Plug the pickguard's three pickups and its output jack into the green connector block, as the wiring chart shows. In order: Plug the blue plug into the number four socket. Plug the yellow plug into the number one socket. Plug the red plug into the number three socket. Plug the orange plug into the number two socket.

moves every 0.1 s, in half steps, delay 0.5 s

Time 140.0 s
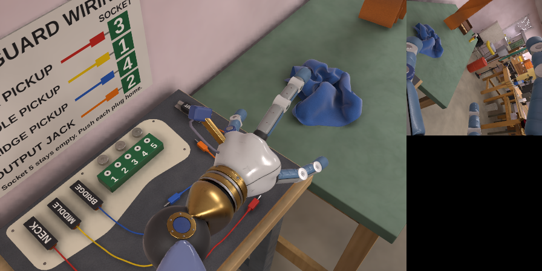C551 R532622350559513579576457451142t500418647i571541647m429541647e512619220

hold
R500498500499500502500t500506500i495497500m505497500
R497498498495498507500t500512500i490494500m510494500
R495496497490496510500i490494500m510494500
R495494497488494513500t500509499i491495499m509495499
R494494498488494513500t500506500i491495500m509495500
R494496498490496510500t500506500i490495500m510495500
R497498498494498505500t500506500i490494500m510494500
Rt500507500i490494500m510494500
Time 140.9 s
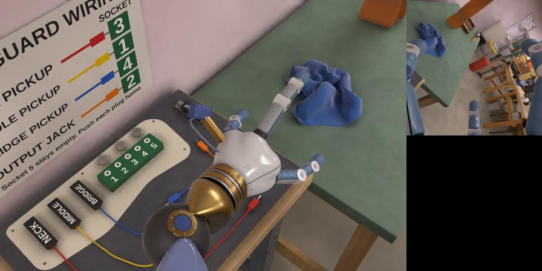C551 R532622349558517580578459453131t500427647i564537647m436537647e513617220

Rt500507500i490494500m510494500
Rt500508500i490494500m510494500
Rt500508500i490494500m510494500
Rt500509500i490494500m510494500
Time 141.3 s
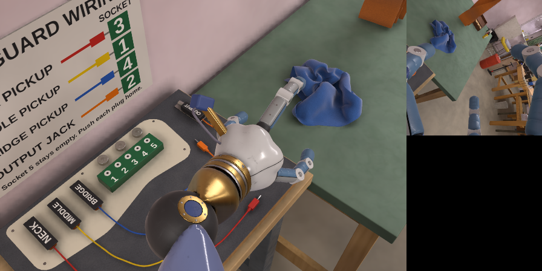C551 R531621349553529580583462459108t500435647i553531647m447531647e519608220

R499500502499500502500t500509500i489494500m511494500
R498500503497500505500t500509500i489494500m511494500
R495502504493498510500t500512500i489494500m511494500
R492502504491496516500t500512500i489494500m511494500
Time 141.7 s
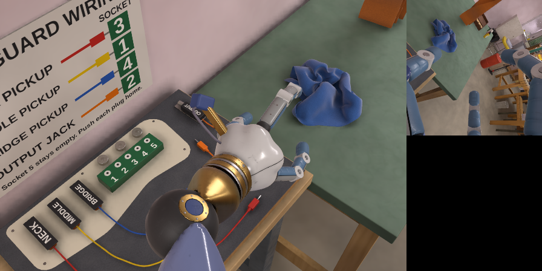C551 R531621349553529580583462459085t500444647i541524647m459524647e520607220

R491504506488496521500t500512500i490494500m510494500
R489506509481496526500t500512500i495497500m505497500
R485506511476494530500t500512500i496498500m504498500
R483508513473494535500t500507500i498499499m502499499
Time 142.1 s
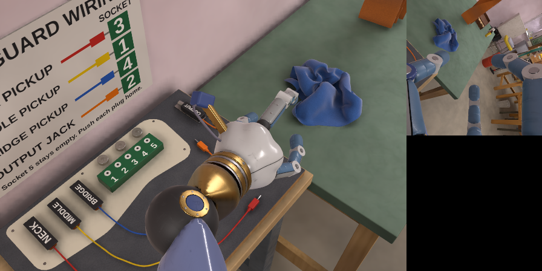C551 R530622349552532579584463460059t500455647i529517647m471517647e520606221

R483510513469492537500t500507497i488493495m512493495
R481508513463488538500t500502500i499499500m501499500
R482508512456482537500t500504499i496498499m503498499
R485508511450474536500t500511496i489494494m511494494
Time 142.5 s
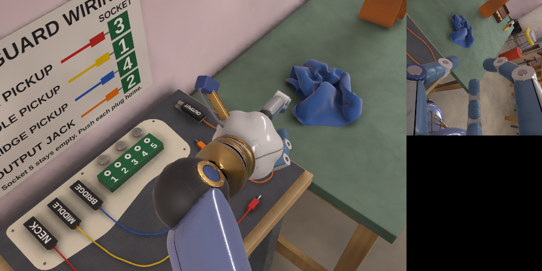C551 R527623350542550576591474467034t500470647i519511647m481511647e526597225

R485510514447466536500t500502501i504502501m497502501
R483516517447458536500m495503502
R479524522449454537500
R476532527450454538500t500498501
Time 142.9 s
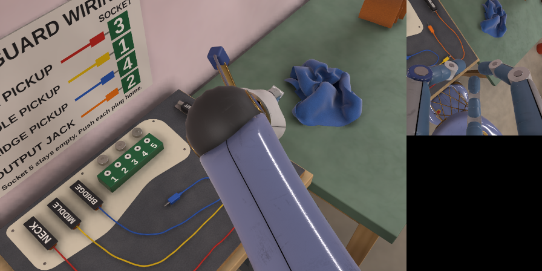C551 R522626352519576562597493478020t500477646i514508645m486508645e539581236

R474540530455454539500
R474548533460456538500e520510644
R473558535466460537500e501524640
R470566535470464535500e480536631
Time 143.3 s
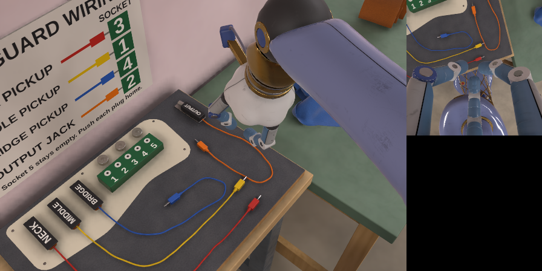C551 R517630355483595527599516504020t500481646i515509646m485509646e557568259

R471570533476470534500e470544618
R472574529484474530500e461550603
R475574524489476526500e457554587
R477572518491480523500e455556573
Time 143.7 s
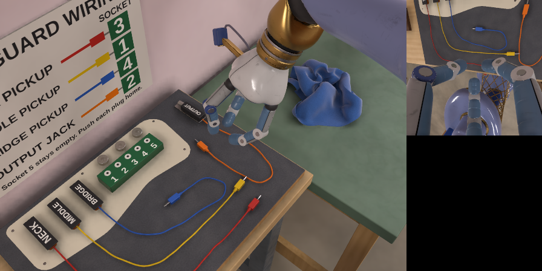C551 R511639360455588485584547525025t500480647i518510646m483510646e564566290

R481568516494484518500e454554561
R482562512497486515500e456548547
R485552507499488512500e462542537
R489542505500490510500e468534524
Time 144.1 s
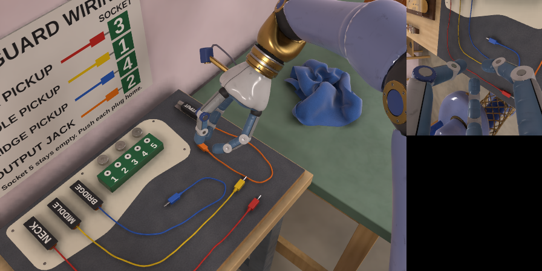C551 R504655366443571459564570532025t500480647i518510646m483510646e557576317

R493532503501494508500e476526517
R497522500502496504500e486516510
R498510499e493508503
R500500500500500500500
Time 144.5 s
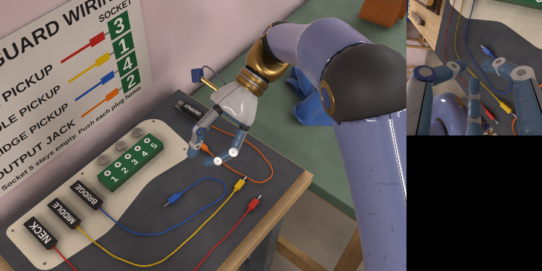C551 R500669369440561448549579536025t500480647i518510646m483510646e547588331

R500498500
hold
hold
R493504495
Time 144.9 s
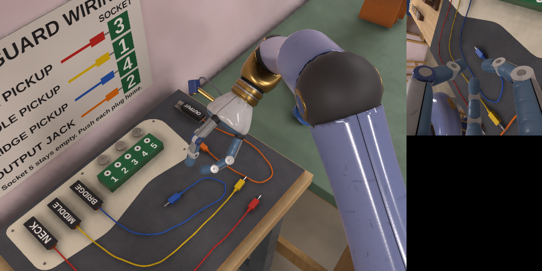C551 R498675370440559446543581540025t500480647i518510646m483510646e541594336

R488510489
R483516483
R478522479500502500500
R473526476
R473528476
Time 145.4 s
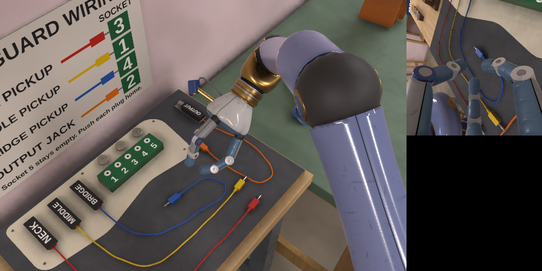C551 R498675370440559446543581539025t500480647i518510646m483510646e541595336

R476528478500502500500
R480526480t500503500i498499500m502499500
R485522487t500506500i496498500m504498500
R491518491
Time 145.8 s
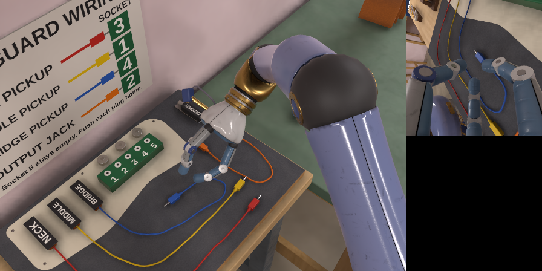C551 R494679366439558446544581539025t500480647i518510646m483510646e539595335

R496516495t500506500i496498500m504497500
R498512499t500505500i496498500m504497500
R500508500t500503500i496498500m504498500
R500506500t500501499i498501499m502500499
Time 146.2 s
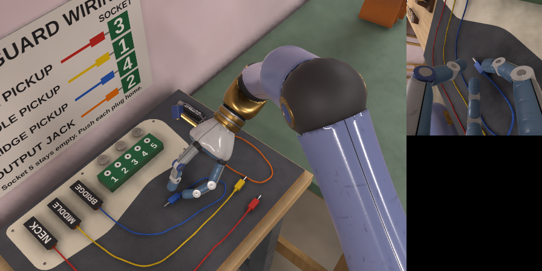C551 R489685361439558446544581538024t500480647i518510646m483510646e537595334

Rt500503498i496500498m504500498
hold
Rt500502499m504501498
hold
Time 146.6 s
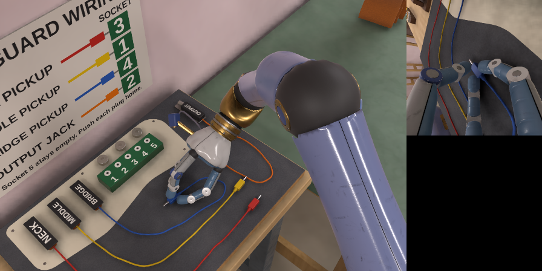C551 R488688360439558447544581538012t500487647i513506646m487506646e536597335

hold
R500502500m504501499
R500496500502500501500t500501499i494500498m506500498
R499476502507500505500t500503498i493500497m507499497
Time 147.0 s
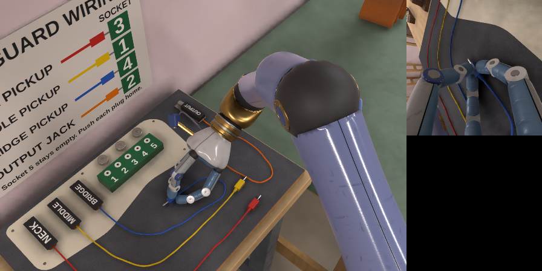C551 R488689360439558447544581538008t500490645i513504645m488504646e536597335

R497458505515498510500i493499497
R494454508533494523500
R489458512551492532500
R490464515564492534500m507499497
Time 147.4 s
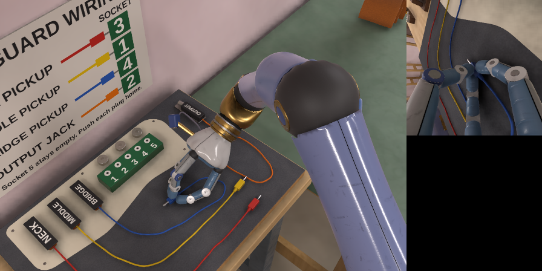C551 R488689360439558447544581538007t500491645i513504645m488504645e536597335

R488470516571492528500
R486476517574490521500
R483478517577488513500
R483482517578488504500
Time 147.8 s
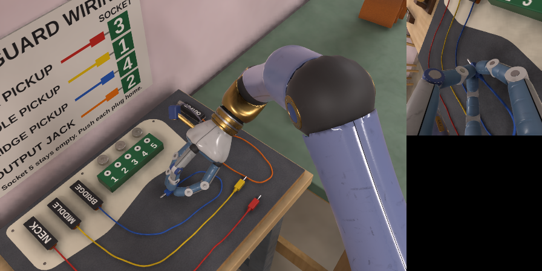C551 R487682362434559454535579550005t500494643i512504645m488504645e539591331

R483486517578488497500
R482488519577486489500
R479490522574484479500
R477492523571482470500
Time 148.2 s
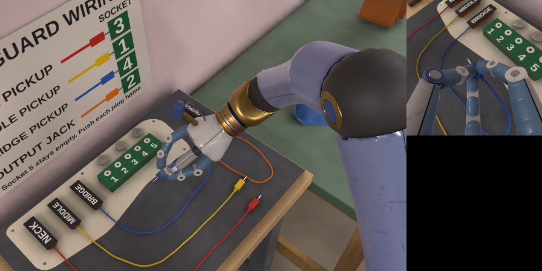C551 R483675366424562480516547587005t500494643i512504645m488504645e545581321

R475494521565480460500
R474500523559478451500
R470502528553476450500e451504475
R466506530543474450500
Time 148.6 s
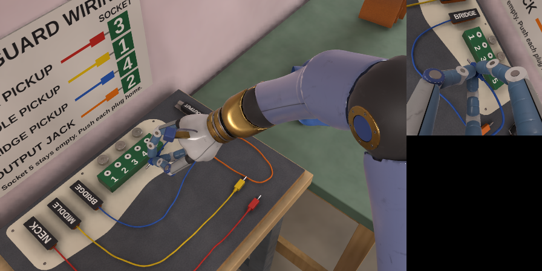C551 R480672371425566510505490599005t500494643i512504645m488504645e548575310

R467510528533478454500
R470514528518488471500
R477516523508496486500
R488512513
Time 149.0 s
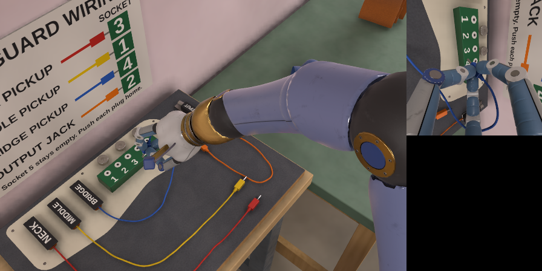C551 R475672377442574534479446582005t500494643i512504645m488504645e545573304

hold
hold
hold
hold
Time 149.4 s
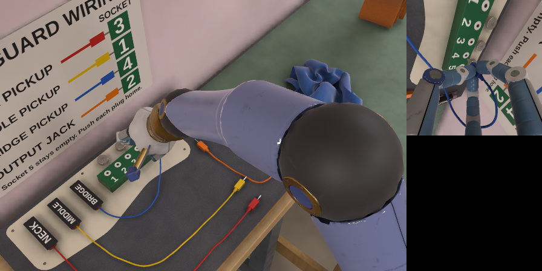C551 R469674384459580545450440562005t500494643i512504645m488504645e529577299

hold
hold
hold
R502504501503500500500
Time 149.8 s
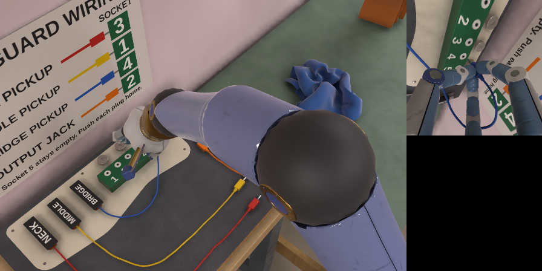C551 R467675385461580546448440561005t500494643i512504645m488504645e526579299

R505508503
R503510502501500498500
R502512501
R500514500
R502514501
R502512501
R500510500
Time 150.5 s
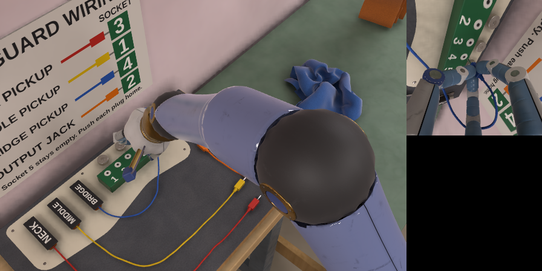C551 R468676386461580547448440560005t500494643i512504645m488504645e526579300

R500508500
hold
hold
hold
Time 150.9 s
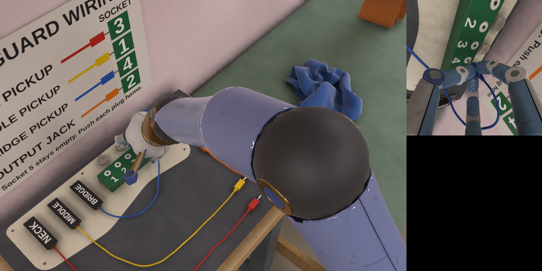C551 R468679386462580547448440560005t500494643i512504645m488504645e526580301

hold
hold
R499500502t500498501i495500498m505500498
Rt500493502i500502500m500502500
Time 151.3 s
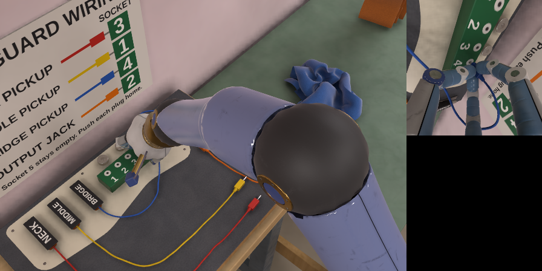C551 R468680386462580547448440560005t500494643i512504645m488504645e526580302

R500496500t500489503i503504501m497504501
R500488500i503504502m497505502
R500480500t500500501i501503501m499503501
R500482500t500504501i501501501m499501501
R500488500
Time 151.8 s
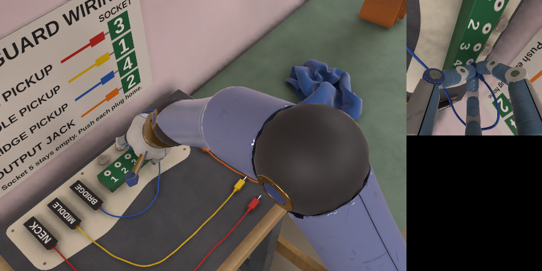C551 R468680386462580547448440560005t500494643i512505645m488504645e526580302

R500494500t500504500
Rt500503499i495497498m505497498
R500500500t500502500i498499500m502499500
R500502500i496498500m505498500
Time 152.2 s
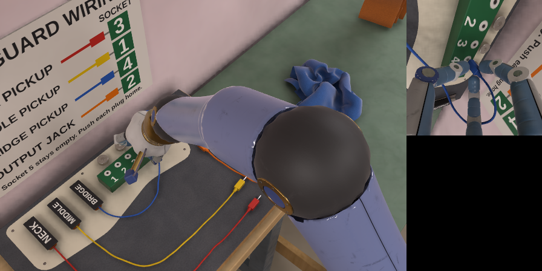C551 R468678386462580547448440560017t500484646i515508647m486508646e526579301

R500506500i497498501
R501512498i496498500m504498500
R501514498t500503499i497498498m503498498
R502514497t500507497i493496496m506496496
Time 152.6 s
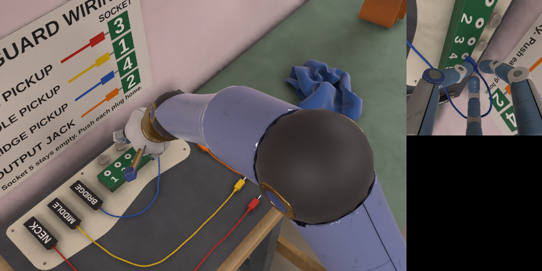C551 R468676386462580547448440560013t500490646i514508647m486508647e526579300

R502516497t500499500i498498500m502498500
R501518498t500498501
Rt500499500i498498499m502498499
Rt500499500i498497499m502497499
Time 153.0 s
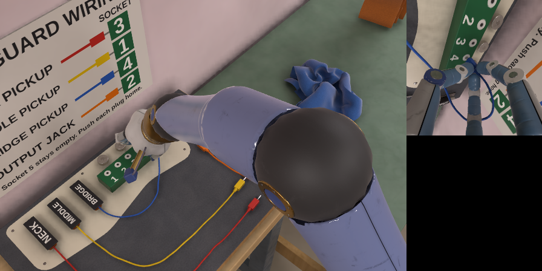C551 R468678386462580547448440560006t500490647i510506647m490506647e526579301

Rt500499500i497496499m502496499
R500508500
R501504498t500495501i500497499m499497499
R510486490t500490501i506500499m494500499
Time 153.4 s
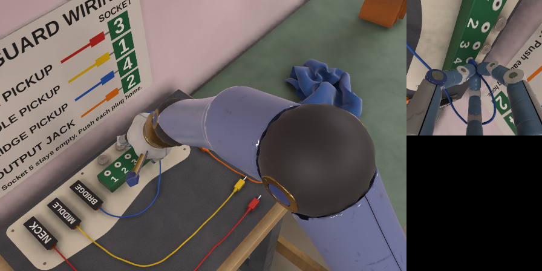C551 R469679385462579547448439560006t500492646i510507647m490507647e527579302

R523468477501498498500t500489500i508502498m491501498
R544458463511490491500m492504500
R555464453522484479500i504503500m496503500
R555476453534478466500t500499500m499502501
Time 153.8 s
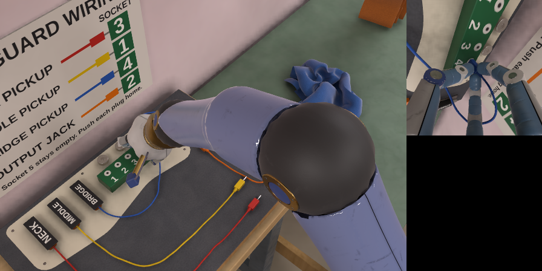C551 R469680385462579547448439560007t500491646i510508648m490508647e527579302

R550488457541472456500
R547494462541470446500
R546496464540470437500
R541496463536470430500
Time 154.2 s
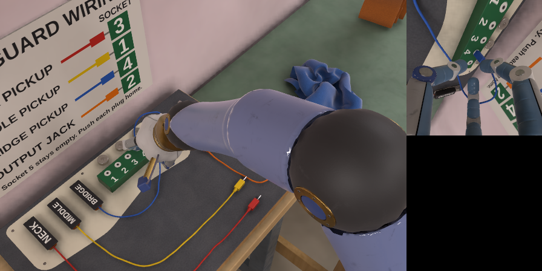C551 R476673379463578550442439554023t500480646i517509646m482509646e532575296

R540498467531474426500
R538500471523476423500
R538504471514478419500
R537508472505478417500e467556450
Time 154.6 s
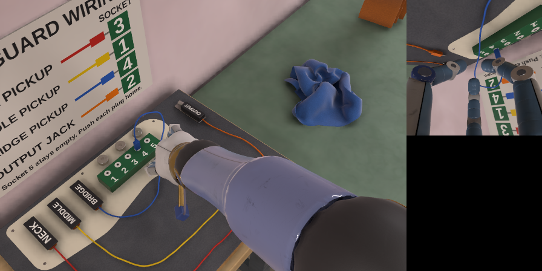C551 R487670370477572565414453521025t500479646i518510646m482510647e530573275

R535510476496480416500e475538473
R534512480488482417500e478524497
R530516482478482420500e480512515
R528520485473482427500
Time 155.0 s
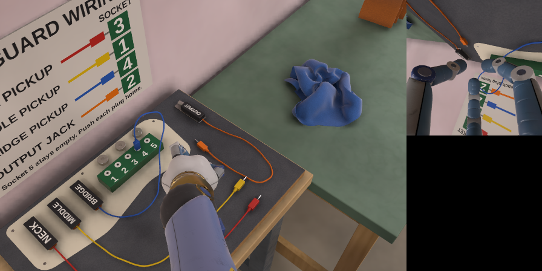C551 R497670363500565576400505496025t500479646i518510646m482510647e517587250

R523522489470484435500
R516522494472488450500
R510522500477492467500
R506514502487496481500
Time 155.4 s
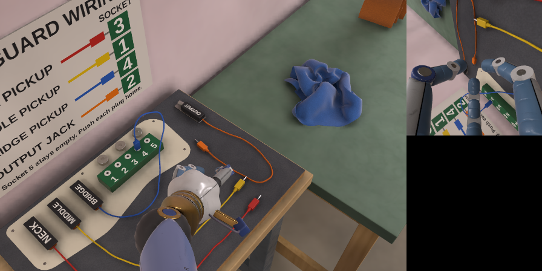C551 R505673358527561574424561478025t500479646i518510646m482510647e512595243

hold
hold
R505504506
R514510515
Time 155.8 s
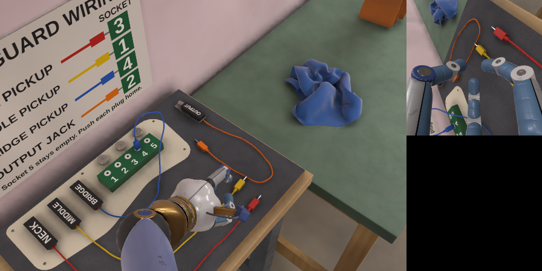C551 R510678355546560566459580456025t500479646i518510646m482510647e508595250

R521514522
R525518527500502500500
R523522529
R520524527t500502500i498499500m503499500
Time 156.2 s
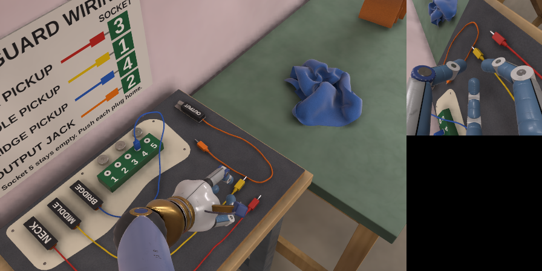C551 R511679356549559564464581453025t500479646i518510646m482510647e506596253

R514522518t500505500i493497500m505498500
R510518510499500502500i496498500
R507514505t500505500i496498500m505497500
R502512501t500505500i496498500m505497500
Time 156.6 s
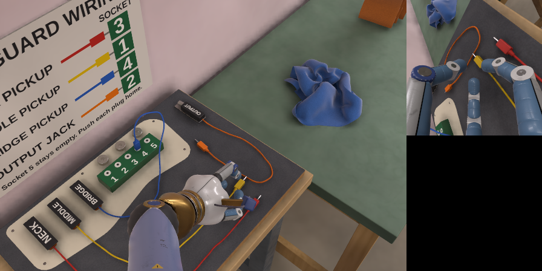C551 R516683361549559564464581453025t500479646i518510646m482510647e503597257

R500508500t500503500i498499500m502499500
R500506500t500502498i496499498m504499497
hold
R502504501i496501498m504501498
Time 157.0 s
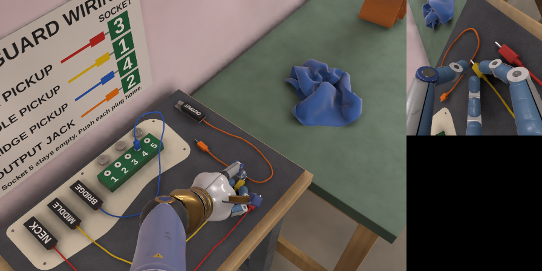C551 R518687364549560563463580453016t500484646i513508646m486508647e500600261

hold
hold
hold
R499498502
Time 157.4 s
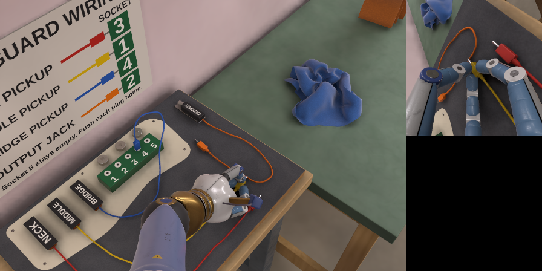C551 R518689364549560563463580453009t500488646i513504646m488504646e499601261

R494480501504502505500t500502500i494500498m507500498
R486460500510504514500t500503499i493499497m507499497
R474452499521508532500e522486459
R461454499531512549500m507498497
R450460498532516562500
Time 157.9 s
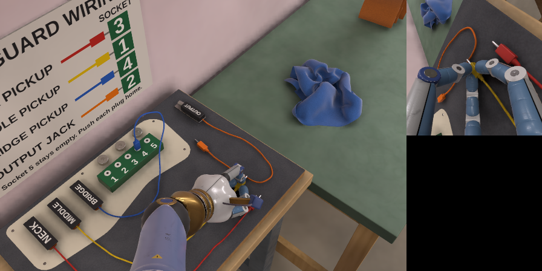C551 R518689364549560563463580453009t500488645i512503645m488503645e499601261

R445468498529518573500m507499497
R443472501524518576500
R440476501517518576500
R440480501506518578500
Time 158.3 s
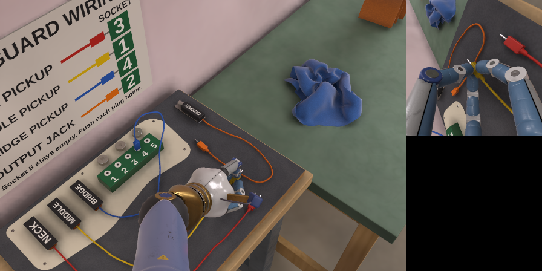C551 R515682365544561567451578461007t500490644i512504645m488504645e503598257

R437484502499520580500
R436486504491522577500
R433488504483522576500
R432492506473524572500
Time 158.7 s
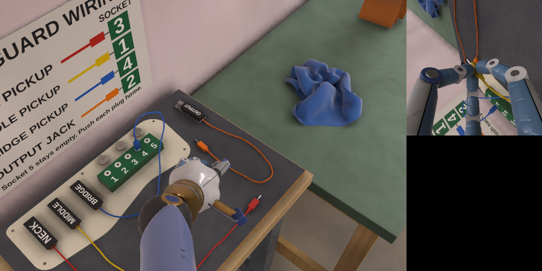C551 R502674365521562576413547485007t500491644i512504645m488504645e508596248

R431496507466526569500
R428498508461528565500
R426500511455528559500i492499497m507499497
R426504511455528549500
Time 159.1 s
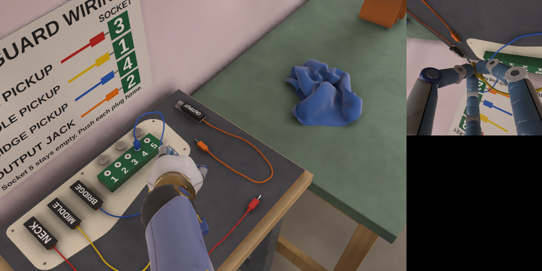C551 R488670365495566575401490502007t500491644i512504645m488504645e514589251

R432510513458524539500
R445520512471514523500e485514556
R462522512
R478514507
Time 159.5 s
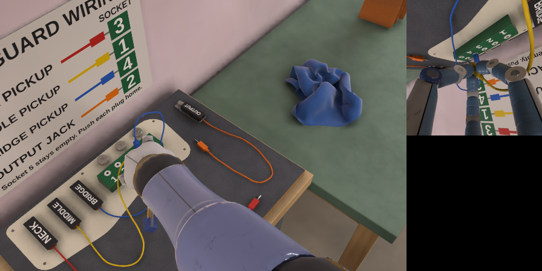C551 R472670366473573562422445530007t500491644i512504645m488504645e522578269

R493504503499498502500
hold
hold
hold
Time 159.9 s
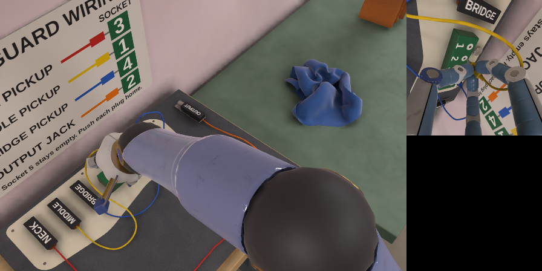C551 R457673369461579547448439560007t500491644i512504645m488504645e521579285

hold
hold
hold
R500506500502500501500
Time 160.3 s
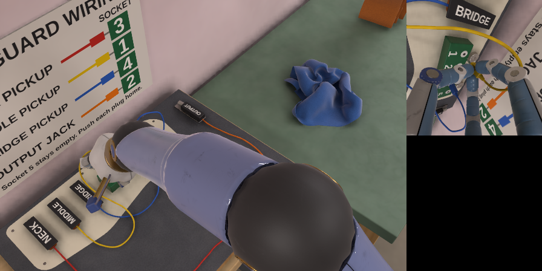C551 R454675370460579546449439560007t500491644i512504645m488504645e520580287

R497510500503500502500
R497512500
R500514500
R500514500
R500514500
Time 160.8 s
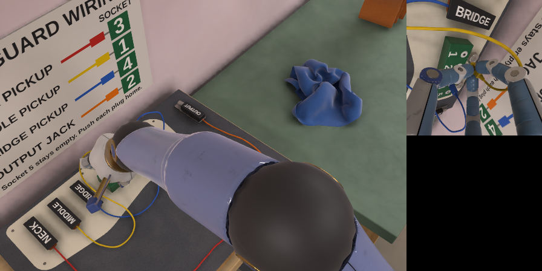C551 R454675370460579546448439560007t500491644i512504645m488504645e520580287

R500512500
R500510500
R500508500
hold
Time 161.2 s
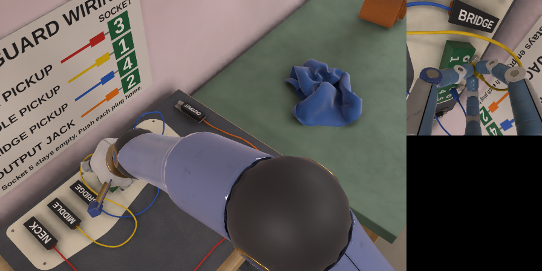C551 R454678370459578547449438559007t500491644i512504645m488504645e519581289

hold
hold
hold
hold
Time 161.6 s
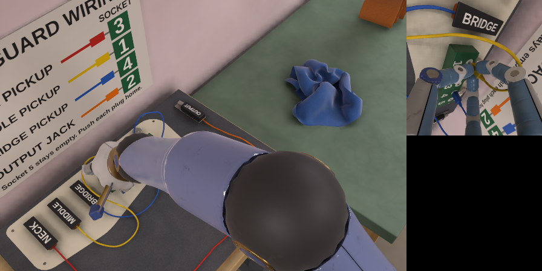C551 R454680370459578547449438559007t500491644i512504645m488504645e519581290

R500500500t500499501i495500498m506499498
R500498500t500495502i499502500m501502500
R500496500t500493503i502504501m497504501
R499488502t500493502i503505501m497505501
R499480502t500501501i501503501m500503501
R500482500t500504501m500501501
R500488500t500505500i501500500
R502494501t500501500i499499500m501499500
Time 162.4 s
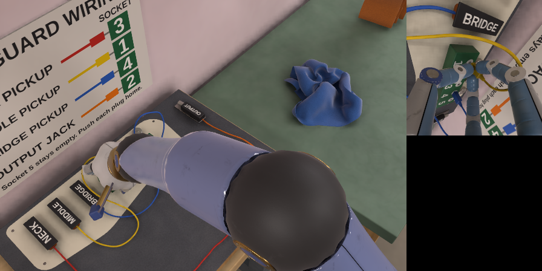C551 R454680370459578547449438559008t500489644i512504645m488504645e519581290

Rt500504498i494496498m507496497
R500500500t500502500i498499500m503498499
R500502500i496498500m504497500
R500506500i498499501
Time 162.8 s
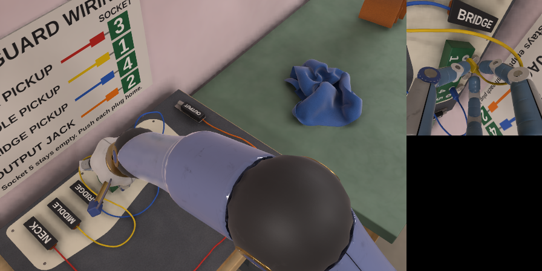C551 R454677370459578547449438559015t500486647i514508646m486508647e520580289

R501510498i500501500m499500500
R501514498t500505498i496498497m504498497
R501514498t500507497i494496496m507496496
R501516498
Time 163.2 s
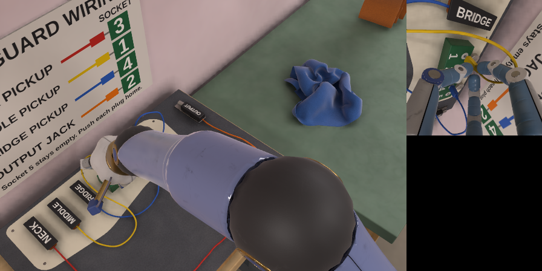C551 R454676370459578547449438559007t500490646i511506646m490506646e520580288

R502518497
hold
Rm506495497
hold
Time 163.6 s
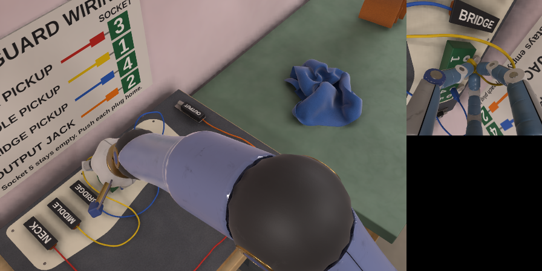C551 R454678370459578547449438559006t500491646i510507646m491506646e520580289

hold
Rt500499500i495496498m504496498
Rt500493501i500499499m499499499
R500506500t500486502i506502501m493502501
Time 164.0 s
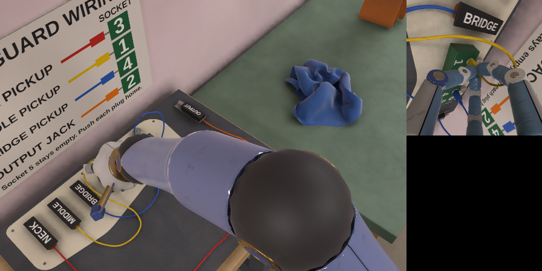C551 R454680370459578548449437559002t500496645i510507646m491507646e520580290

Rt500485502i508503501m491503501
R499502502t500490501i508503501m491503501
R502494501
R513480492i502501500m498501500
R527468483501500498500
R550462472506496495500
R567466464515490489500
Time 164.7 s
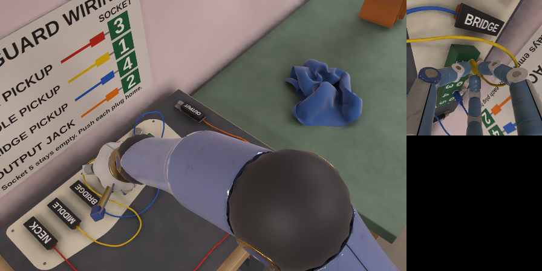C551 R454680370459578547449438559016t500484646i514508646m486508646e520581290

R576476463529482474500
R576484463539476459500
R570488464543474450500
R568492467541474443500
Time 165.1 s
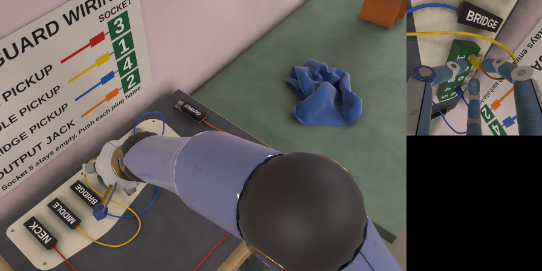C551 R457676368460578548449438559025t500480646i518510646m482510647e523578287

R563494471537476438500
R560496474532478434500
R559500476526478430500
R556502476518480427500
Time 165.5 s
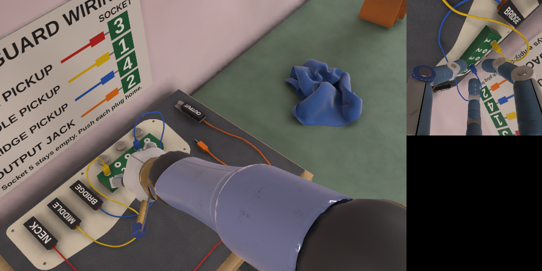C551 R473671360466575557431439538025t500480646i518510646m482510646e530574271

R555504478510482424500
R553506481503482424500
R550508482495482425500
R549510483489484426500
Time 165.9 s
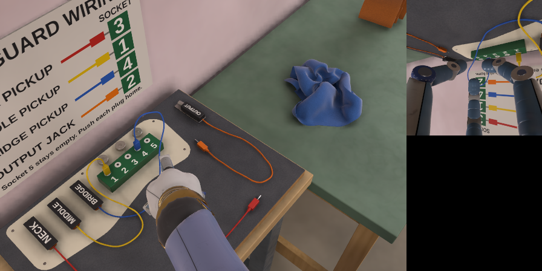C551 R488669354485568572405471509025t500480646i518510646m482510646e525583245

R546514486482484426500
R544516487475484428500
R536518491471486437500
R529522494470488446500
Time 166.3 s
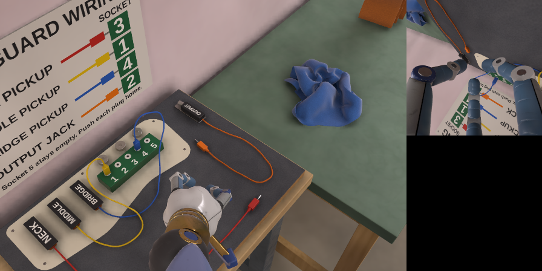C551 R501670349510563577404525492025t500480646i518510646m482510646e521594233

R518522498473490459500
R512518501481494472500
R506510502490498486500
R502504501
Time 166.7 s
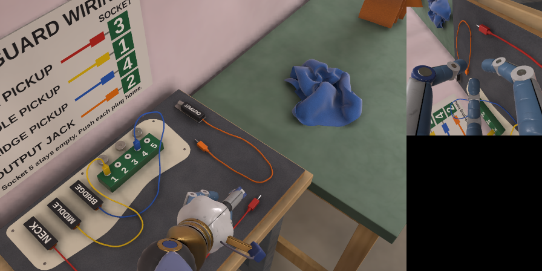C551 R512673345535561571433569473025t500480646i518510646m482510646e519593236

hold
hold
R505504506e494504501
R513510517e488508506
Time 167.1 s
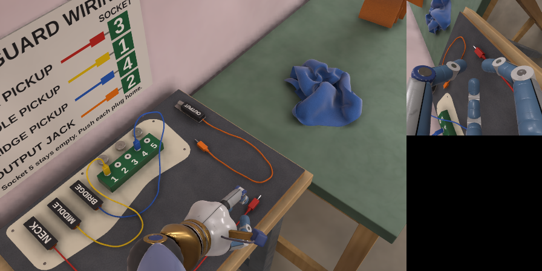C551 R517678344549560563461580455025t500480646i518510646m482510646e514592245

R519516526497500500500e482508514
R522520528e480510520
R522524528
R521526525499502502500t500502500i498499500m502499500
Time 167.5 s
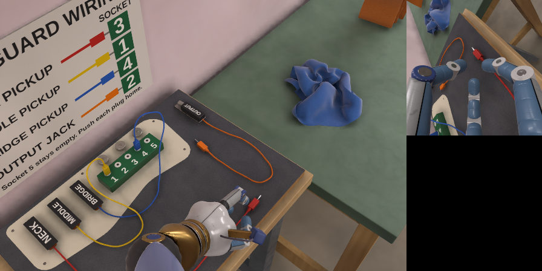C551 R517678344550560562462580454025t500480646i518510646m482510646e513592246

R516524519t500505500i493496500m507496500
R511518513i496498500m504498500
R505514503t500505500i496498500m505498500
R502512501t500505500i496498500m505498500
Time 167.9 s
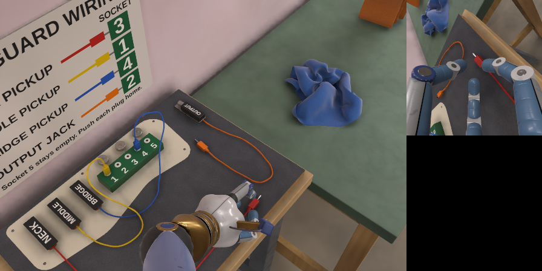C551 R522682350551561561462580453025t500480646i518510646m482510646e510594249

R500508500t500501500i498499500m502499500
R500506500t500502499i495499498m504499498
hold
R500504503t500501499m504501498
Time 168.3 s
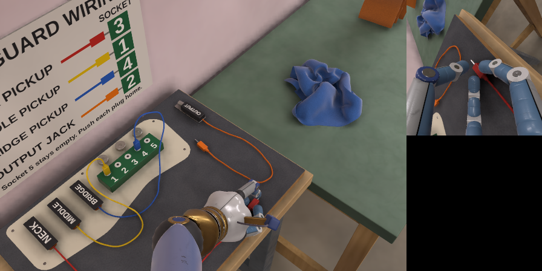C551 R525687353551561561461579453016t500484646i514508647m486508647e505597253

hold
hold
hold
hold
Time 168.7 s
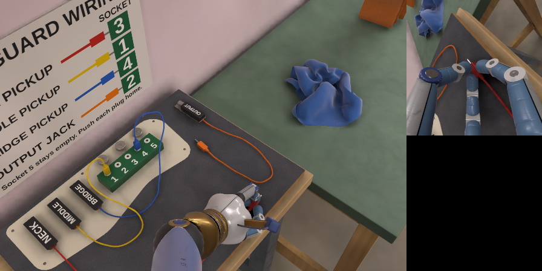C551 R525689353551561561461579453010t500487646i512504646m488504646e504598253

R496482502504502505500t500501499i495501498m505501498
R487462505509504511500t500503498i493500497m507500497
R477454508520510527500
R466456513531516542500
R457462516536520553500t500501500
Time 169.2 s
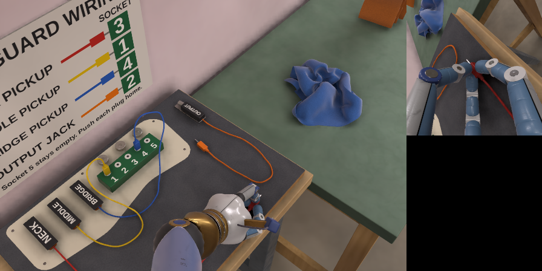C551 R525689353551561561461579453009t500488645i512503645m488503645e504598254

R453468518533524560500e502516462
R449472520530524565500i493499497e501514474
R448476522527524566500
R448480522520524568500
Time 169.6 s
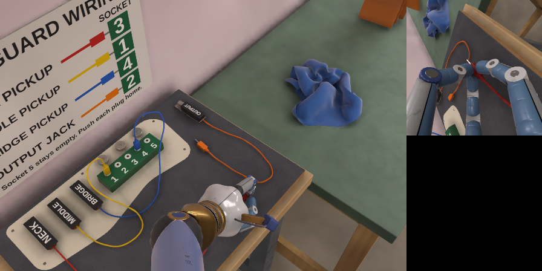C551 R521681355545562565446576464007t500490644i512504645m488504645e508595251

R447484523514524569500
R447486523509526570500
R444488524503526571500
R443490525497526569500
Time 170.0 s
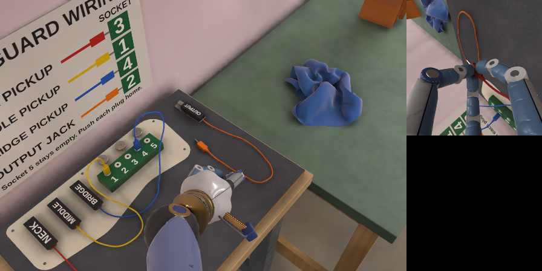C551 R509674359528562573412548493007t500491644i512504645m488504645e509597244

R443492525491528567500
R441494527484530567500
R439498527480530567500
R437500529476532561500
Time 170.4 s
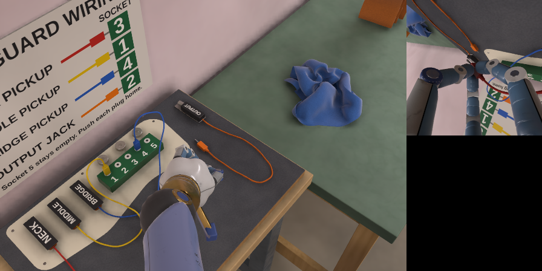C551 R497671364509565576401496516007t500491644i512504645m488504645e510595245

R436504531471532558500i492498497m508498497
R436510531471530551500
R444514531474526540500
R454520524483514524500t500501500
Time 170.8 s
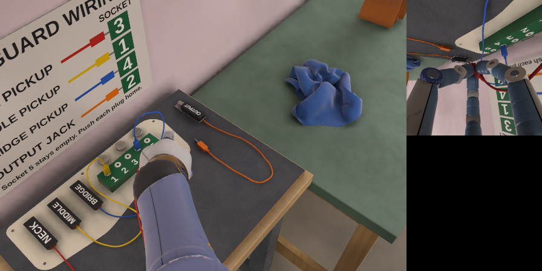C551 R483669370491571570422451540007t500491644i512504645m488504645e512588256

R467522518493504510500
R481516509
R494506501
hold
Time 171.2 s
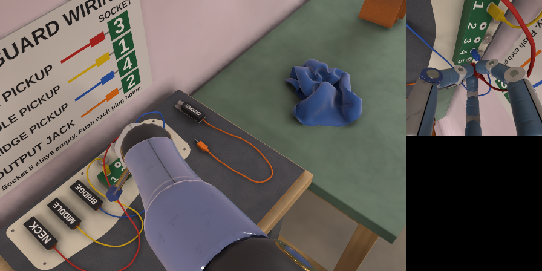C551 R469671377478577560460437566006t500491644i512503645m488504645e513584272

hold
hold
hold
hold
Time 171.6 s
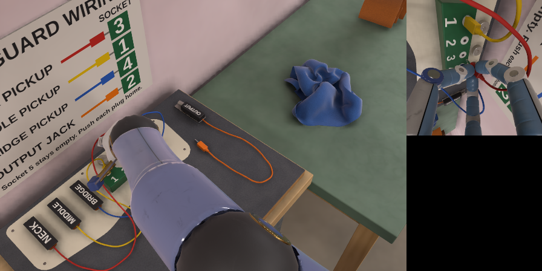C551 R462675380475578557468438571006t500492644i512503645m488503645e509588280

hold
R500504500500500503500
R500510500499500504500
R503512500
R501512498
R500512500
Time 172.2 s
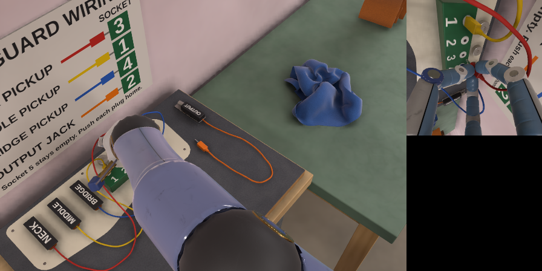C551 R463675380475578557467438571006t500492644i512503645m488503645e510587280

R500514500
R500512500
R500512500
hold
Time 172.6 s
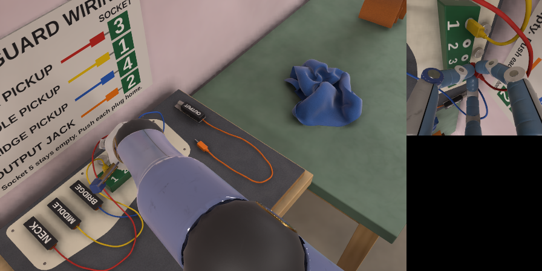C551 R463677380473578557469437571006t500492644i512503645m488503645e511587282

hold
Rm508498497
hold
hold
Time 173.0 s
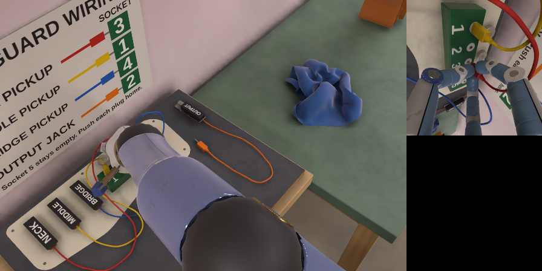C551 R463680380473578557469437571006t500492644i512503645m488504645e510587283

hold
R500500500
hold
hold
hold
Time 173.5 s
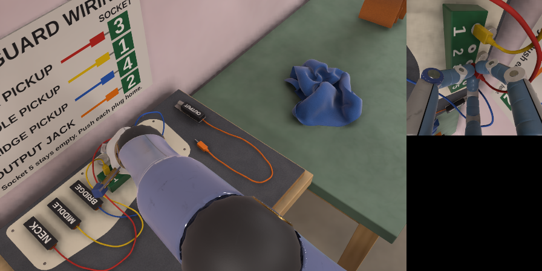C551 R463680380473578557469437571006t500492644i512504645m488504645e510587284

R500500500
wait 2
Ri491498497
Ri492499497
Rt500498501i495500498m505500498
R499502502t500493502i500503500m500503500
Rt500491503i503505501m497505501
Ri503505501m497505501
Ri503505501m497504501
Ri502502500
R500498500i501500500m499501500
R500494500i500499500m499500500
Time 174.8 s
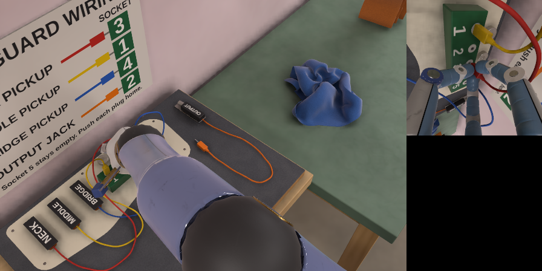C551 R463680380473578557469437571008t500490645i512504646m488504646e510587283

R502486501
R503480500t500504500i497498500m503498500
R500482500t500506500i495497500m504497500
R500490500m504497500
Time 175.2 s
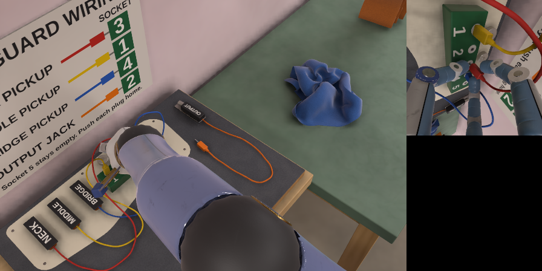C551 R463680380473578557469437571019t500483647i515510647m485509647e510587284

R500496500t500505500i495497500m505497500
Rt500502499i498499499m502499499
Rt500505498i493496497m506497497
R502504501t500501500i498499500m502499500
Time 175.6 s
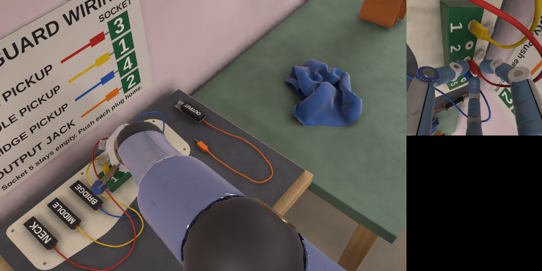C551 R463678380473578556469437571018t500483647i515508647m485509647e511587283

R502508501t500503499i496498498m504498499
R501512498t500504498i494497497m506497497
R500514497t500499500i500501500m501500500
R500516497t500498501i500500501
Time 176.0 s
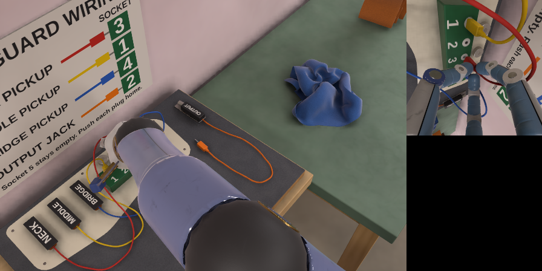C551 R463676380473578557469437571006t500490647i510505647m490506647e511586282

R501520498m500499501
R501520498i500497500m500497500
hold
Ri499495499m501495500
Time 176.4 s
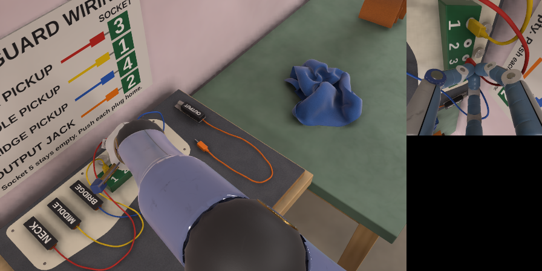C551 R463677380473578557469437571002t500493646i508505646m492505646e511586282

Ri499494499m501494500
hold
R501506498t500496500i502496499m497495499
R510486493t500491500i507499499m491499499
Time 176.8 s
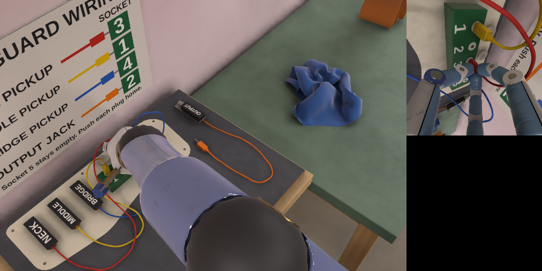C551 R463679380473577557469437571006t500491646i509508647m491508647e511586283

R525466489499502502500t500489500i510501498m487501499
R545458488497514515500t500492500i508504499m491505500
R559466490493528527500i504505500m496505500
R560478496489540539500t500499500
R553488498484548547500m501502500
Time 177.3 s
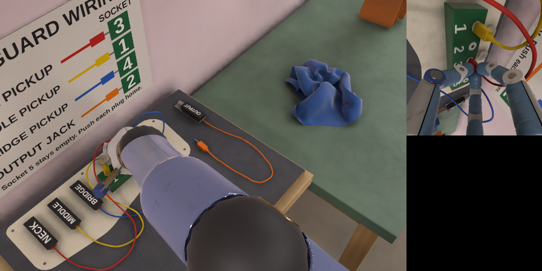C551 R463679380473577557469437571005t500490647i510507647m492507647e511586283

R546494501484546547500
R542498500484542543500
R539498501484540540500
R536498501483538542500
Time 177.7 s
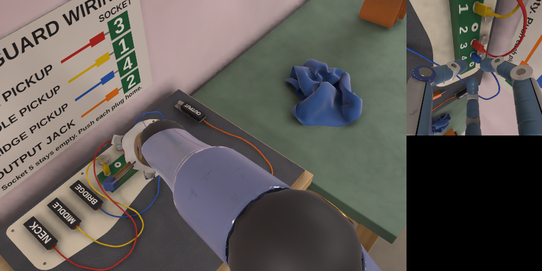C551 R472672377470576558484436575025t500480646i518508646m481508646e521579280

R533498502482538546500
R537498504478542551500
R539502503474546553500
R539504503472546556500
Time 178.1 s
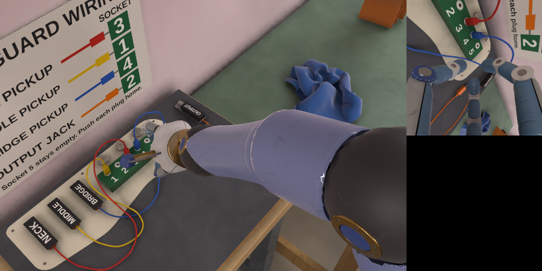C551 R483670377465571561532448579025t500479647i518510646m482510646e540571290

R539506503469546557500
R539508503467544557500
R537510504467544557500e523502512
R535512506465544556500
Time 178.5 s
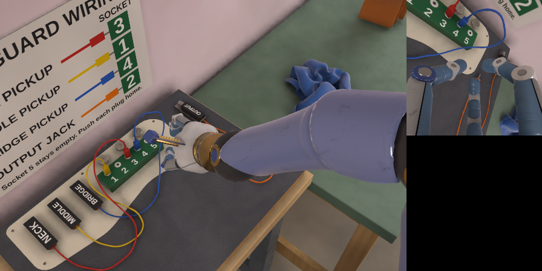C551 R491670377460567563569477568025t500479647i518510646m482510646e552569296

R533512506463544555500
R531514508461542555500
R530516506462542554500
R523520506462538549500
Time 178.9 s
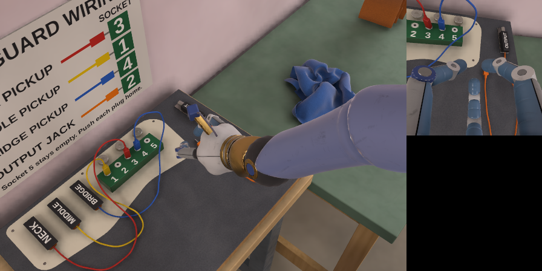C551 R499671378454562563588524540025t500479647i518510646m482510646e560568298

R517522504466534544500e552520547
R511520505473526535500e558524549
R505516506480518525500e548524539
R500510503490510515500e527516524
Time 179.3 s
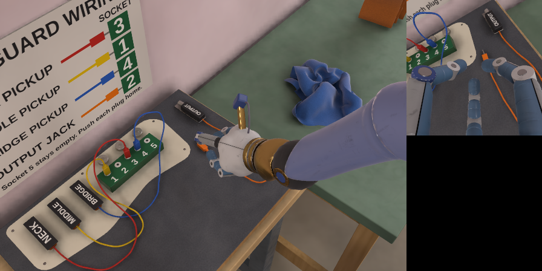C551 R506673379449559562575566499025t500479647i518510646m482510646e566569303

hold
hold
R493504507
R486508517e503514524
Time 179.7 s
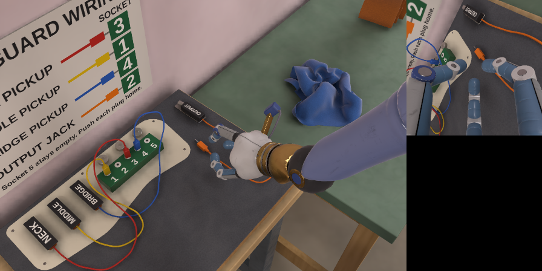C551 R510678380445557561545582464025t500479647i518510646m482510646e576573312

R480514525e504522535
R475518529498502499500e501526543
R475522529e499528546
R478524524t500503500i499500500m502499500e493528541
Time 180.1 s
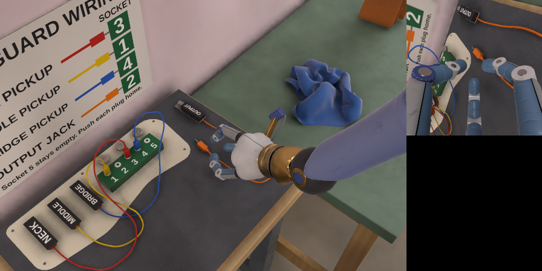C551 R510679380444556561538583458025t500479647i518510646m482510646e579575315

R484522518t500505500i494497500m504498500e490522532
R489518512t500505500i492495500e491516523
R497516505t500505500i497498500m504498500e496512517
R499512502t500505500i496498500m504498500e499510512
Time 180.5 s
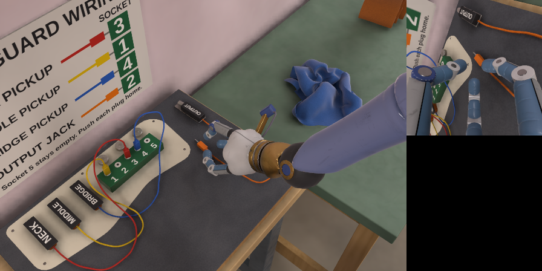C551 R506682385445557561538582458025t500479647i518510646m482510646e580580322

R500508500t500504500i497499500m504498500e500506507
Rt500502499i496499499m503500499e499504504
Rt500501498i495500498m504500498
R499504502
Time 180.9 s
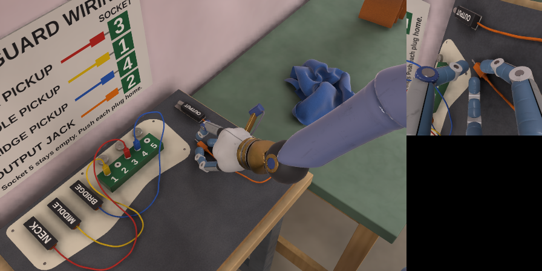C551 R502687389445557561538582458018t500483647i514508646m485509646e578585330

hold
hold
R500502500
hold
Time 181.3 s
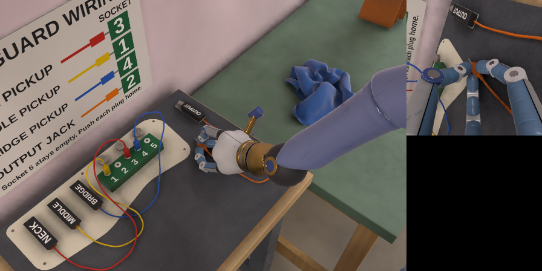C551 R502689389445557561538582458009t500488646i512504646m487504646e578586331

hold
R500498500
R497482498503496495500t500502500i494500498m506501498
R492464497508488489500t500503499i493499497m507500497
R487458493518470478500m507499497
R483462493529454469500
R480468493536446464500
R477472491538442463500
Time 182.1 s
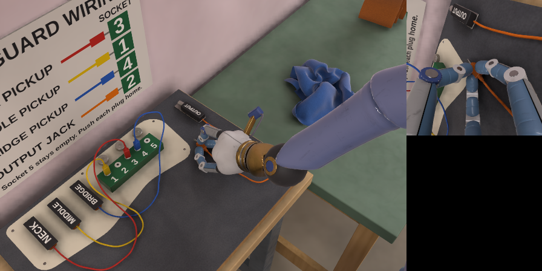C551 R502689390445557561538582458009t500489645i511504645m487504645e578586332

R475474490541438463500
R477478491543438464500
R474480491543438467500
R474484491545438468500
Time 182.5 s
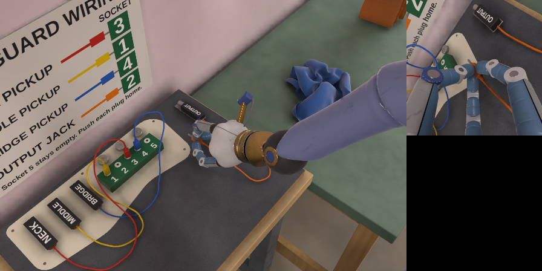C551 R499681388442558557558579479007t500491644i511504645m487505645e577581324

R475486490544438470500
R473486490543438471500
R473488490544436473500
R474490491546436474500e576592566
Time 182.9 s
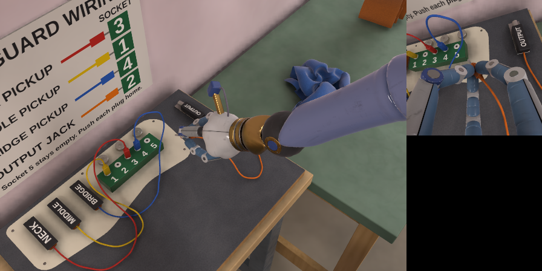C551 R494675386435560547575557533007t500492644i511504645m487505645e578579322

R473490493546436476500
R473490493545436478500
R470494491545434478500t500501500i492498497m508498497
R470496491545434478500
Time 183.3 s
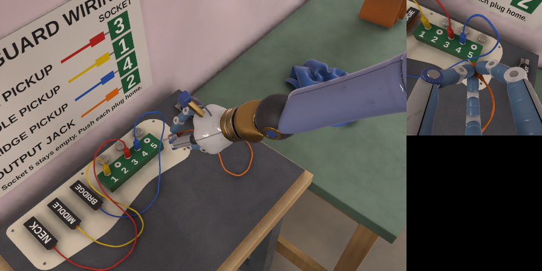C551 R487672383430563534557520580007t500492644i511504645m487505645e586585327

R470496491544432480500e481566543
R468498490544432483500e472560539
R467500491543432484500t500501500e463550535
R466500493543430484500
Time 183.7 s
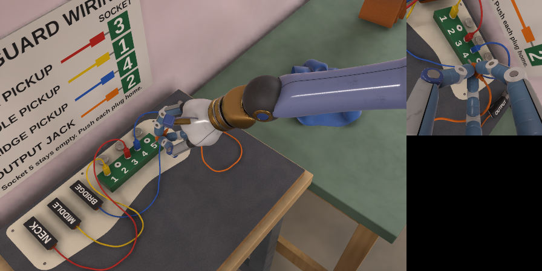C551 R481670381429566522511480597007t500492644i511504645m487505645e599605341

R465502494544430487500
R465506494543432489500i491498497
R466508496539436491500m509498497e444524519
R468512500533444492500i491498496e446528518
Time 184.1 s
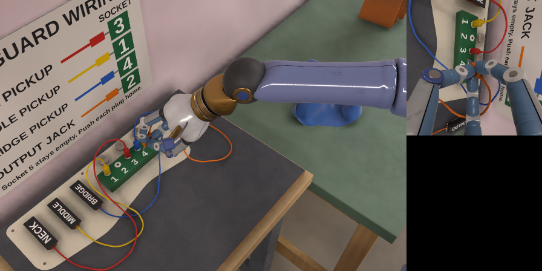C551 R474669379431572509459451577006t500492644i511503646m487504645e595620350

R469520505521464495500t500501500e455520512
R471524506510484497500e465514507
R484514506i491498496
R496506502
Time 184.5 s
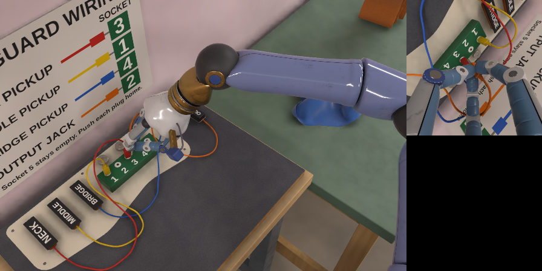C551 R467670377437578498425439526005t500493644i511503646m487504645e584627356

Rt500501499i490498496
Rm509498496
R498500499
R493504495502500501500t500501500
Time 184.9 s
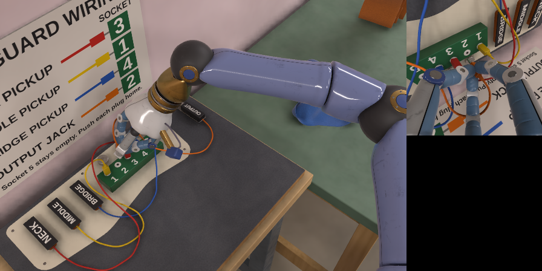C551 R460674377442581493419441492005t500493644i511503646m488504646e574632359

R491508491504500501500
R495512494
R497512498m510499496
R500512500
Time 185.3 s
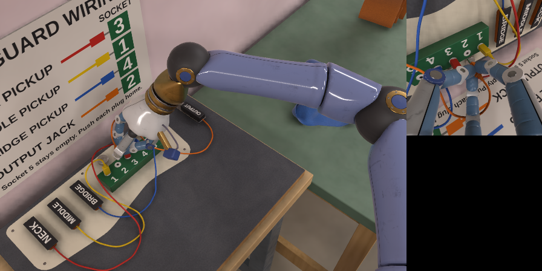C551 R460675378442581494419441492004t500494644i511503646m488503646e574632359

R500514500
R500514500
R500512500
Rt500501499
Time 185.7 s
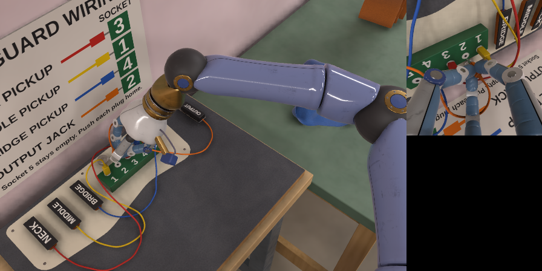C551 R458677377442581496419441491004t500494644i511503646m487503646e573632359

hold
hold
Rt500501500
R500500500t500498501i493500497m506500497
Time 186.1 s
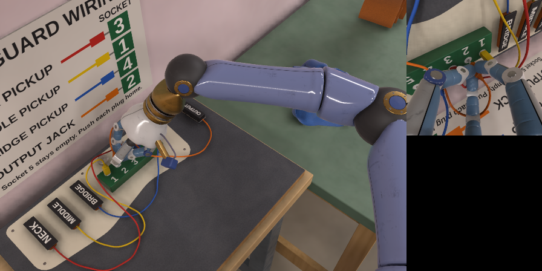C551 R458679376441581496420441491004t500494644i511503646m488504646e573633359

R500498500t500493502i499503499m501503499
R499496502t500489502i504506500m498505500
R499488502t500491502i504506500m497505501
R500482500t500502501i500502500m499502501
R500484500t500504501i500501501m499501501
R500488500t500505500i501500500
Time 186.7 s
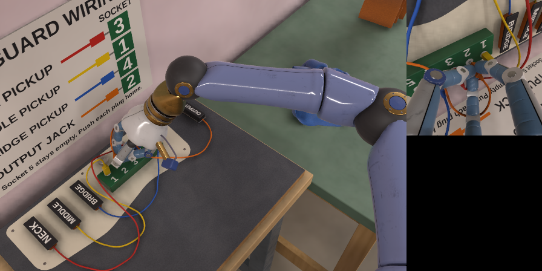C551 R459680376441581496420441491004t500494644i511503646m488504646e574633359

Rt500501499i498499499m503498499
Rt500504498i493496497m508496497
Rt500502500i496498500m505498500
R500502500m503498501
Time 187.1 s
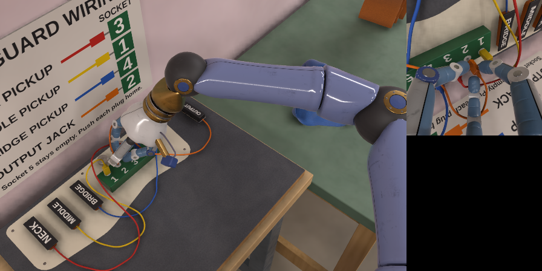C551 R458678377441581496420441491016t500484646i514508646m486508646e573632359

R500508500i498499501m501499501
R500512500t500502499i497498499m503498498
R503514500t500499500i499499500m501499500
R504516501t500499500i499499500
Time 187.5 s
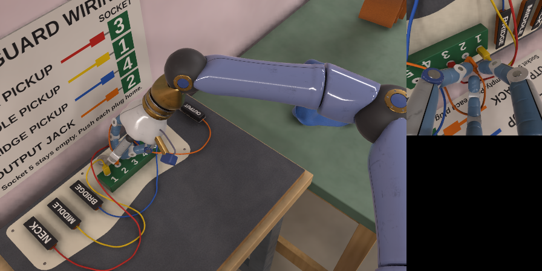C551 R458676377442581495419441491010t500489646i512507646m488507646e573631359

R503518502t500499501e503514502
R502518501e500516503
R500516500i498496500m502497499
Rm502496499
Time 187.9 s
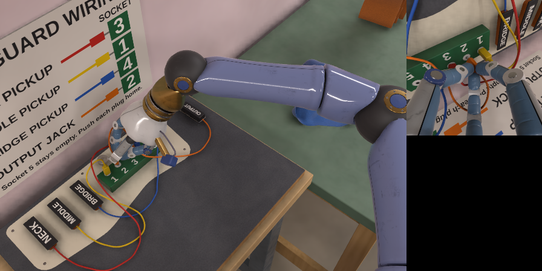C551 R458677377441581495420441491004t500491646i509505646m491505646e573632359

Ri498495500
Ri498495499m503495499
R500506500t500497500i500496499m501496499
R506488499t500492500i506499499m495499499
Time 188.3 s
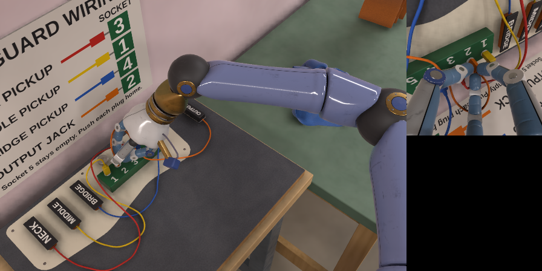C551 R459680377441581495420441491006t500490647i509507647m491507647e574634359

R514466498t500486500i512503498m489503498
R527448493499500504500t500483500i517509499m482508498
R538444485499500512500t500484500i516511500m483510500
R543450481498500520500i510508501m489508501e569514490
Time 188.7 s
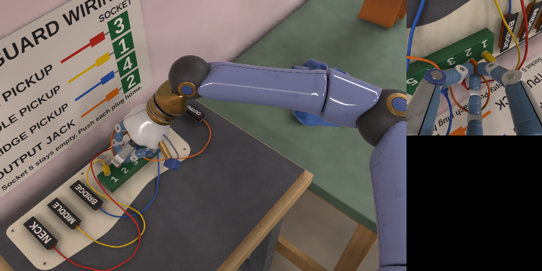C551 R459679377441580496420441491006t500491647i509507648m490507648e575634359

R543458477496498529500
R550460472498498530500
R556460463497500525500m500501500
R556462459497500515500
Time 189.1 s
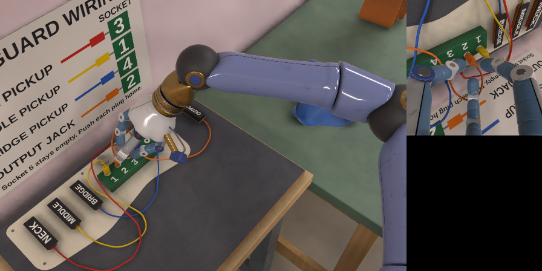C551 R464671375439579496421439492031t500475647i521510646m479510645e578631358

R554468462e557504472
R542476469e540504479
R529484477
R515494489
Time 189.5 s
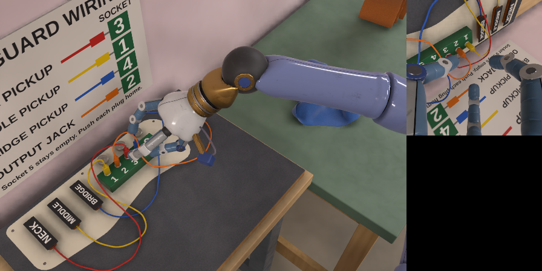C551 R474661369425566495435425492049t500468647i528516647m471516647e596635355

R505498496500498500500
hold
hold
hold
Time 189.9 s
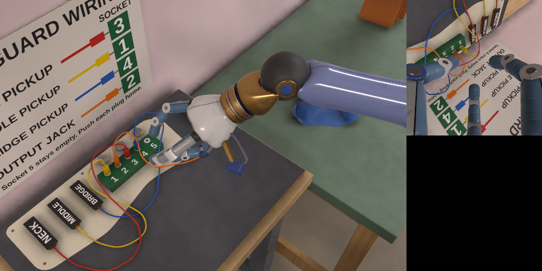C551 R484655362422562494438422493049t500468647i528516647m472516646e609636348

hold
hold
hold
hold
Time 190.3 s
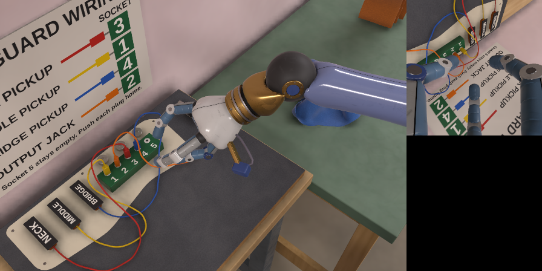C551 R486654361422562494438422493049t500468647i528516647m472516646e611636347

hold
hold
hold
hold
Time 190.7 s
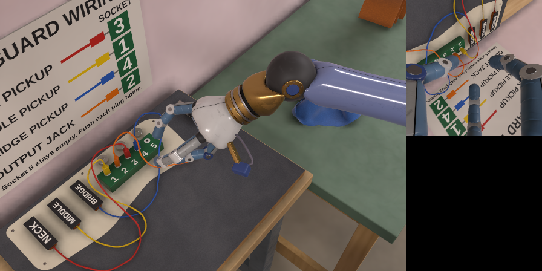C551 R486654361422562494438422493049t500468647i528516647m472516646e611636347

hold
hold
hold
hold
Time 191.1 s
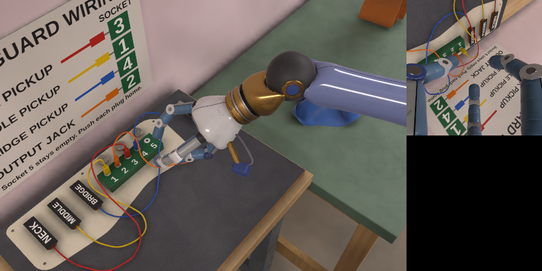C551 R485654361422562494438422493049t500468647i528516647m472516646e611636347

done
